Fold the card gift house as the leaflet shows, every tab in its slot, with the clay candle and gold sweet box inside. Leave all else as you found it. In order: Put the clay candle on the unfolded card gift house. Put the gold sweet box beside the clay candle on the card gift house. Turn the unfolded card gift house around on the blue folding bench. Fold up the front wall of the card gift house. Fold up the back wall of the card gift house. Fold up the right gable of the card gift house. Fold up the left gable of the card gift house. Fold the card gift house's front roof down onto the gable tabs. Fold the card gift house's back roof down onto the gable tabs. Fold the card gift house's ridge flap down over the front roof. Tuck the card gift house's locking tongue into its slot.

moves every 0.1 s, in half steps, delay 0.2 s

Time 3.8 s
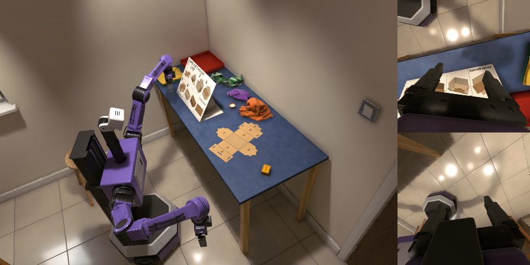C544 R471784385500600500505500400094e394761381 L416780662500600500495500600094e383735585

hold
R500498500 L500498500
R500492500e500492500 L500492500e500492500
R500482500e500482500 L500482500e500482500
R500472500e500472500 L500472500e500472500
R500462500e500464500 L500462500e500462500
R500454500e500454500 L500454500e500454500
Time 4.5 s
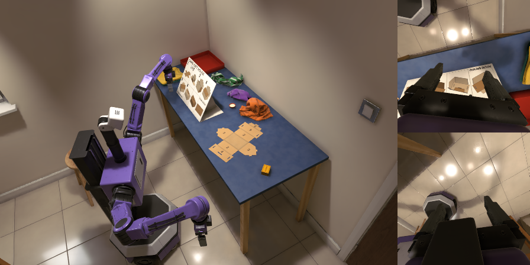C544 R471782385500600500505500400094e394758381 L416778662500600500495500600094e383733585

R500444500e500446502 L500444500e500448500
R500436500e501440504 L498436500e498446502
R500436500e501440504 L498436500e498446502
R500438500e501442504 L500438500e498446502
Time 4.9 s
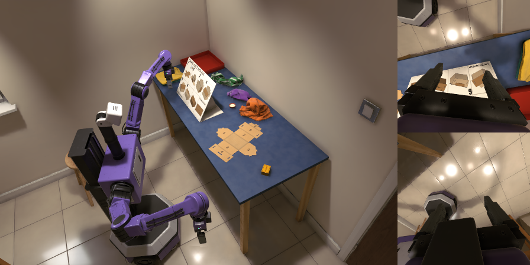C544 R471773385500600500505500400094e394750381 L416769662500600500495500600094e383725585

R500444500e500444502 L500444500e500446502
R500444500e500446500 L500444500e500446502
R498448500e498448498 L500448500e500446500
R498446500e498446498 L500446500e500446500
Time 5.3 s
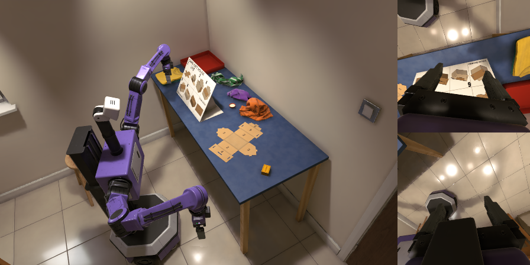C544 R471762385500600500505500400094e394741382 L416758662500600500495500600094e383716585

R500446500e500446500 L500446500e500446500
R500446500e500446500 L500446500e500446500
R500448500e500446500 L500448500e500446500
R500446500e500446500 L500446500e500446500
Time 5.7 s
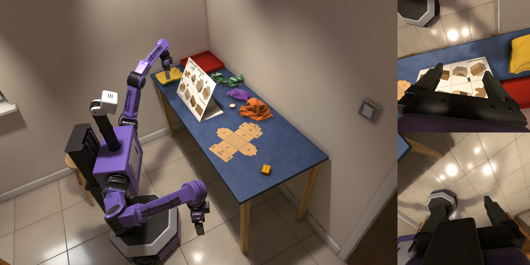C544 R471753385500600500505500400094e394732382 L416749662500600500495500600094e383707585

R500446500e500446500 L500446500e500446500
R500446500e500446500 L500446500e500446500
R500448500e500448498 L500448500e502446500
R500446500e500446500 L500446500e500446500
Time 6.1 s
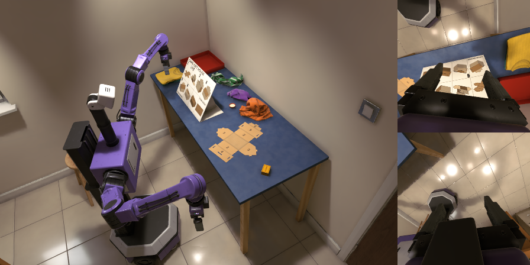C544 R471744385500600500505500400094e394723382 L416740662500600500495500600094e383698585

R500446500e500446500 L500446500e500446500
R500448500e500446500 L500448500e500446500
R500446500e500446500 L498446500e500446500
R500444500e500446500 L498444500e500446500
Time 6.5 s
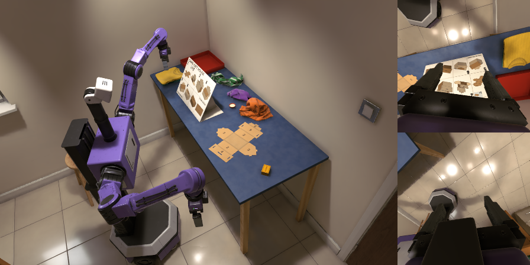C544 R471735385500600500505500400094e394714382 L416732662500600500495500600094e383689585

R500446500e500446500 L500446500e500446500
R500448500e500446500 L500446500e500446500
R500448500e498448498 L500448500e500446500
R500446500e500446500 L500446500e500446500
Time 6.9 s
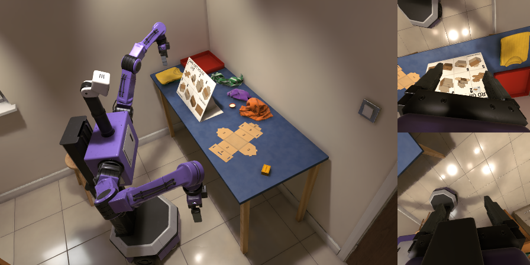C544 R471727385500600500505500400094e394705382 L416724662500600500495500600094e383680585

R498444500e500446500 L500446500e500446500
R498444500e500446500 L500446500e500446500
R500444500e500446500 L500446500e500446500
R500448500e500446500 L500448500e502446500
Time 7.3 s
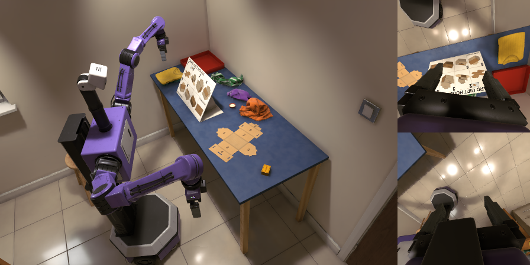C544 R471717385500600500505500400094e394696382 L416714662500600500495500600094e383672585

R500448500e500446500 L500448500e502446500
R500452500e498450498 L500450500e502446498
R500456500e499454494 L500456500e502446498
R500466500e499462494 L498466500e502454498
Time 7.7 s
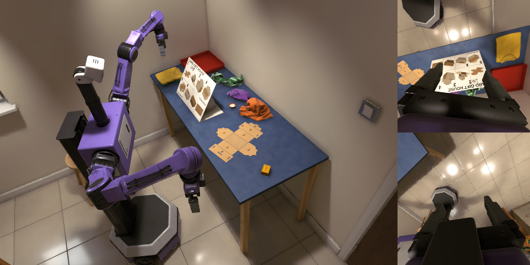C544 R471709385500600500505500400094e394687381 L416705662500600500495500600094e383663585

R500476500e499474496 L500476500e500468498
L500486500
hold
hold
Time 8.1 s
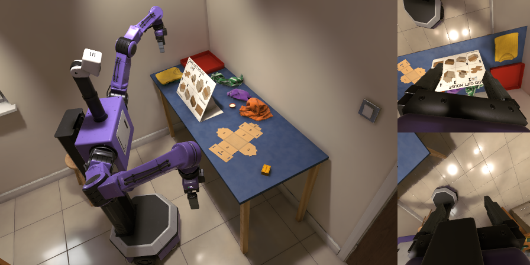C544 R471705385500600500505500400094e394682381 L416702662500600500495500600094e383656585

hold
B502500500
B510500501
B522500502
B533500504
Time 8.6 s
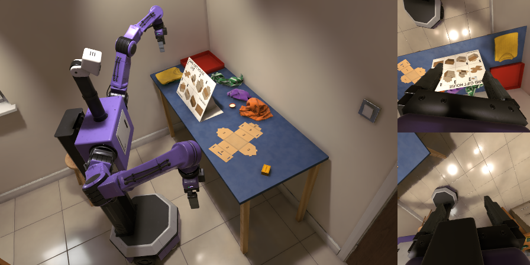C544 R472705385500600500505500400094e395682381 L417701662500600500495500600094e385656585

B544500505
B553500506
B559500506
B563501507
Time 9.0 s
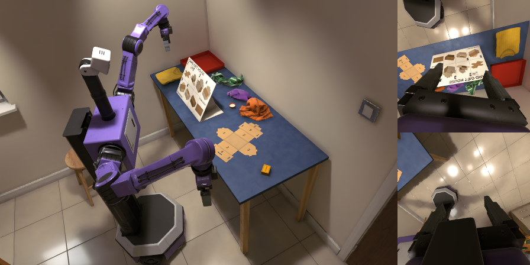C544 R488705387500600500506500400094e415682382 L430701663500600500494500600094e402656587

B565501508
B565500506
B562500505
B557500506
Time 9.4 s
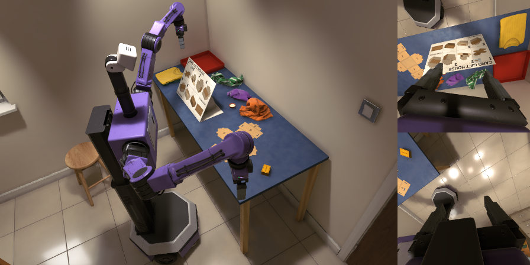C544 R519705392500600500509500400094e445682386 L454701667500600500491500600094e427656590

B549500506
B540500505
B530500504
B518500502
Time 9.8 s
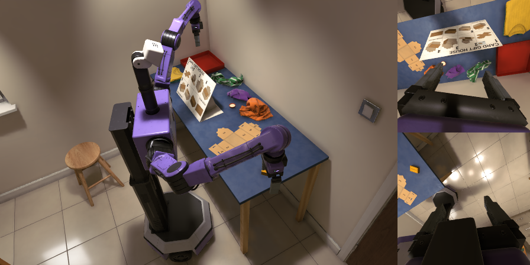C544 R544706396499600500510500400094e468682389 L476702670500600500490500600094e448656592

hold
hold
hold
hold
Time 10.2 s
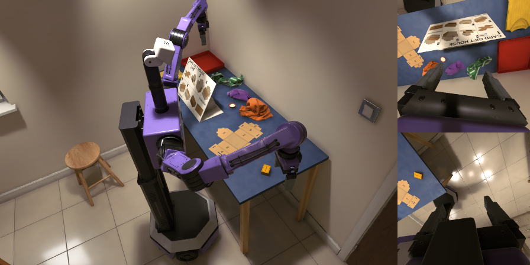C544 R551705398500600500511500401094e473682389 L481702671500600500489500599094e452656593

hold
hold
hold
hold
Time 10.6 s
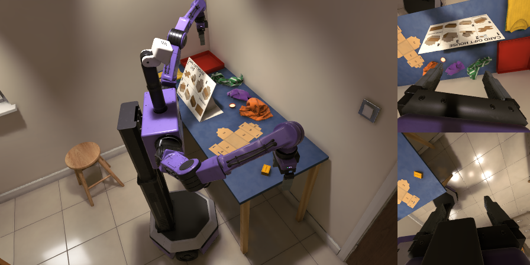C544 R550705398500600500510500401094e473682389 L481701671500600500489500599094e452656593

hold
E500512
E500538
E499570
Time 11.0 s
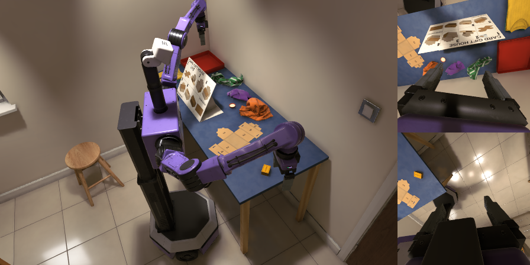C544 R550705398500600500510500401094e473682389 L480701671500600500489500599094e452656593

E499592
E499595
E499577
hold
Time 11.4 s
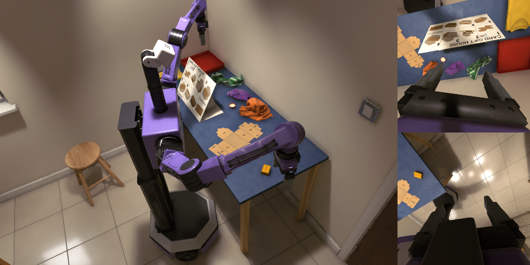C544 R550705398500600500510500401094e473682389 L480701671500600500490500599094e452656593

hold
hold
hold
hold
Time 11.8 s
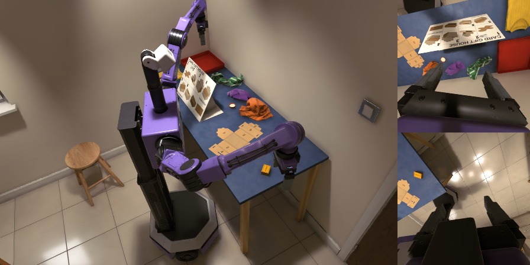C544 R550705398500600500510500401094e473682389 L481701671500600500489500599094e452656593

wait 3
L502506501500496500500
L508518500498488501500e503502505
L515534500498476501500e504506509
L525552500497464503500e505508512
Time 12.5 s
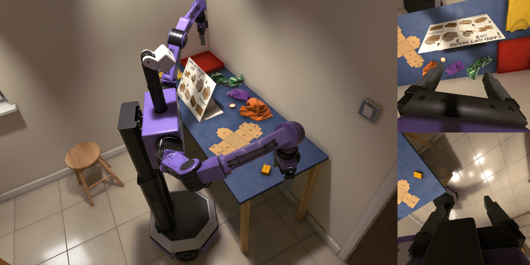C544 R550705398500600500510500401094e473682389 L481702671500600500487500599094e452656593

L532570498497452505500e506510516
L538584496496442507500e510512519
L546598489496432507500e510516523
L550610484497424510500e510518525
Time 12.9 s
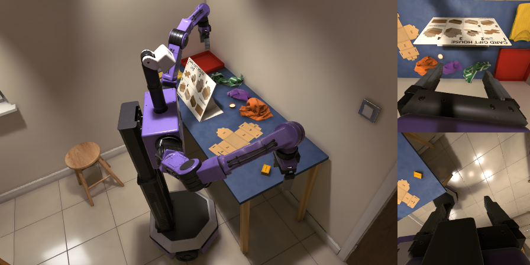C544 R550705398500600500510500401094e473682389 L485712671497600497463501593094e453658595

L556620477499420510500e509520527
L559624470502416509500e511522528
L562628460504412509500e511522528
L565626451504412507500e509524527
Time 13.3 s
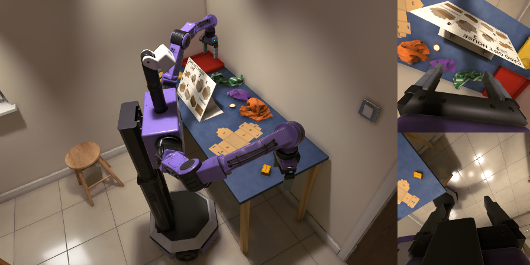C544 R550705398500600500510500401094e473682389 L496734667493600494423498563094e455661600

L567622443505412505500e509524527
L566616437506414502500e508524527
L567606433506418500500e506522526
L564596428505424497500e504522526
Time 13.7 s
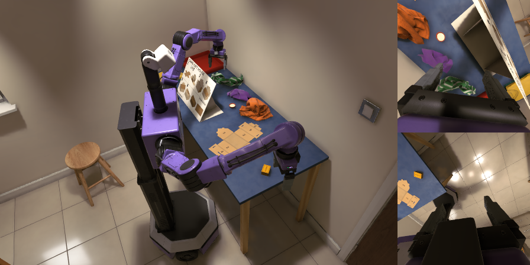C544 R550705398500600500510500401094e473682389 L505752659492599493403494524094e457666604

L562582427503430495500e502520523
L558570428502436492500e501520521
L553558431500442492500e501516519
L547546438498450491500e500514516
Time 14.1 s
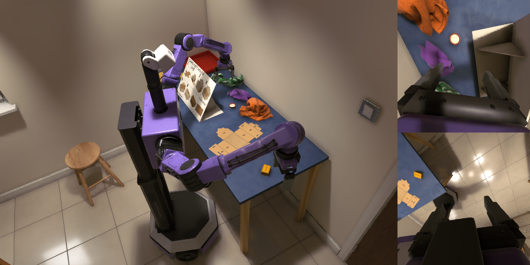C544 R550705398500600500510500401094e473682389 L515767647496600493402495482094e459669608

L538534448498460491500e498512514
L529526460498470493500e497510510
L520516472499480496500e498506508
L510508484499488498500e499504504
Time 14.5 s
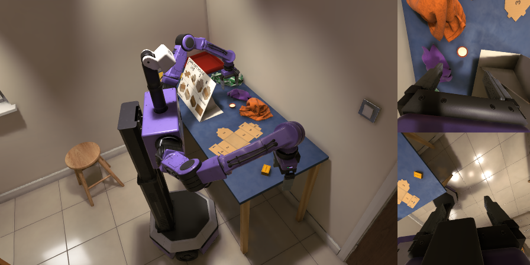C544 R550705398500600500510500401094e473682389 L522774638502600493409499458094e459672610

hold
hold
L500500500
hold
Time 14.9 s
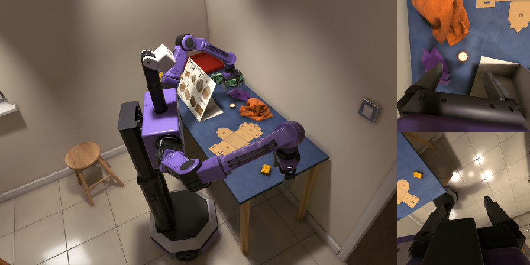C544 R550705398500600500510500401094e473682389 L523775636504600492412500453094e459672611

hold
L500526500
L502554499
L502584499
L505602497501500498484
L503612497
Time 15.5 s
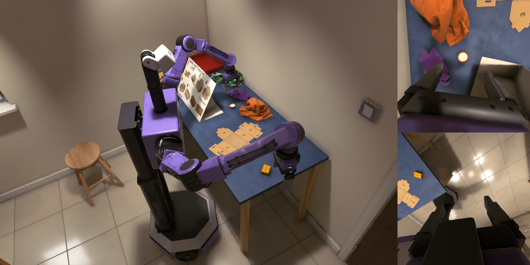C544 R550705398500600500510500401094e473682389 L524782635504600492411499454094e462675612

L503614497e538566522
L503610497
L503602497
L501588498
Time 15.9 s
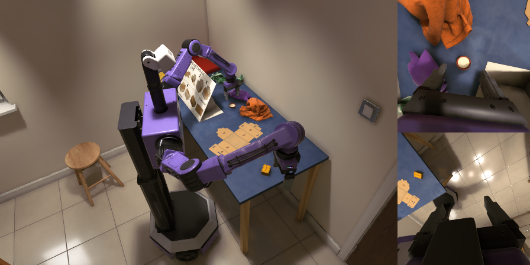C544 R550705398500600500510500401094e473682389 L524798635504600492411500453078e469686615

L501568498
L501542498
hold
hold
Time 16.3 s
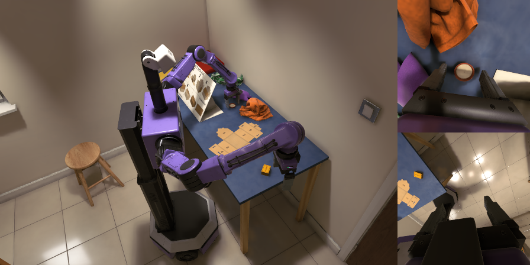C544 R550705398500600500510500401094e473682389 L525812635504600492411500454078e473694616

hold
hold
L500500500500500500463
hold
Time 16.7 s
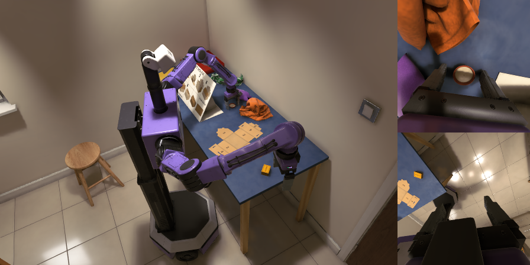C544 R550705398500600500510500401094e473682389 L525814634504600492411500453078e473694616

hold
hold
R499504504500496500500 L500494500
R501522519500478500500 L500468500500500500493
R504544540500456500500 L501438496500500500504
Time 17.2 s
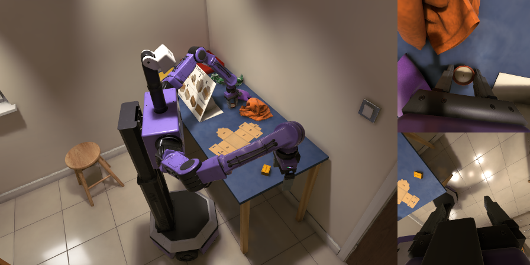C544 R550705398500600500510500401094e473682389 L525814634504600492412500453046e473694616

R505566561500440500500 L504410478500498500500
R507580576500432500500 L507400456500494500500e477424469
R507590584500430500500 L509416424499492502500
R508594589502430501500 L508442397499492502500
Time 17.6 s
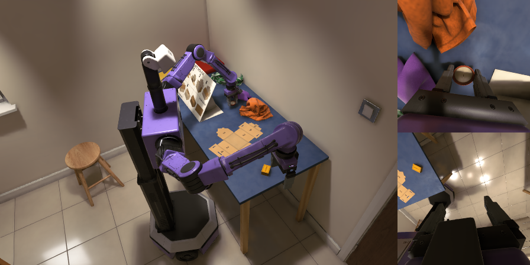C544 R551713405500600500534500406094e474686387 L525804633505600493412501453046e470685614

R508594589502430501500 L505470377499490502500
R508594589502430501500 L499486368499490502500
R508594589502430499500 L494498364500490500500
R507594591502430499500 L490504363498492499500e522470429
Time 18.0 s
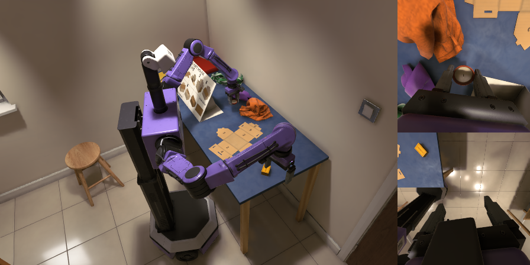C544 R553730421499600499572500430094e478691387 L526794613505600493415501448046e471675603

R507594591502430499500 L488506365498492499500e522476429
R507594591502430499500 L488508365498492499500e524480426
R507596591500430500500 L488510365500490500500e526484418
R507596591500430500500 L488514365500490500500e525490413
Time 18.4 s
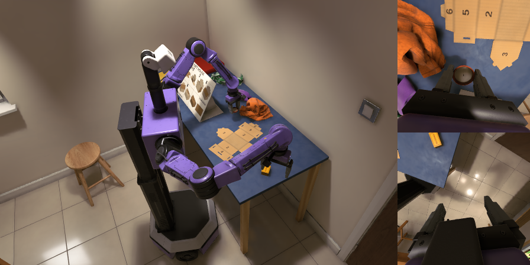C544 R554743434500600500591500459094e484694390 L525795594506600493417501444046e475670590

R508596589501430498500 L486516364500490500500
R507594591502430499500 L487518366498492499500
R507594591502430499500 L488522373498492499500
R507594591502430501500 L488528385498492501500
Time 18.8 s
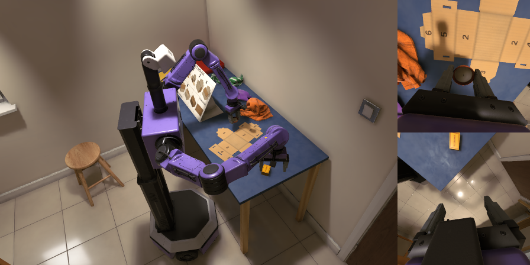C544 R556761450500600499600500503094e492697396 L522797568506600494421501439046e479669575

R509596591502430501500 L491540417498492501500
R509596591501430498500 L494546451500494500500
R509596591501430498500 L497536479
R509594591501430498500 L500520494
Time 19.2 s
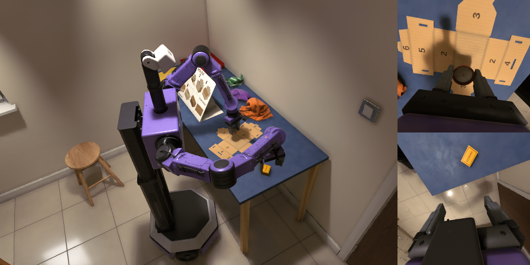C544 R557775463499600500593501537094e501702406 L521802554506600494423500436046e483672563

R506588586501430498500
R506582580502430499500
R505570567502430499500
R505556553501434498500
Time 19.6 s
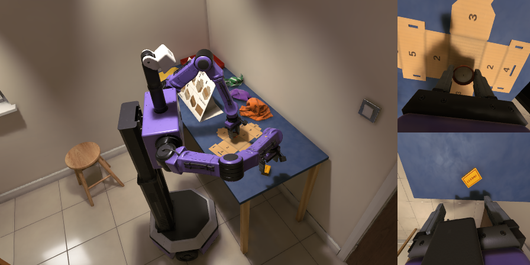C544 R558792479499600500567501574094e509709418 L520806552506600494424501435046e485674562

R504534532501452498500
hold
hold
hold
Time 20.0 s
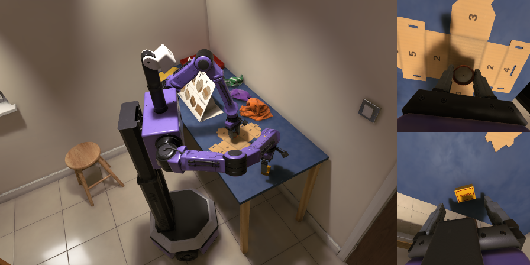C544 R559799486500600500543500590094e511713425 L521806552506600494424501435046e485674562

hold
L499512502
L498526501498498501500
L498536501
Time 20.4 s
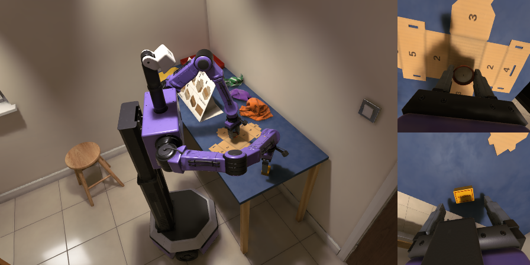C544 R559799486500600500541500591094e511713425 L521806552506600494424501435046e485674562

L498540501
L498532501500500500500
R500500500 L499522502501500498522
L499512502
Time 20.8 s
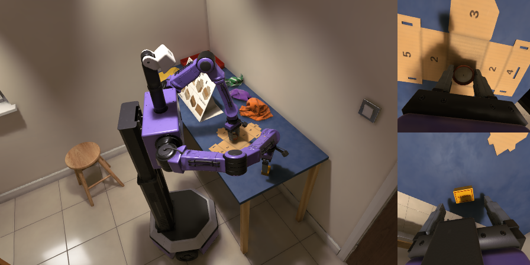C544 R559799486500600500541500591094e511713425 L520812552505600493425499434046e488679563

hold
L500502500500500500500
hold
hold
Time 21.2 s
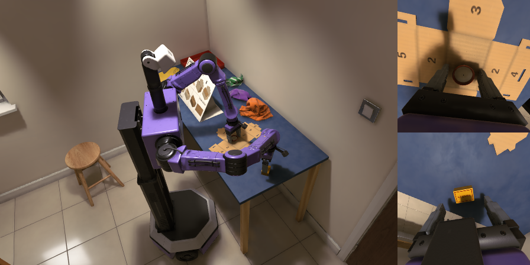C544 R559799486500600500541500591094e511713425 L520814553506600493425500434068e489680563

hold
R498520501 L498470501502500501520
R497540503500498500491 L492444506
R495556503 L474436530503500503500
R498560501500500500500 L448452557503500505500
R499560502 L429478581505500505500
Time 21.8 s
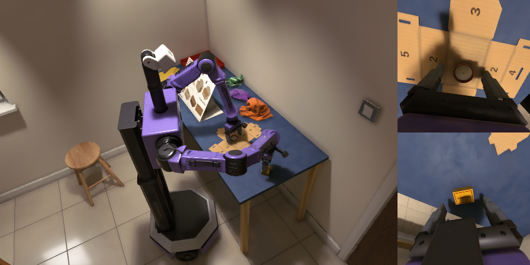C544 R559803486500600500541500591085e512716426 L520808553506600494424500434088e485674562

R499558502 L421500591505500505500
R499542502 L421514591505500505500
L424518584505500505500
R501508498 L434518570505500505500
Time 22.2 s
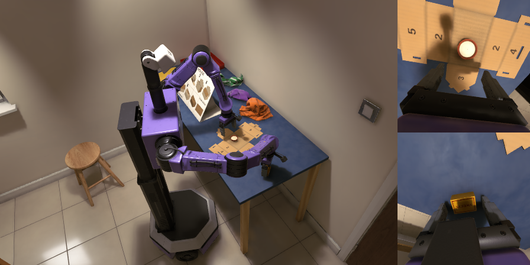C544 R559813487500600500541500591085e512721428 L507805568503600497425500434088e481670571

L449514555507500506500
L469508533
L485504517
hold
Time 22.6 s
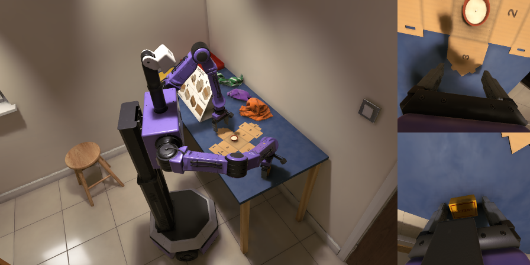C544 R559814487500600500541500591085e512722428 L498808578500600499425500434088e481671576

hold
hold
R500500500500500500463
hold
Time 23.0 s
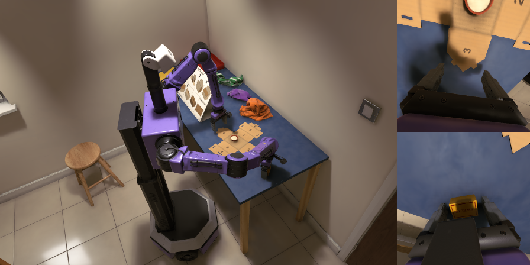C544 R559814487500600500541500591085e512722428 L498808579500600500425500434088e481671576

R500500500
hold
hold
R500500500500500500492
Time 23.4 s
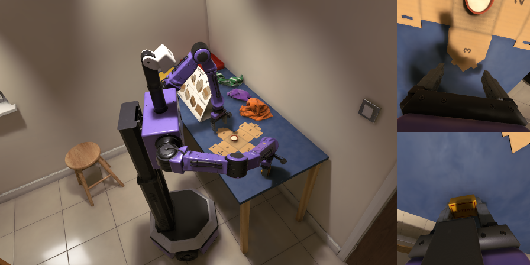C544 R559814487500600500541500591054e512722428 L498808579500600500425500434088e481671576

R499484502
R498454501500502500500
R489430518500506500500
R474422545500512500500
R458432576500518500500
R445452599499520502500
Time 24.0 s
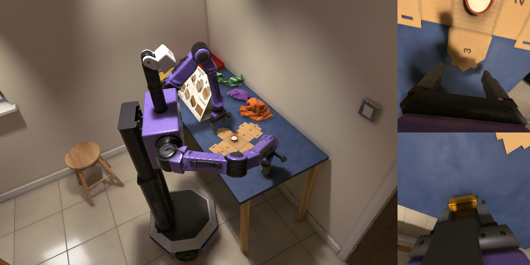C544 R558807488500600500543500590054e512717427 L498808579500600500425500434088e481671576

R438472612499522502500
R437486616499522502500
R434492617500522500500
R434498617500522500500
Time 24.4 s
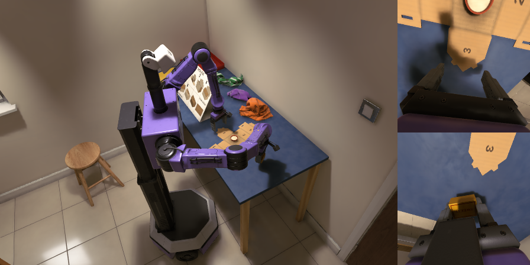C544 R548799507500600500555500584054e513714437 L498808579500600500425500434088e481671575

R434500619500522500500
R434504619500522500500
R435508615502522499500
R439514608502522499500
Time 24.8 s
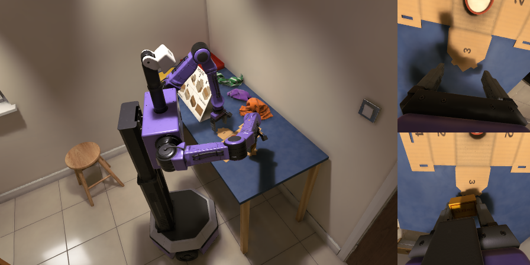C544 R539799524500600499564501577054e513716452 L498808579500600500425500434088e481671575

R451524586502520499500
R467538555500518500500
R484540529500512500500
hold
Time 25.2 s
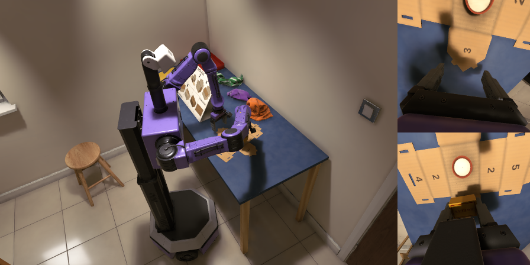C544 R530802541500600500573500569054e510720465 L498808579500600500425500434088e481671575

hold
hold
hold
R498514499
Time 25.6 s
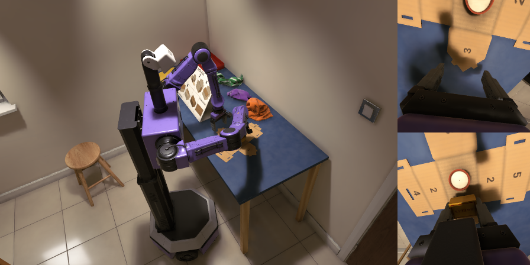C544 R529806543500600500575500566054e509722467 L498808579500600500425500434088e481671575

R500526500502502501500
R500536500
R499536502
R499530502501500498500
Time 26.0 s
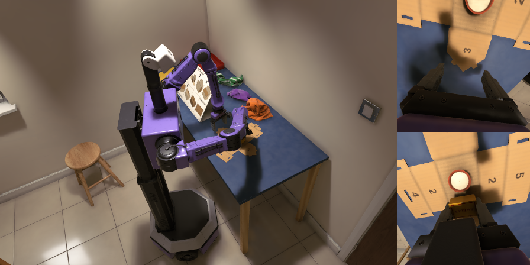C544 R529810543500600500576500565054e509725467 L498808579500600500425500434088e481671576

R500522500501500498521
hold
R500506500500500500500
R500502500
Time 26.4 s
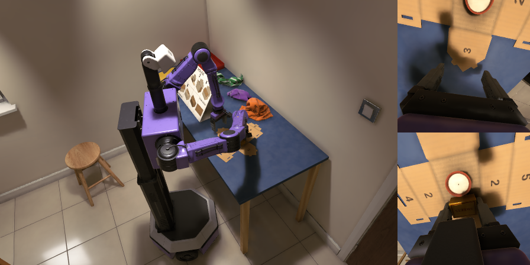C544 R528814543500600500576500565075e509727468 L498808579500600500425500434088e481671576

hold
hold
R500482500 L500520500
R499466498500498500500 L501540498
R492450492500492500500 L501542498
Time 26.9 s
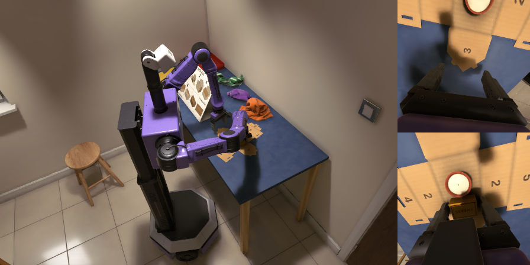C544 R528814543500600500576500565075e509727468 L498808579500600500425500434088e481671576

R482446481500480500500 L501532498
R469452469500460500500 L500520500
R457464458498442499500 L498514499500500500478
R451478450498430499500
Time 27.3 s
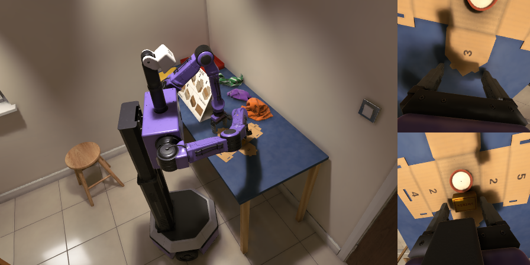C544 R527807542500600500571499570075e511721463 L498814579500600500425500434088e486676576

R448488447498424501500
R448494445498422501500 L500502500
R450498448498426501500
R464498462498448501500 L500502500500500500495
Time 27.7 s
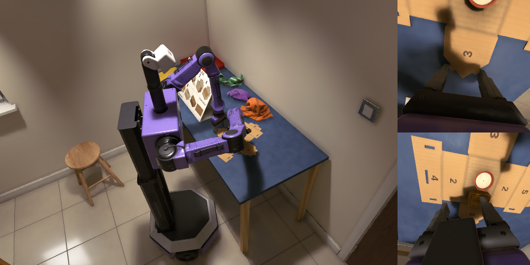C544 R519803534501600500539500592075e512716455 L498815579500600500425500434070e486677576

R481500478499472502500
R493500494
R498502499500496500500
hold
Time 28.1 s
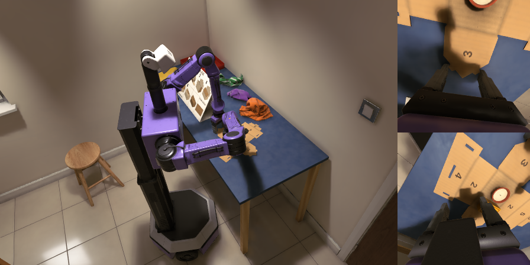C544 R513802528500600500512500599075e513713451 L498815579500600500425500434070e486677576

R500500500
R490500491500488500500 L507502496500504500500
R474500475500464500500 L517500492500512500500
R459500458500442500465 L534500482500522500500
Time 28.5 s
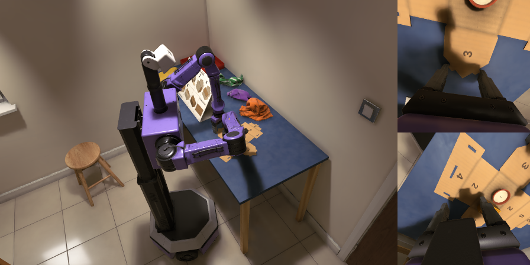C544 R513802528501600500511500599075e513713451 L498815579500600500425500434070e486677576

R452500448498428499500 L548500473500530500500
R448500445498424499500 L559500466500536500500
R446502445498422501500 L563500463500538500500e510512486
R448502447498422501500e497470472 L564500461500538500500e510512486
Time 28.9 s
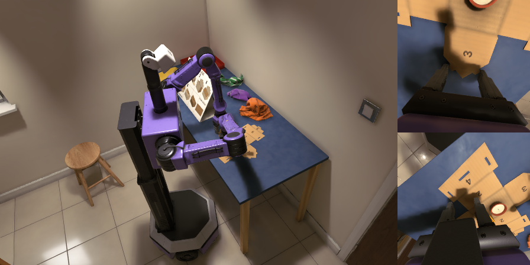C544 R507802521501600500479501598040e513710446 L503815576500600500417500444070e487678573

R448502445498424501500e494470474 L564500461498536499500e511514488
R450502448498424499500e494470476 L562500460500536500500e512516485
R450502448500424500500e493472478 L563500456498536499500e512518487
R456502455500422500500 L561500456501534498500e512518485
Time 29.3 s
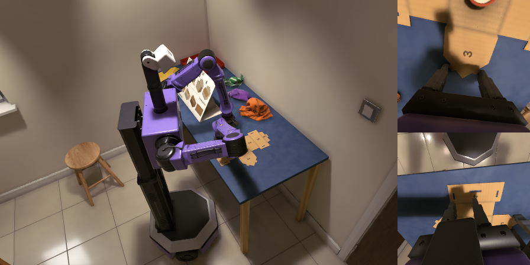C544 R498803513501600499439501579040e512705441 L513815569500600500407500463070e489680570

R464502464498422501500 L562500454500534500500e514520485
R476500475498436501500 L565500451498534499500
R487500486 L562502452500532500500
L560500454501532498500
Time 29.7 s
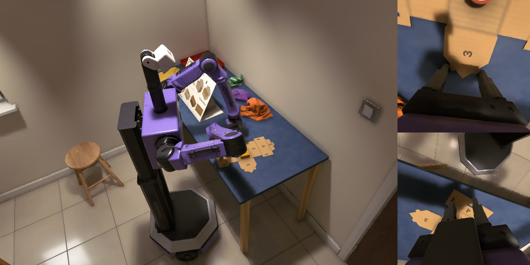C544 R491803506502600500411502545040e511701440 L523815562499600500401500483070e491684568

R497500497500494500500 L559500449499532498500
L557500449498530499500
L555500448498530499500
L555502446500530500500
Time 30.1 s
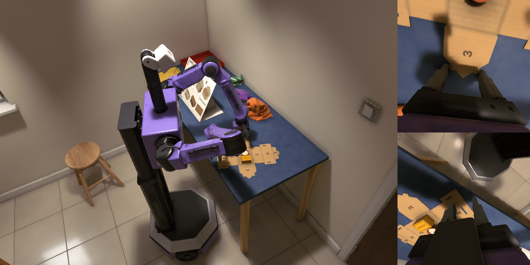C544 R489803504502600499406502534040e511700439 L533815554499600500400499501070e494688565

L555500446500530500500
L554502444500530500500
L551500445501528498500
L547500446499524498500
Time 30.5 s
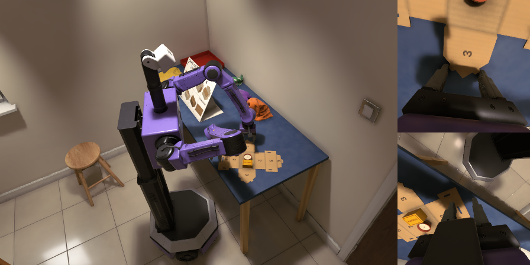C544 R489803504502600499406502534040e511700439 L542815545499600500402499519070e496694562

L538502458500520500500
L526500470498514499500
hold
hold
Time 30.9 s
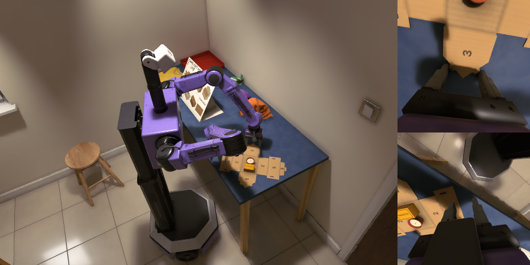C544 R490803504502600500406502534040e511700439 L550815537500600500405500533070e497699559

L502500499
hold
hold
R503530488500496500466 L500500500500500500515
R505554481500492500500 L500496500
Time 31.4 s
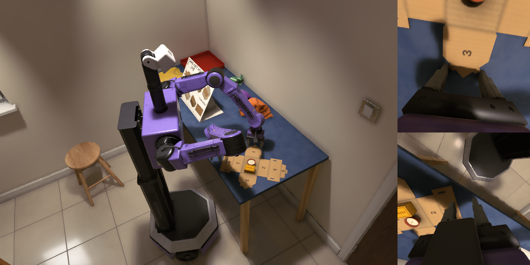C544 R490803504502600500406502534040e511700439 L550815536500600500406500534070e498699559

R505552481 L500478500498500499500
R503530488 L499456498491498502500
L495434486473498509500e490470570
L489424470452498517500e491486607
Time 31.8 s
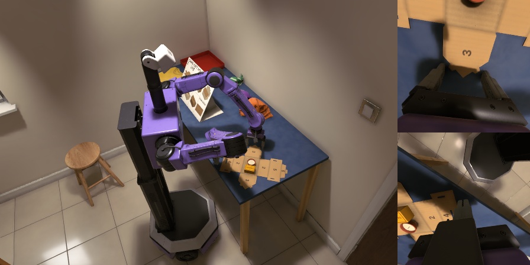C544 R490810502502600500405502531002e512704439 L551814536500600499406500534085e497697560

R500500500 L482434450437498521500
L478452432430498523460
L476478419427498525460
L474498417426498524460
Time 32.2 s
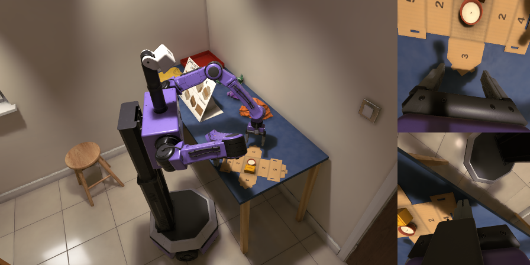C544 R490810502502600500405502530002e512704439 L548803530491596474406500533085e496697577

L478520426426496524500
L482536442428496523500
L488542460439496519463
L491540473453496513500
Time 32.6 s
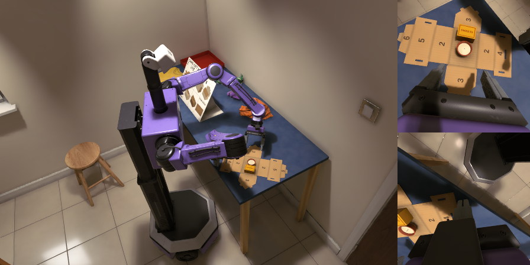C544 R490810501502600500405502530002e512704439 L544803516478573435405500532045e497715587

L494528484471496507500
L496514491486498505500
hold
hold
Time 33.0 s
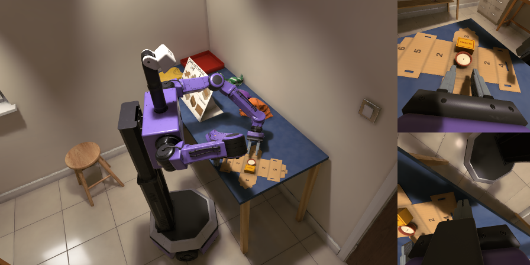C544 R490811501502600500405502530002e512704439 L543809513475556421405500530036e496728588

hold
hold
R500514500 L499508496
R502524499 L498516493
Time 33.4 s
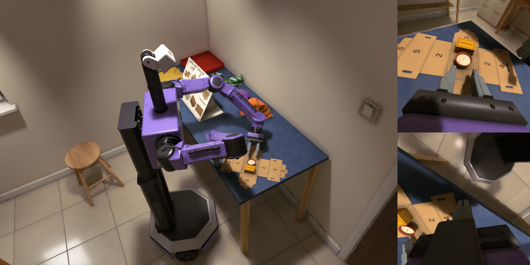C544 R490811501502600500405502530002e512704439 L543809512475556421405500530036e496729588

R505528497 L495518486
R505522497 L496514484
R502516499 L495512486
R504512499 L498512493
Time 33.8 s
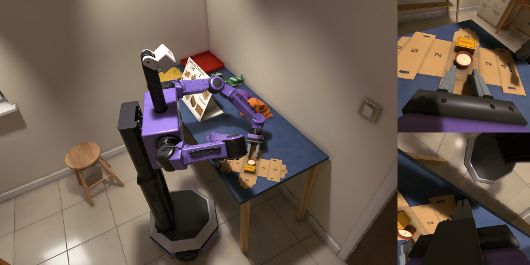C544 R491815501502600499405502530002e512707440 L542811510475556421405500530036e497731586

R509506498 L499514498
R516504496 L500514500
hold
L500516500
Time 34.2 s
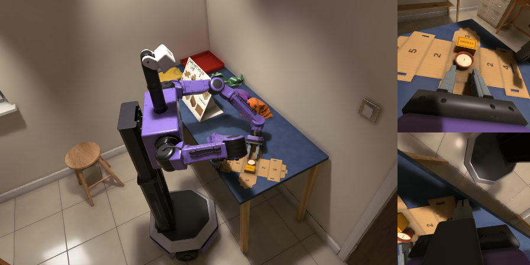C544 R492815501501600500405501530003e513707440 L542812510475555421405500530036e497732585

hold
R509504498
hold
hold
R509494498
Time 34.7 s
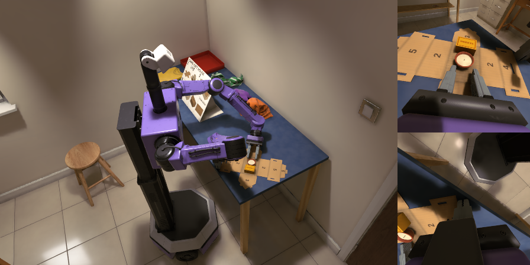C544 R492815501501600500405501530003e513707439 L542812510475555420405500530036e497732585

R509484498
R509474498
R509470498
R511468497
R513468497
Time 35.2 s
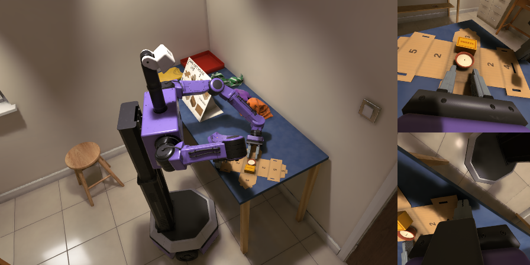C544 R493812500501600500405501530001e512705438 L542812510475555420405500530036e497732585

R516464496
R519460497
R524456496
R528452495
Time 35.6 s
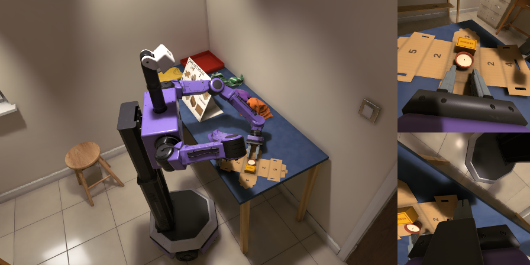C544 R494806500501600499405501530001e511701435 L542812510475555420405500530036e497732585

R533450492
R539446492
R549446488
R557448486
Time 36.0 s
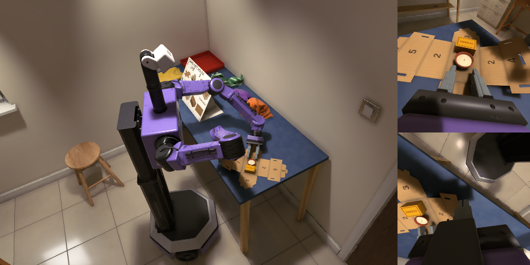C544 R498799499501600499405501530001e509696430 L542812510475555420405500530036e497732585

R569452483
R576458478
R583468476
R585480477
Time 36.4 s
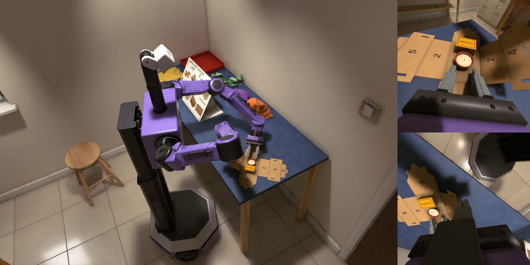C544 R506790496501600499405501530001e506692424 L542812510475555420405500530036e497732585

R583490476
R578498477
R567506480
R556510484
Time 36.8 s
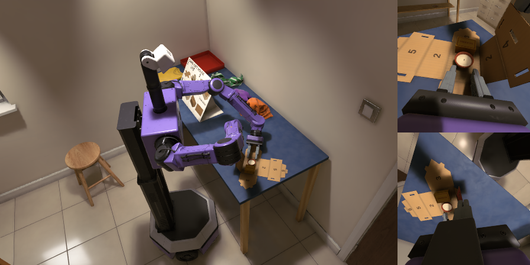C544 R519786492502600500405502530002e504692420 L542812510475555420405500530036e497732585

R538510489
hold
hold
hold
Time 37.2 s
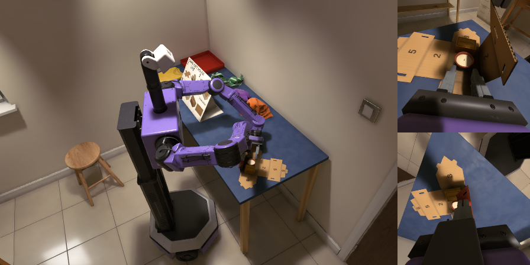C544 R527787490502600500405502530002e504693419 L542812510475555420405500530036e497732585

hold
R518484494
R538470487499500502500
R573468475
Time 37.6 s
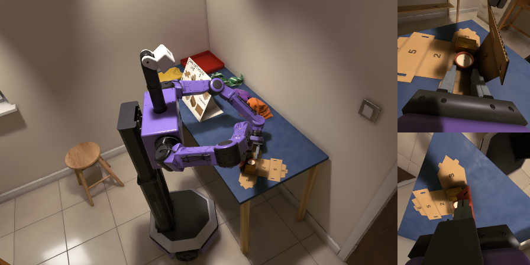C544 R528787489502600499405502530002e504693419 L542812510475555420405500530036e497732585

R600482466
R618496458501500502500
R628504455
R628510455
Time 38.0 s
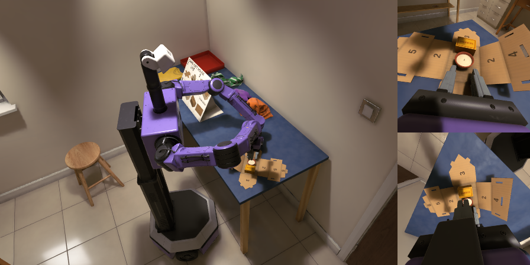C544 R541783485501600500405501530002e504693418 L542812510475555420405500530036e497732585

R628516455
R626524454499500502500
R621536455
R608558458
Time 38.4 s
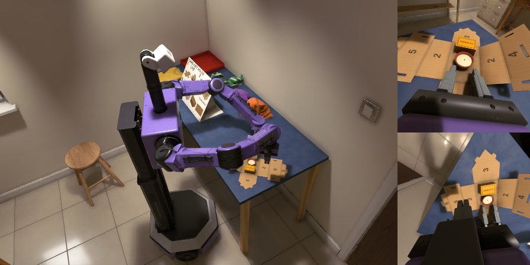C544 R564785476499600500405499530002e507699421 L542812510475555420405500530036e497732585

R590582464
R561600472
R534608480500500500500
R515598489
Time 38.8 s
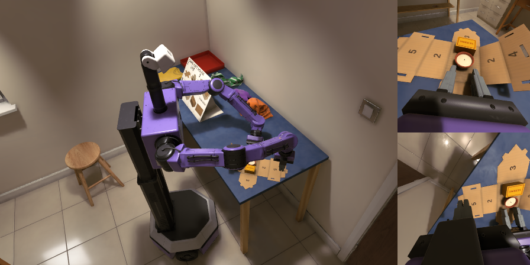C544 R578798470498600500405498530002e512711429 L542812510475555420405500530036e497732585

R504580493
R502550499
R502526499
R502510501
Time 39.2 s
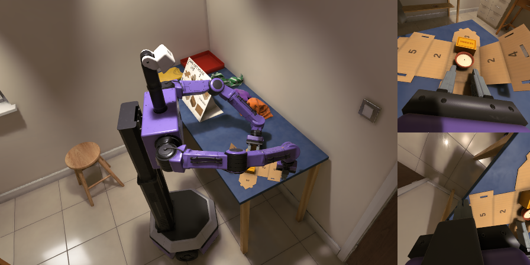C544 R579809468498600500405498530002e513720432 L542812510475555420405500530036e497732585

hold
hold
hold
hold
hold
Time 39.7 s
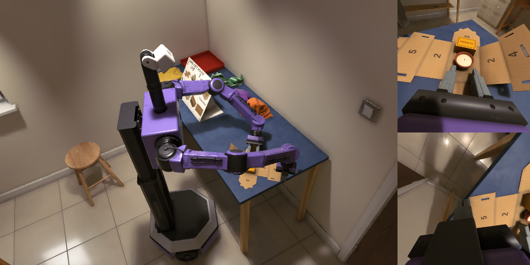C544 R579810468499600500405499530002e513720432 L542812510475555420405500530036e497732585

R504504501
R506504502
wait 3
R502516501
R501528502
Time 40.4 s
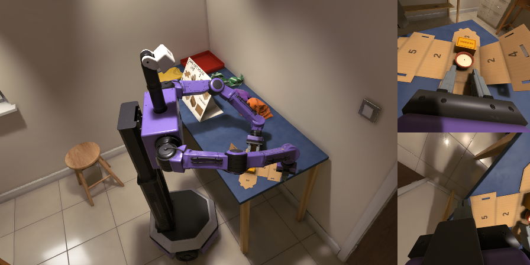C544 R579810469499600500405499530002e513721433 L542812510475555420405500530036e497732585

R501532502
R499526502
R499518502
R498514501
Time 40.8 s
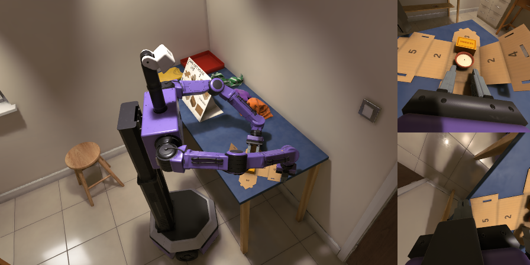C544 R579814469498600500405498530002e513724434 L542812510475555420405500530036e497732585

R493510504
R488506505
R486506505
R491506504501500502500
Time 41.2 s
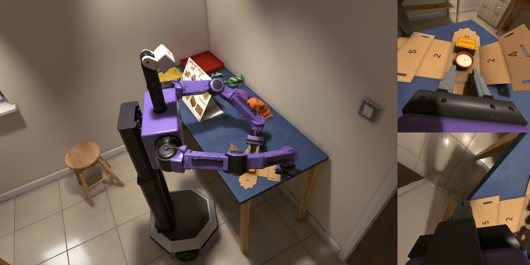C544 R578816469499600500405499530002e513724433 L542812510475555420405500530036e497732585

hold
hold
R493494502
R493484502
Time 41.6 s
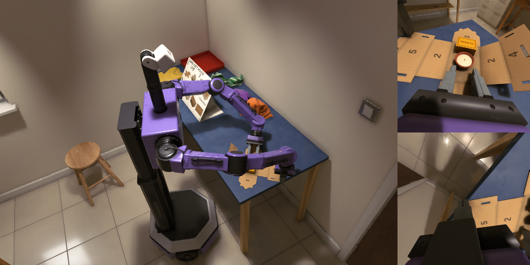C544 R577816469499600501405499530002e513723432 L542812510475555420405500530036e497732585

R495476505
R495472505
R492470506
R490466508
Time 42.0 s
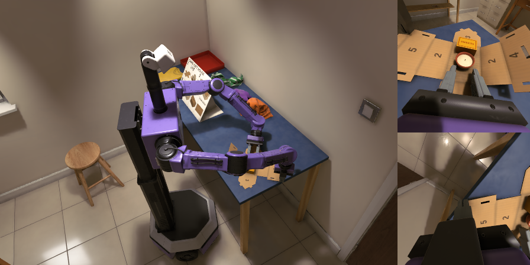C544 R577812469499600500405499530001e513721431 L542812509475555420405500530036e497732585

R487462509
R483458508
R480456511
R476452512
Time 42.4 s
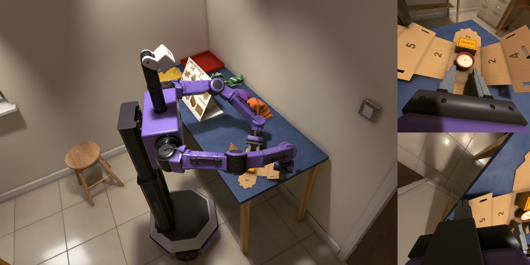C544 R575806470499600500405499530001e512716428 L542812509475555420405500530036e497732585

R469450515
R463446515
R457444514e485444478
R451446514e482446475
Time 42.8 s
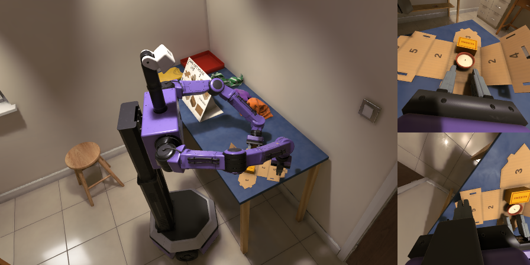C544 R570798472499600501405499530002e511709425 L542812510475555420405500530036e497732585

R440450517
R430456521
R424466523
R422476523
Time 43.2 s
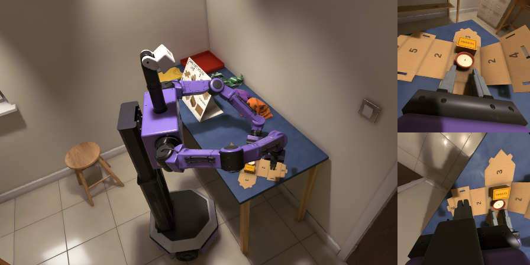C544 R561789475499600501405499530002e507701420 L542812510475555420405500530036e497732585

R424488522
R428496521
R439504519
R450508516
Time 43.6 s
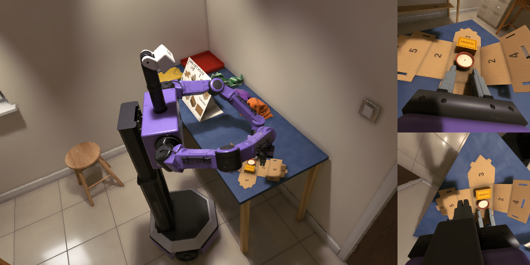C544 R548786478499600501405499530002e504696416 L542812510475555420405500530036e497732585

R468508510
R484506506
hold
hold
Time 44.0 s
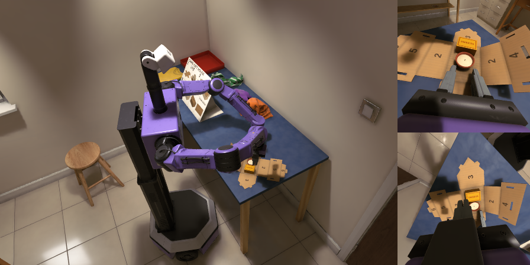C544 R541787481499600501405498530002e504695415 L542812510475555420405500530036e497732585

hold
R529512493
R556522484
R585536475
R603544469
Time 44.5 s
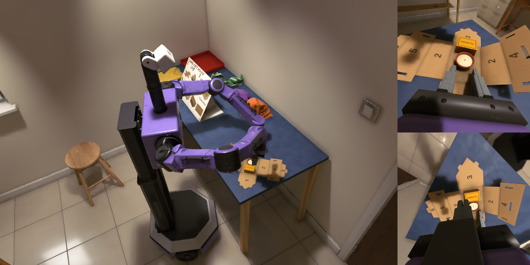C544 R543787480498600501405498530002e505697416 L542812510475555420405500530036e497732585

R612548467
R616548466
R614552466
R612556467501498498500
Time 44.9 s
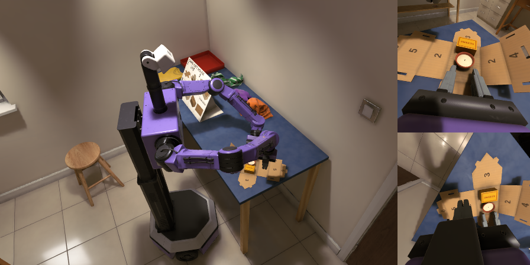C544 R559794475497600501405497530002e509704421 L542812510475555420405500530036e497732585

R596566471
R578574479
R549574488
R524566494
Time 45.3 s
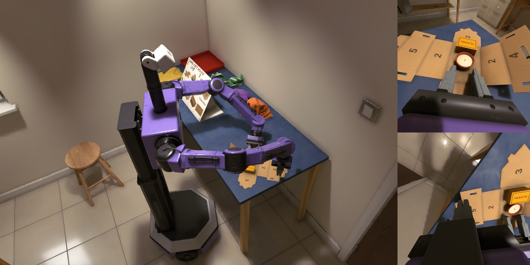C544 R576803470497600501405497530002e512716430 L542812510475555420405500530036e497732585

R509544498
R504524501
hold
hold
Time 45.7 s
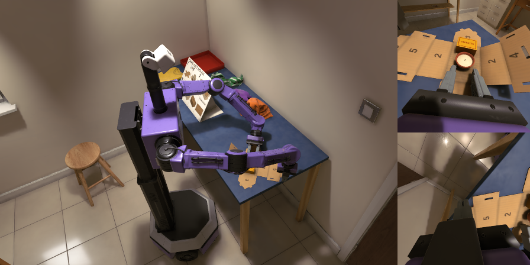C544 R580813469498600501404498530002e513723434 L542812510475555420405500530036e497732585

hold
R496504499
R490508497
R490512499498500499500
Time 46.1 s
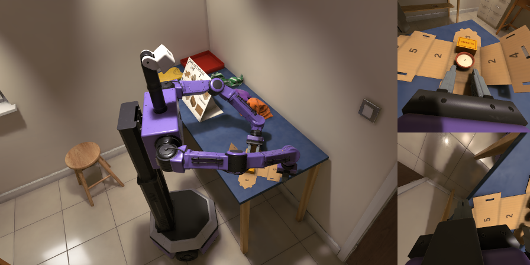C544 R579814469498600501405498530002e513723434 L542812510475555420405500530036e497732585

R494514500
R498514501
R498512501
R493508504
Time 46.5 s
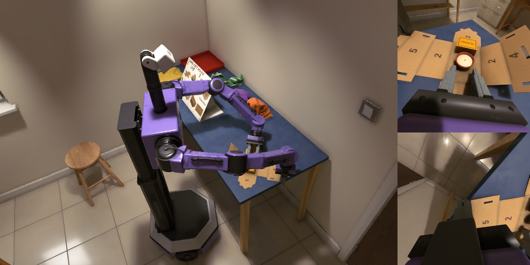C544 R578815469499600500404499530002e513723433 L542812510475555420405500530036e497732585

R486506505
R486506505
hold
hold
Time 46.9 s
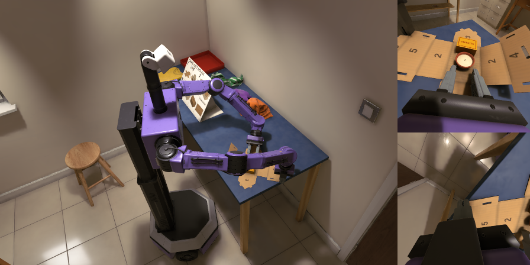C544 R577816469499600500405499530002e513722432 L542812510475555420405500530036e497732585

hold
R495496503
R493486502
R493476504
R493472504
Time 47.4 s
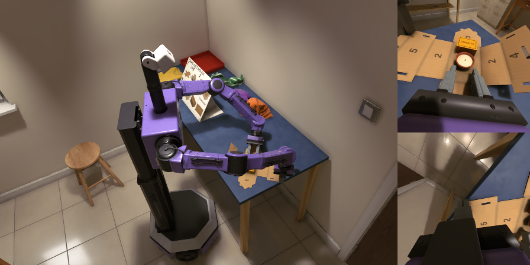C544 R576815469499600500405499530001e513721431 L542812510475555420405500530036e497732585

R492468506
R492466506
R488464507
R485460509
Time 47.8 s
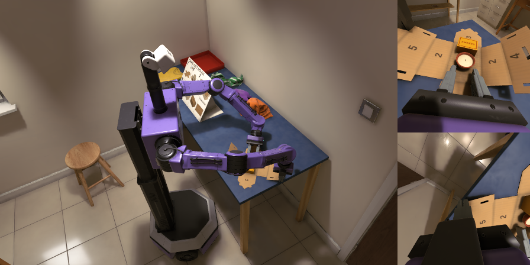C544 R575810469499600500405499530001e512718429 L542812509475555420405500530036e497732585

R481456510
R477452510
R472448513
R465446516
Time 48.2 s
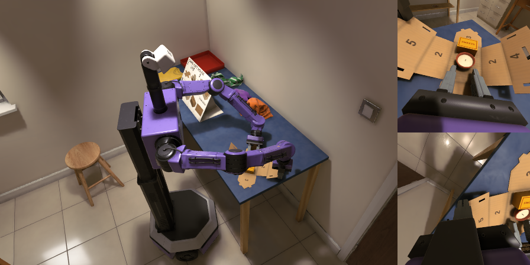C544 R573803470499600500405499530001e511712426 L542812509475555420405500530036e497732585

R456444518
R447446519
R439450521
R430456523e479452476
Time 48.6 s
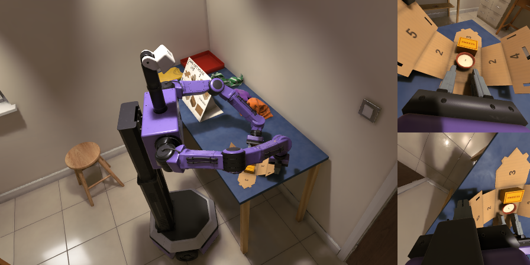C544 R566793472499600500405499530002e509705422 L542812509475555420405500530036e497732585

R423466525
R421476527
R423488525
R430498523
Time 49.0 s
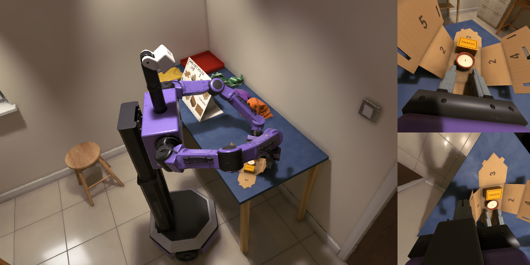C544 R555787476499600500404499530002e505697418 L542812510475555420405500530036e497732585

R439506519
R448510516
R466508510
R484506506
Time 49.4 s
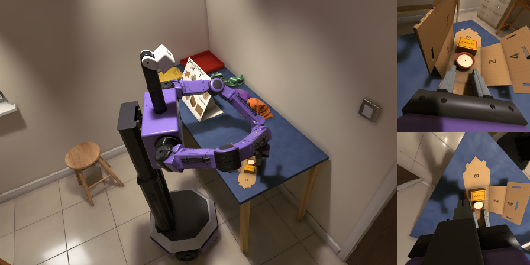C544 R543786480499600500404499530002e504695416 L542812510475555420405500530036e497732585

hold
hold
hold
hold
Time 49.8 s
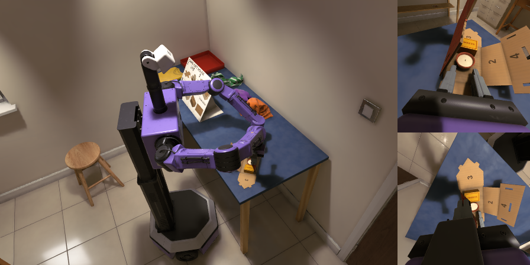C544 R540787481499600500405499530002e504695416 L542812510475555420405500530036e497732585

R496494476
R486488449
R474490419
R461502403
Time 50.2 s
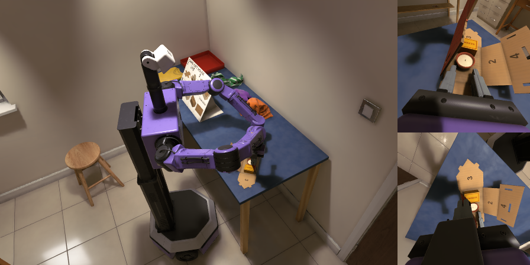C544 R539786476499600500404499530002e502694413 L542812510475555420405500530036e497732585

R454518397500502500500
R451534401
R455558418500502500500
R460582438
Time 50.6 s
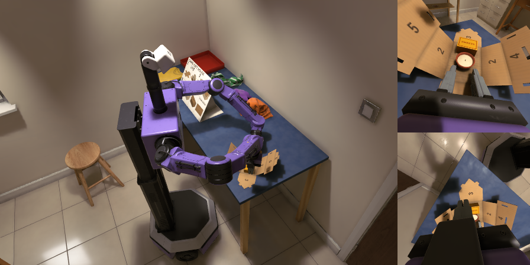C544 R532787462499600501405499530002e493694398 L542812510475555420405500530036e497732585

R471598461500500500500
R480600480
R487588493501500498500
R492570498
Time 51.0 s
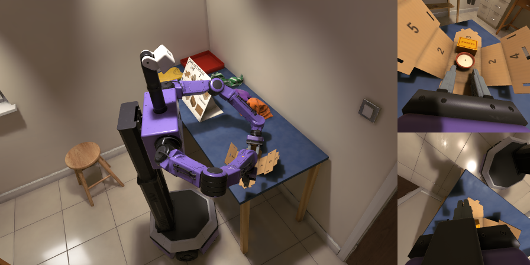C544 R526802454500600501405499530002e491701393 L542812510475555420405500530036e497732585

R496544499
hold
hold
R502504501
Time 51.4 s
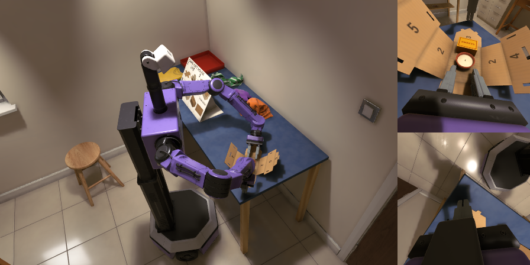C544 R525810453500600501405500531002e493704394 L542812510475555420405500530036e497732585

hold
hold
R501514504
R498526508499502502500
R499528510
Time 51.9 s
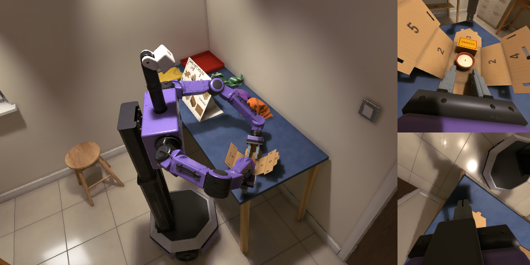C544 R525811453501600501405500531002e493705395 L542812510475555420405500530036e497732585

R500524508
R503516505500500500500
R503512505
R506508510
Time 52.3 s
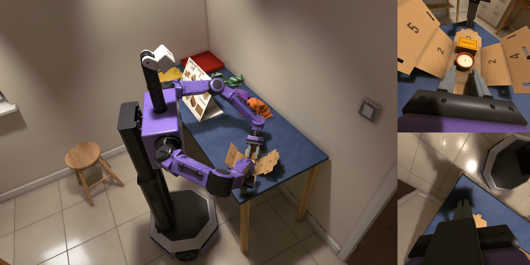C544 R524815455500600501405500531002e496707397 L542812510475555420405500530036e497732585

R508506517
R508506519
hold
hold
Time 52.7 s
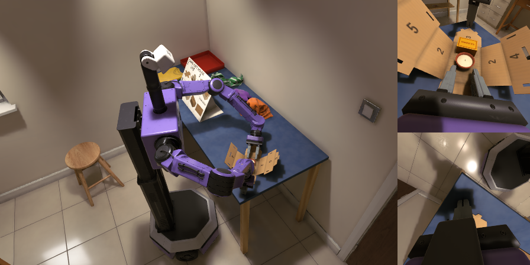C544 R525815456500600500405500531002e497707398 L542812509475555420405500530036e497732585

hold
R505500505
R505494505
R505486505
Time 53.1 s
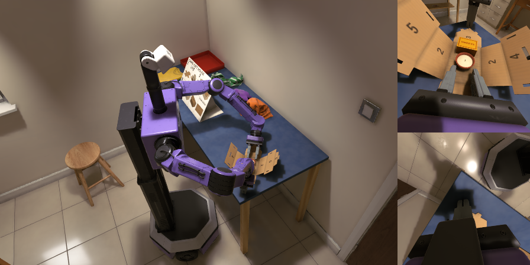C544 R525815456500600500405500531002e497707399 L542812509475555420405500530036e497732585

R505478505
R506472508
R507466512
R508460517
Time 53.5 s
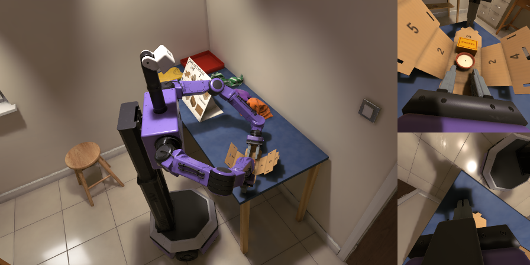C544 R525813457500600500405500531002e496705398 L542812509475555420405500530036e497732585

R509452521
R511448528
R514444535
R516442543
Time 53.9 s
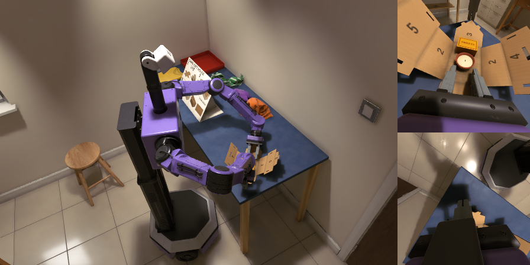C544 R526804459500600500405500531002e495702398 L542812509475555420405500530036e497732585

R520446549
R527462548
R534478544500502500519
R541492540
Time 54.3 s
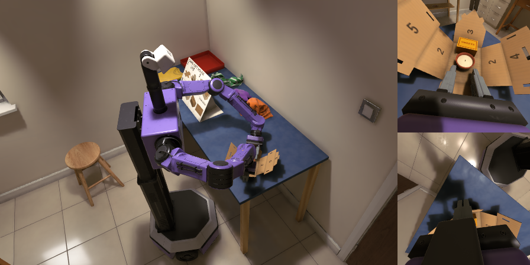C544 R529796467500600501405500531002e497698401 L542812510475555420405500530036e497732585

R544498538500502500538
R544500538
R542500538498496499500
R535500532498472499500
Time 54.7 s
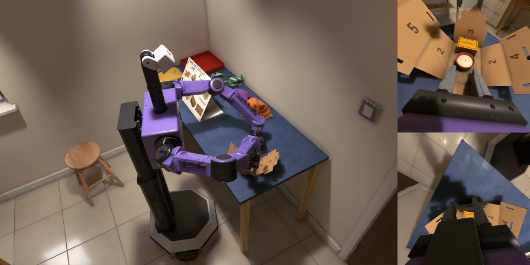C544 R535795472500600500405500532040e501698408 L542812510475555420405500530036e497732585

R526502525500444500500
R520500520500422500500
R516502519500412500500
R514502518500410500500
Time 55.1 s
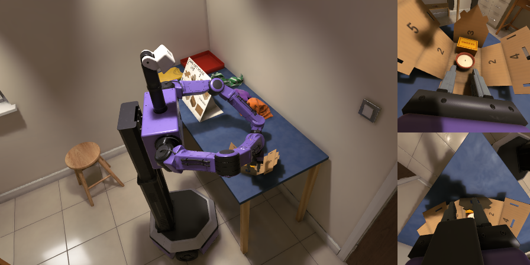C544 R540795477500600500400500508040e504698413 L542812510475555420405500530036e497732585

R510502519500410500500
R505506520500410500500
R501510521500408500491
R497512520500408500500
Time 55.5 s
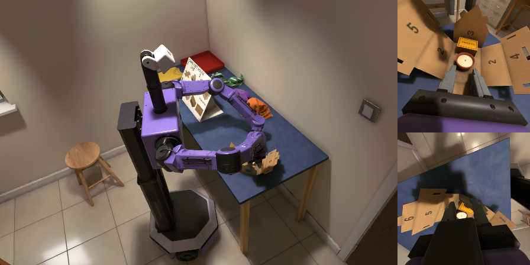C544 R541795480500600500412500452040e505699417 L542812510475555420405500530036e497732585

R495514519500408500491
R495514519500410500500
R494514515499414502500
R495510505499438502500
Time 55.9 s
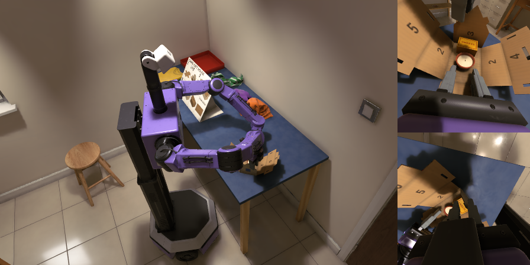C544 R540797483501600500443500418022e507699419 L542812510475555420405500530036e497732585

R494508492500466500478
R497504489
hold
R501504498
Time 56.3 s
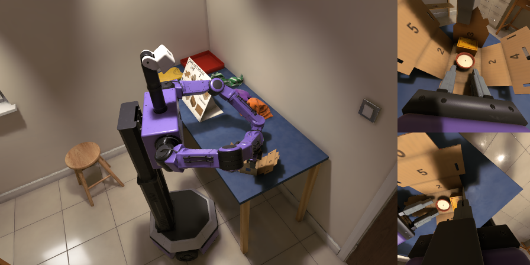C544 R539798483501600500468500405002e507699419 L542812510475555420405500530036e497732585

R501504498
R501506498
R501510498
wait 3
L503496521522502493470
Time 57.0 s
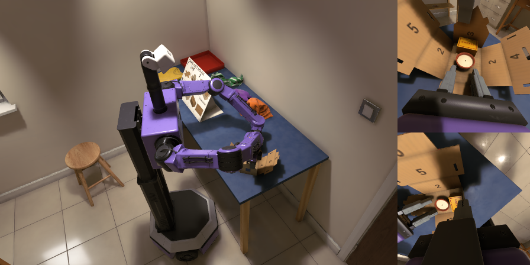C544 R539798482501600500468501405001e506699418 L542812510475555420405500530036e497732585

L507480545545502487500
L515470576559502480500
L525466595563500479500e497372503
L530484609565500480500
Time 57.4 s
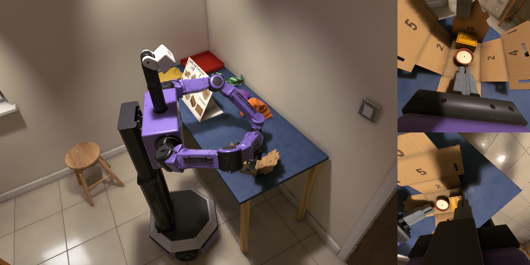C544 R539798483501600500468500405001e506699418 L543810515478570432405500531003e498721586

L535500612565502480500
L536512609567502480500
L536514600567502480500
L530512582567502480500
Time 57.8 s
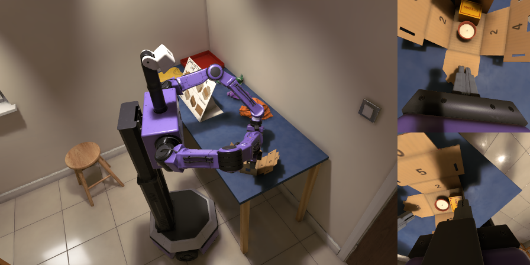C544 R539798483501600500468500405001e506699418 L548809533488591461405501532003e497705583

L525508564563502479500
L516504541545500485500
hold
L504500509511500497500
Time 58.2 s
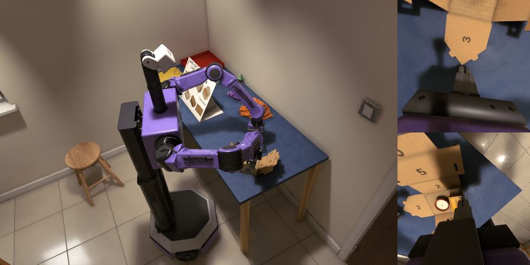C544 R539798482501600500468500405001e506699418 L552810544498600494405500532003e497697569

hold
hold
hold
hold
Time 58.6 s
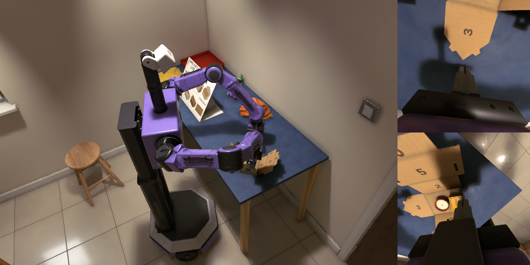C544 R539798483501600500468500405001e506699418 L552810546500600499405500532003e497696566

L502502499
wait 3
L503514497
L503526495
L502530494
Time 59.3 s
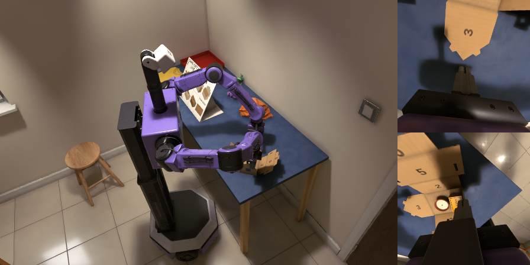C544 R539798482501600500468500405001e506699418 L553811545500600499405500532003e497697566

L500526494
L499518496
L499512496
L499506489
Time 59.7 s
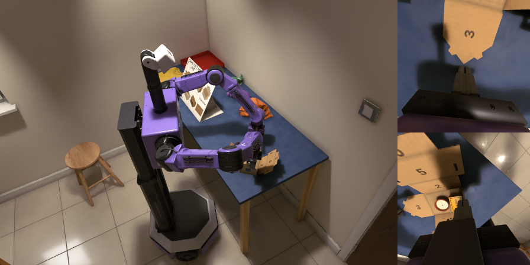C544 R539798483501600500468500405001e506699418 L552815544500600499405500532003e498700565

L496504483
L494504482
hold
hold
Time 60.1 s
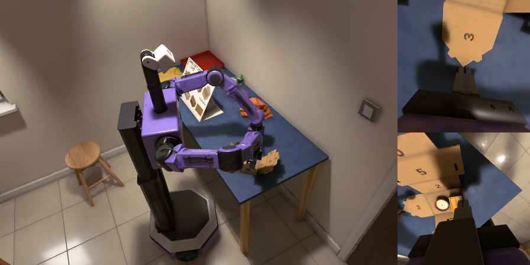C544 R539798483501600500468500405001e506699418 L552815543500600500405500532003e498700563

L498504491
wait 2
L498498491
L498492491
L498486491
L498480491
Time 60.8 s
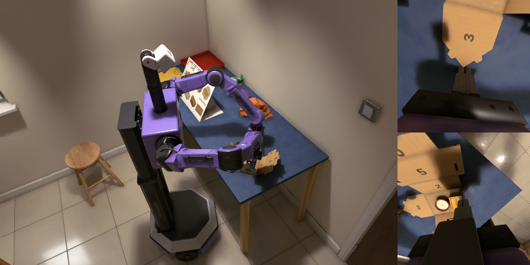C544 R539798483501600500468500405001e506699419 L552815543500600500405500532003e498699563

L499474489
L497468487
L496460484e489470510
L495454480496500501500
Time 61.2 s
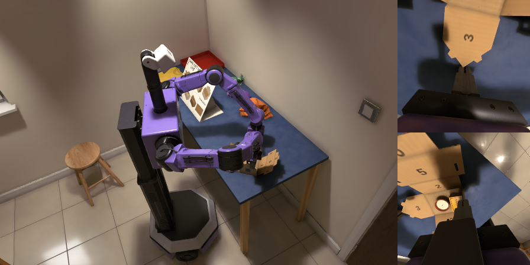C544 R539798482500600499468500405001e506699419 L552811542500600500405500532003e497696563

L492452473484500504500
L490450466473500509500
L488454460463500513500
L487458455457502516500
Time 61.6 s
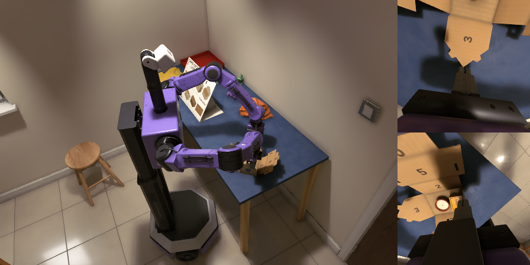C544 R539798482501600499468500405001e506699419 L551804540499600496405501532003e495691567

L484466448455502515500
L482474442452500517500
L480482435452500517500
L481488431454500517500
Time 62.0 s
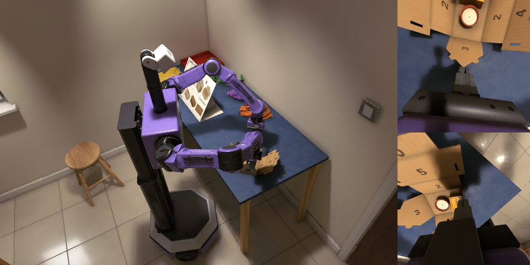C544 R539798482501600500468500405001e506699419 L548797532491596473406500533003e495693578

L480494433455500515500
L483498440459500514500
L488500460471500509500
L493500478
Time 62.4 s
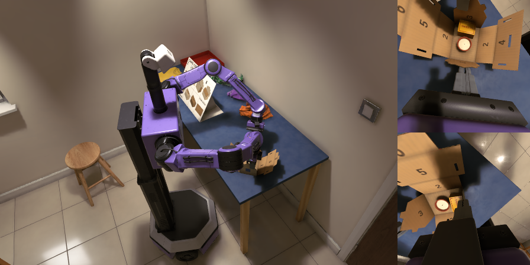C544 R539798482501600500468500405001e506699419 L545795521482585450406500533003e496702584

hold
hold
hold
hold
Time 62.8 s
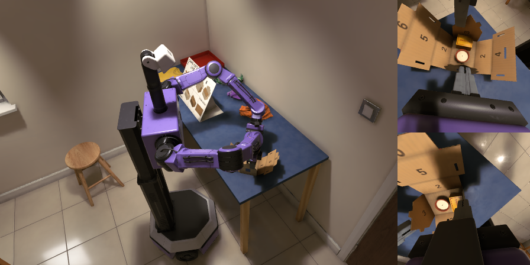C544 R539798482501600499468500405001e506699419 L543795517480579442406500533003e496704586

L500482506503484513500
L497462512506468524500
L490436516508456533500
L474426520509454537500e469434523
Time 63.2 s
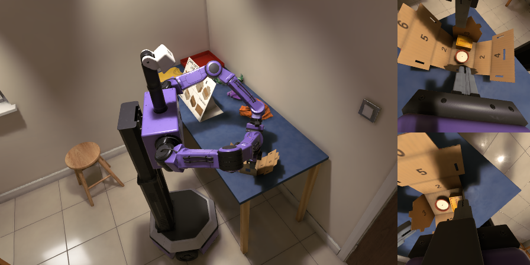C544 R539798482500600499468500405001e506699419 L543792518480579441403492523003e495702586

L447438530511452538500e460430535
L420460539510452540540e451432545
L399490546510452540540
L390516548508452539540
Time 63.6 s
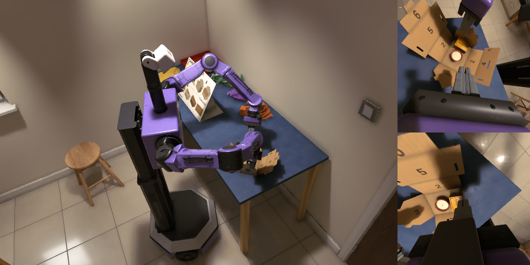C544 R539798482501600500468500405001e506699419 L536783522480578441404474498011e489691591

L396544543509454537540
L410566536509458536539
L441582522506472524500
L471588509505484514500
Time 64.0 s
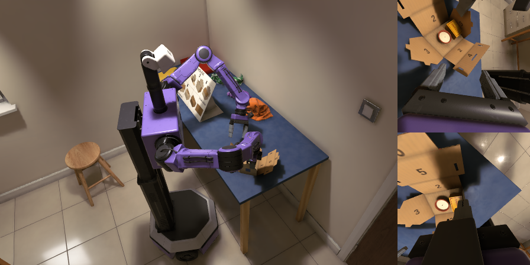C544 R539798482501600500468500405001e506699419 L517789530480577439417454469090e483685598

L494580500
L503564497
L505540497500500500500
hold
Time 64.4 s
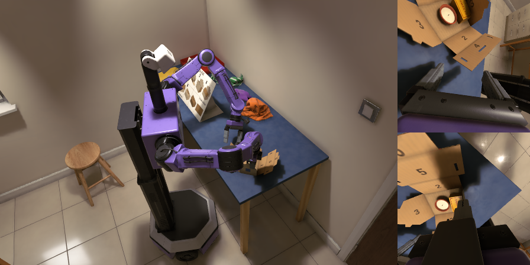C544 R539798482501600500468500405001e506699419 L515802530479577439420451465090e487692597

hold
hold
hold
L525502492
L548500483
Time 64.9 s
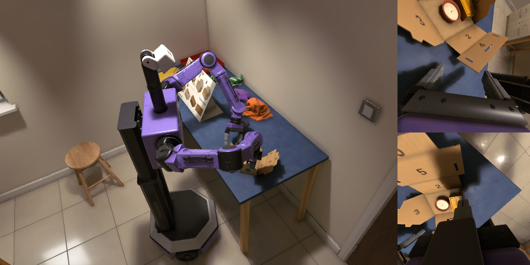C544 R539798482501600500468500405001e506699419 L515803530480577439420451465090e488694597

L568500478
L574500476
L575502474e526532465
L573502474e523532467
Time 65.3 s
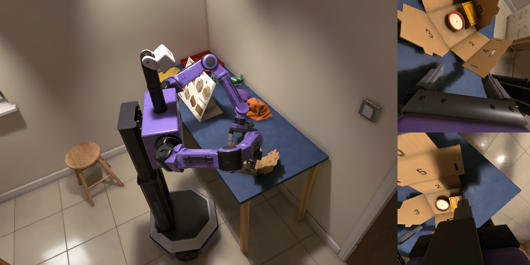C544 R539798482501600500468500405001e506699419 L526803527479576439420451466091e491697593

L548496473
L522486473500500500482
L501480471
L492476469500500500490
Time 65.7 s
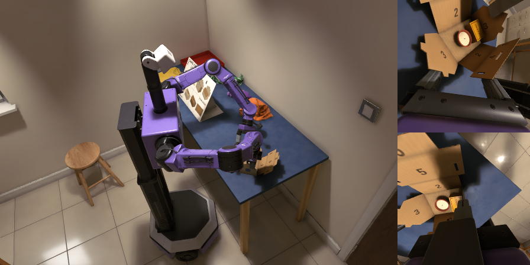C544 R539798482501600500468500405001e506699419 L533802523479576439420450466090e494700588

L490476468500498500490
L489478470500500500475
L493484480500500500500
hold
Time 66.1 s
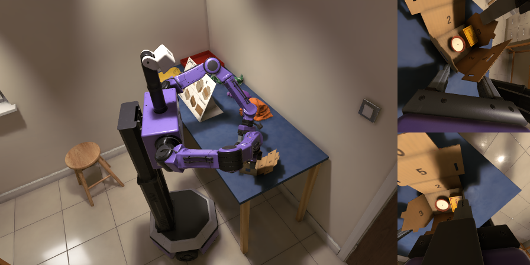C544 R539798482501600500468500405001e506699419 L531798518479576439420451466055e494697586

hold
hold
hold
hold
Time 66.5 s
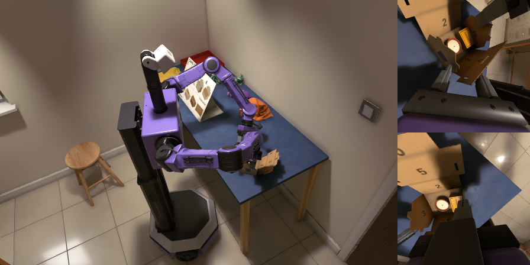C544 R539798482501600500468500405001e506699419 L530797517479576439420451466055e494696585

hold
L516494496
L529488491
L538490487
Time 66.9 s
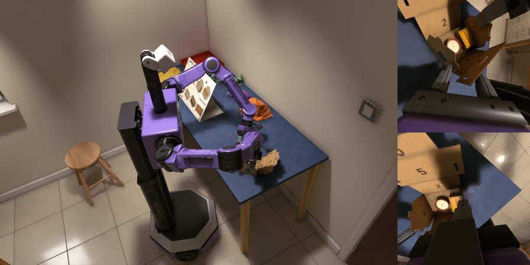C544 R539798482501600500468500405001e506699419 L531797517479576439420451466055e494696585

L537496487
L532504490
L527506492
L522510493
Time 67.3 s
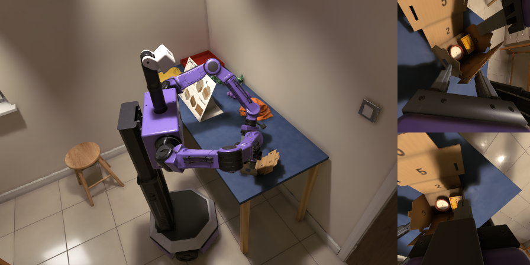C544 R539798482501600500468500405001e506699419 L536796515479576439420450466055e495698582

L520510493
L518512494
L516512494
L514514495
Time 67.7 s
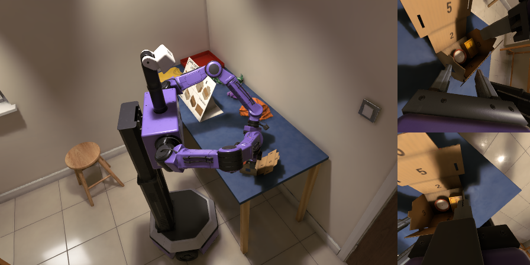C544 R539798482501600500468500405001e506699419 L540797514479576439420450466055e497701580

L512514495
L511512497
hold
L507510498502498499500
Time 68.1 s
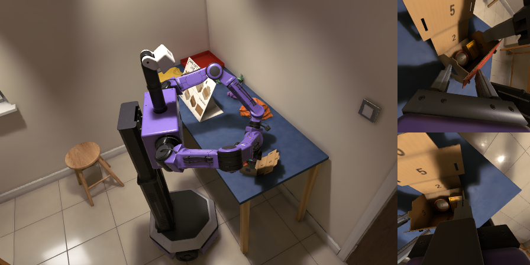C544 R539798482501600500468500405001e506699419 L541798513478576439420450466056e497703579

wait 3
L506512502
L505516503502498499517
L504520507
R502510501500500500523 L504520509502498499523
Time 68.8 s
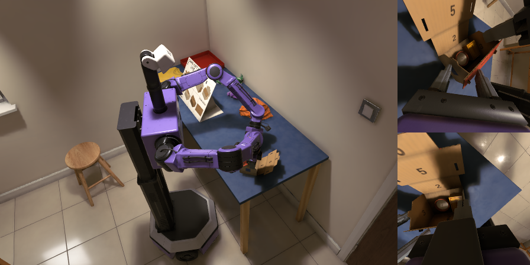C544 R539798482501600500467500406001e506699419 L541798514479576438420450467068e497704579

L503514511
R502504499 L501512511
R509474496
R519444492
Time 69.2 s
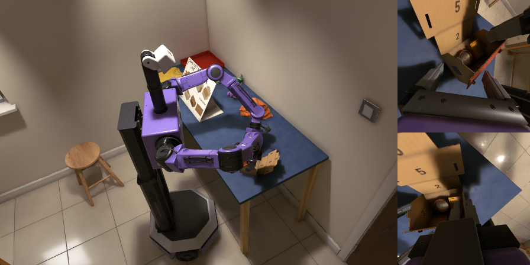C544 R539799482501600499467500405024e507700419 L542802515479576439420451466091e498705579

R532416490
R547402487
R569408487
R588422488499500502536
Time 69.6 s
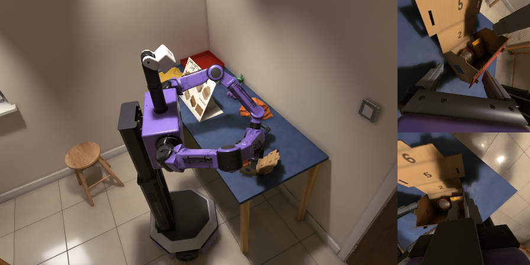C544 R542790481501600500467500406024e504695417 L542802515480577439420451465091e498705580

R606444488
R618462491
R621486496
R617510504
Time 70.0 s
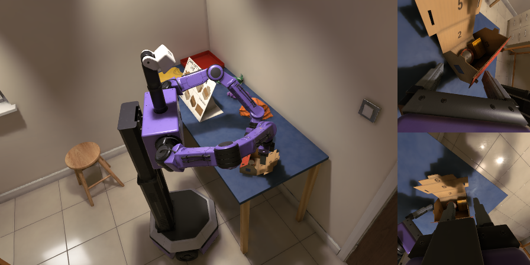C544 R560777479500600500467500405060e505694421 L542802515480577439420451465091e498705580

R597546515
R574576525501502498500
R545596532
R524602535
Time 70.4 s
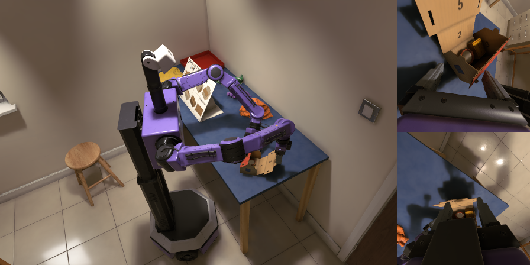C544 R577782480499600500467499406060e511703434 L542802515480577439420451465091e498705580

R510590532
R504572526
R502546517
hold
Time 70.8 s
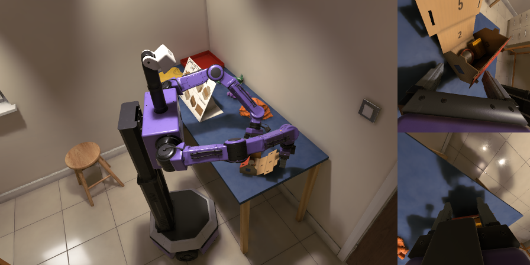C544 R580795485499600500467500406060e513714442 L542802515480577439420451465091e498705580

hold
hold
hold
hold
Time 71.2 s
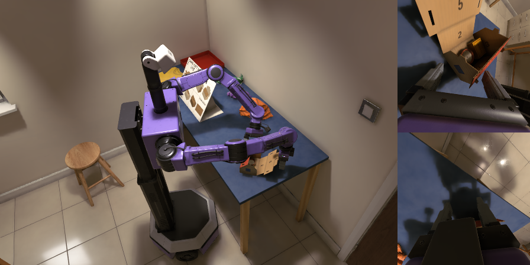C544 R580799486500600500466500406060e514716443 L542802515480577439420451465091e498705580

hold
R498498499 L499500502
R496498499
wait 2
R500500500
hold
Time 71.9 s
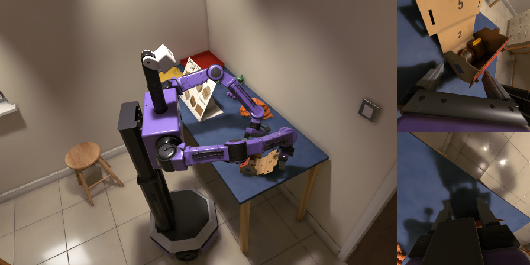C544 R580799486500600500467500406060e514716443 L542802516480577439420451465091e498705580

hold
R481496508 L501500498
R462492513 L502502499
R446476517 L502504499500502500500
R439464519e494448469 L502504499
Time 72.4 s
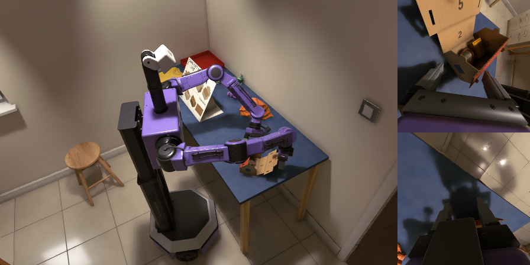C544 R577799487500600500467500406060e513714441 L542802515480577439420451465091e498705580

R434458522e492446473 L502504499
R427464525e490446477
R414474529
R405486531 L502502499502500501500
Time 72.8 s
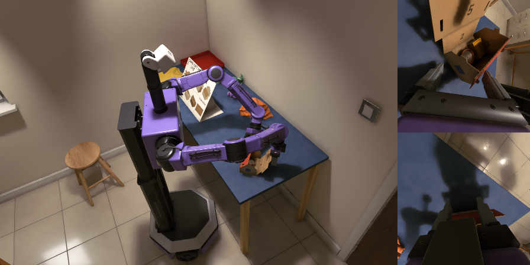C544 R567793491501600500467500406060e512705436 L542802515479576439420451466092e498706579

R414494529
R430500523
R448504517
R460506512 L500502500
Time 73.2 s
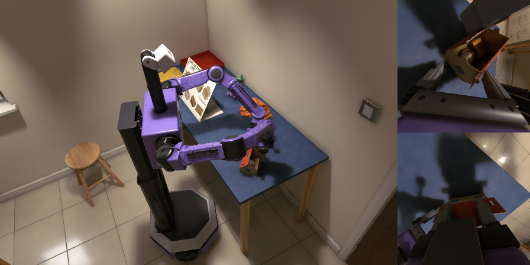C544 R552791496501600500466500406060e510700433 L543802515478576439420450467092e498706579

R471510509
R477512509
R481512508
R484512506
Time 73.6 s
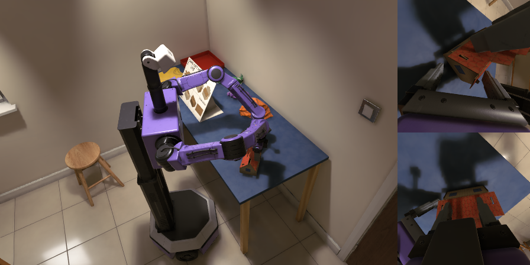C544 R548792497501600500466500406060e510699433 L542802515478576439420450466092e498706579

R489510503
hold
hold
R496506501
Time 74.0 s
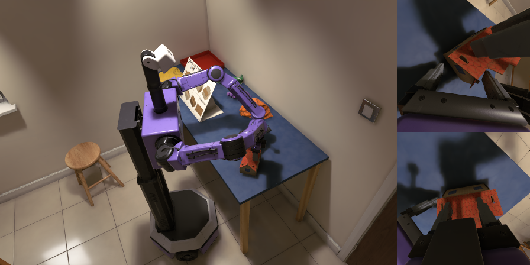C544 R546793498501600500466500406060e510699433 L542803515478576439420450467092e498706579

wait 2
R501506498 L502500501
R503506497 L501494504501500498500
R505506497 L495474505
L488452507
L488434505
L493428502
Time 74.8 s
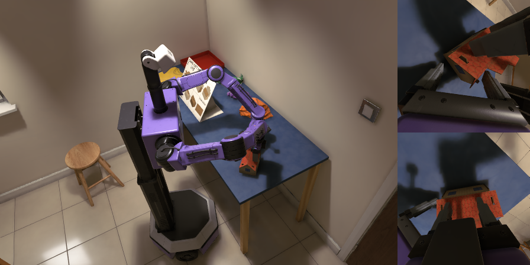C544 R546794498500600500466500406060e510700433 L542800516479577439419451467091e497703580

L507440496
L519458492499502502500
L532478488
L535494486
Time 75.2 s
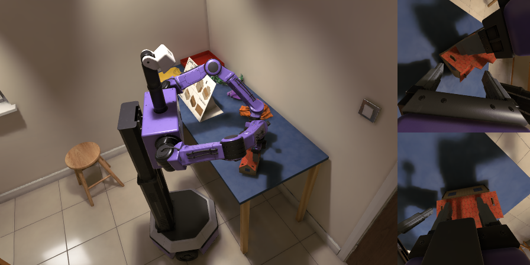C544 R546794498500600500466500406060e510700433 L541790516479577440419451466091e495696581

L527502491
hold
R498500499
hold
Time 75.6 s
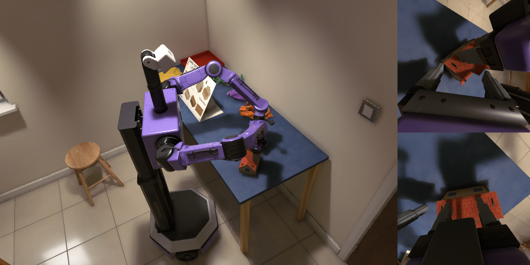C544 R547794498500600500466500406060e510700433 L547788514478576440420451467091e497699578

hold
hold
L498506499
L496512501
L493516502
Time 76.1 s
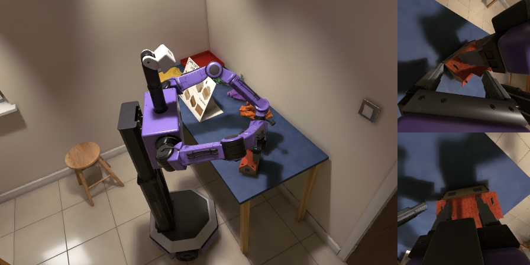C544 R546794498500600500466500406060e510700433 L547789514478576439419451467091e497699578

L493518502e499510510
L491522504
L491526504
L493530502
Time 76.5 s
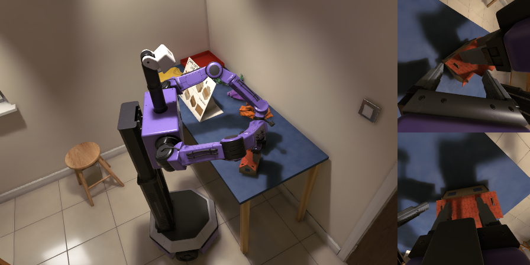C544 R546794498500600500466500406060e510700433 L545791515477576439419450468092e497701579

L498530501
L502528501
L504524499
L504516499
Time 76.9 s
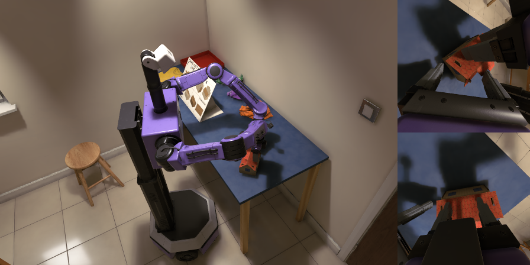C544 R546794498500600500466500406060e510700433 L544795515477576439420450468092e497703579

hold
hold
hold
hold
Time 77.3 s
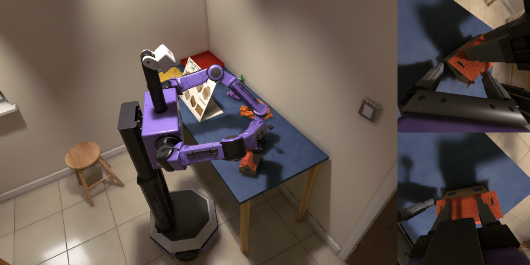C544 R546794498500600500466500406060e510700433 L545797515477576439420450468092e498704579

R502488494500500500496
R501474488498496499500
R498460483489472495500
R490454481478448490500
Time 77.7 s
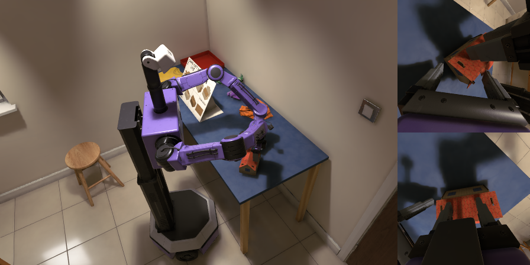C544 R546792497500600500467500406056e510699432 L545797515477576439420450468092e498704579

R479452484471426486500
R467452491465418485500
R454462502463412482500
R443476514463412482500
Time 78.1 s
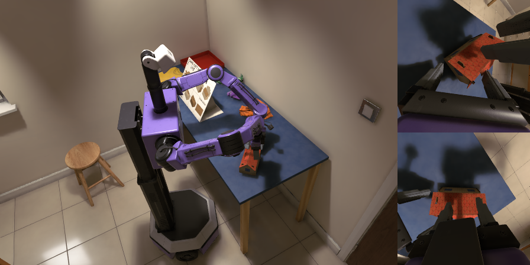C544 R544785495510599488501487401056e507690435 L545797515477576439420450468092e498704579

R444496525463412482500
R451510531463412484500
R465526530463412484500
R479534526465412485500
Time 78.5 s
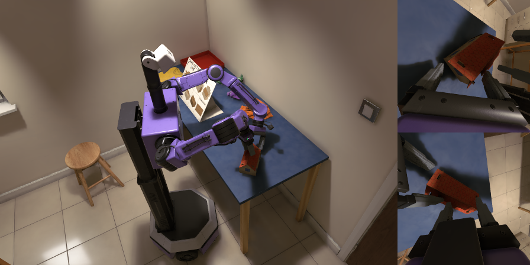C544 R535782498529593477546465418056e503682445 L545797515478576439420450467092e498704579

R491536518465414483500
R496530509467418483500
R497520503476440488500
hold
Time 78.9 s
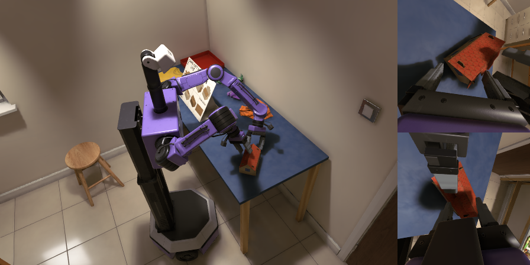C544 R532788501551583479575445463056e501680456 L545797515477576439420450467092e498704579

hold
hold
hold
R504508499500500500490
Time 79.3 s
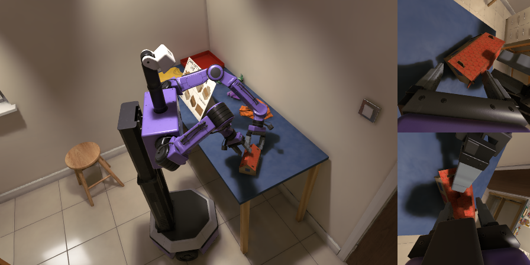C544 R532789501554582481577442472056e499679459 L545797515477576439420450467092e498704579

R509514498
R513520497499502502500
R513520497
R511512497
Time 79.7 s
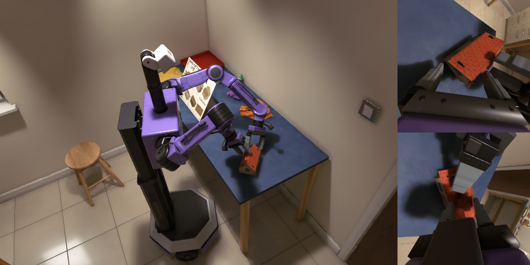C544 R533791501554582480577443472046e500681459 L545797515478576439420450467092e498704579

R509504498500500500488
R507498498
R504500499
hold
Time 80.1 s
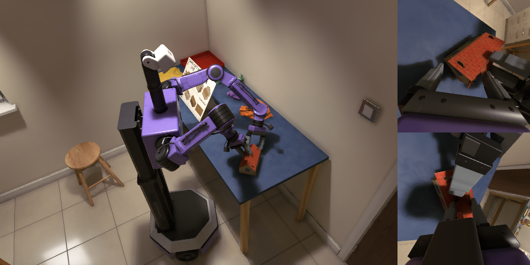C544 R535792501554582480577443472036e501681459 L545797515478576439420450467092e498704579

hold
hold
hold
L500496500
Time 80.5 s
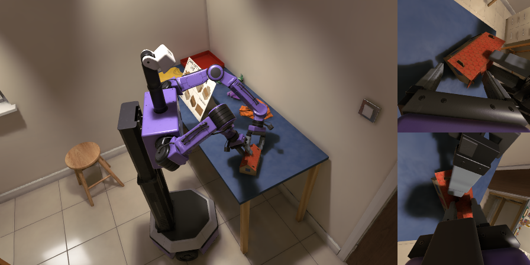C544 R535792501554582480577443472036e501681459 L545797515478576439420450467092e498704579

L500490500
R502498499 L499484502
R502496499500500500490 L499482502
R504496499 L499486502
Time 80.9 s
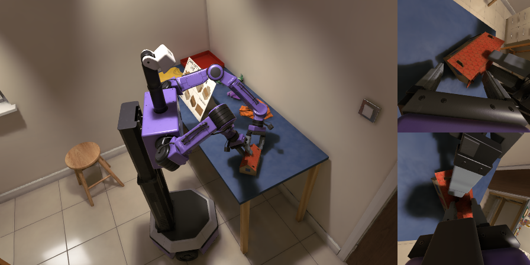C544 R535792501554582480577443472036e501681459 L545796515478576439419451467091e498703579

R502496499
R500498500500500500497
hold
L500500500
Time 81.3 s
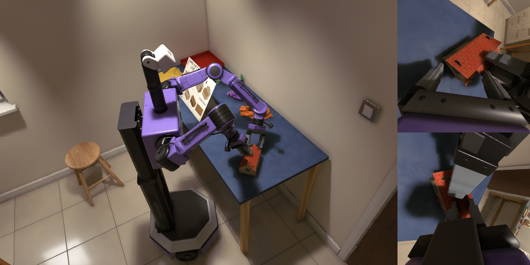C544 R536791500554582480577442472025e501681458 L545794515478576439419451467092e497702579

hold
hold
hold
hold
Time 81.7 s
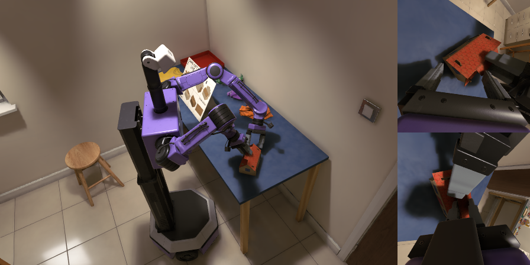C544 R536791500554582480577442471024e501681458 L545794515478576439420450467092e497702579

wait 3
L500506500
L500514500
L498520499
L498522499
L500522500
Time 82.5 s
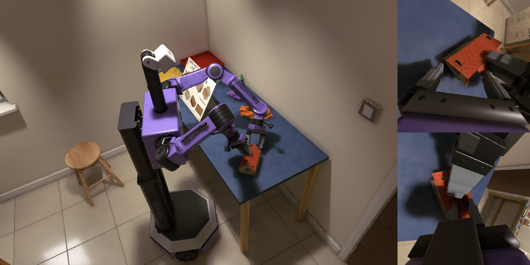C544 R536791500554582480577442471025e501681458 L545796515477576439420450468092e497703579

L500520500
R500498500497500495500 L500516500
R500498500497500489500 L500514500
R500498500494500484500 L502514501
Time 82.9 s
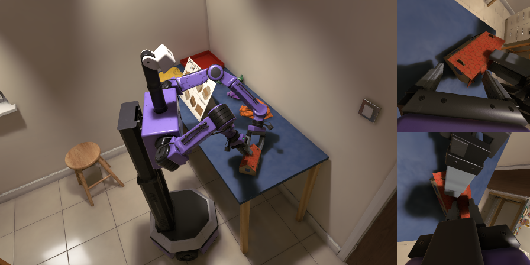C544 R536791500555581480576442472026e501681459 L544798515477576439420450468092e498705579

R500498500494500482500 L504516501
R500498500495500486500 L504518499
L504516499
hold
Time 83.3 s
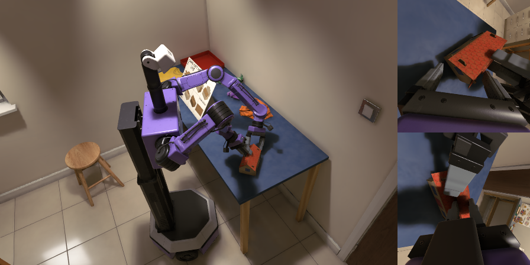C544 R536791500562575477570434474025e499681464 L545800515477576439420450468092e498706579

R500500500
hold
L504508499
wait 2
R500502500500500500516 L505478520
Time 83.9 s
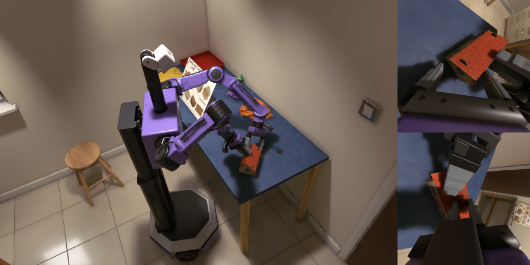C544 R536791500563574477569433474024e498681465 L545800515477576439420450468093e498707578

R500498500 L509452544
R489480503499500502500 L519432569
R479456503 L526432583
R466436487 L532440591
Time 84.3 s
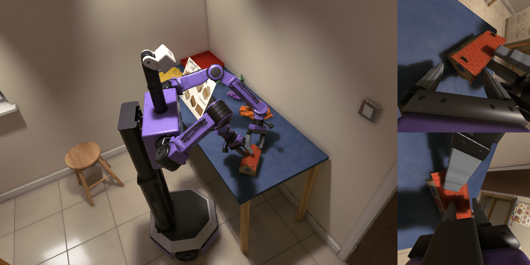C544 R536790500563574477570433474040e498680465 L546794521478576439420450467091e497702582

R459430467500500500540 L535450588
R460436440500500500540 L527468565
R462444422500500500524 L516484535
R464454414
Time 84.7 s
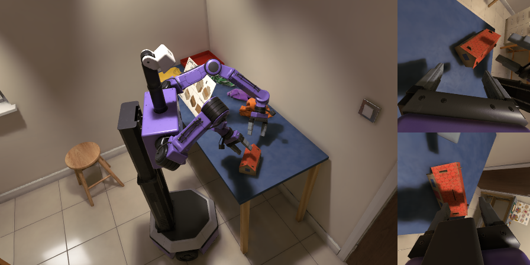C544 R530780496563574477570433474080e493671458 L552786535478576439419451467091e495700587

R468460417
R473470429
R480478443
R488486466
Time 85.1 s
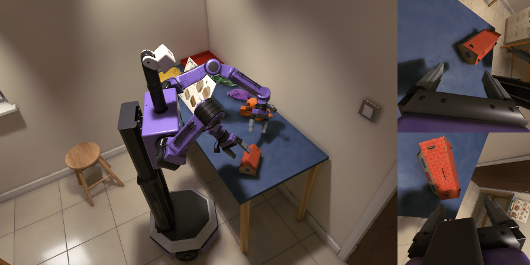C544 R524772483563574478570433474094e487664446 L552785536478576440419451467091e495700587

R494492482
R498498493
hold
hold
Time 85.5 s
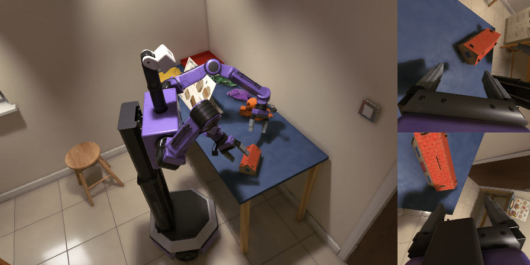C544 R522771479563575477570433474094e485662442 L552785536478576439419451467091e495700587

hold
hold
hold
hold
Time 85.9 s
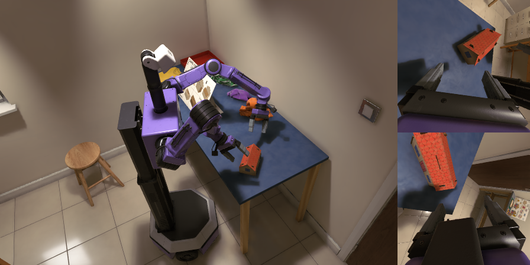C544 R522771479563574477570433474094e485662442 L552785536478576440419451467091e495700587

hold
hold
hold
hold
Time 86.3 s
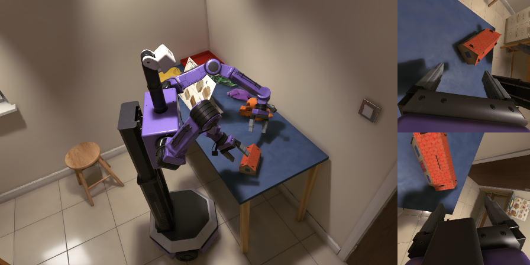C544 R522771479563574477570433474094e485662442 L552785536478576440419451467091e495700587

done
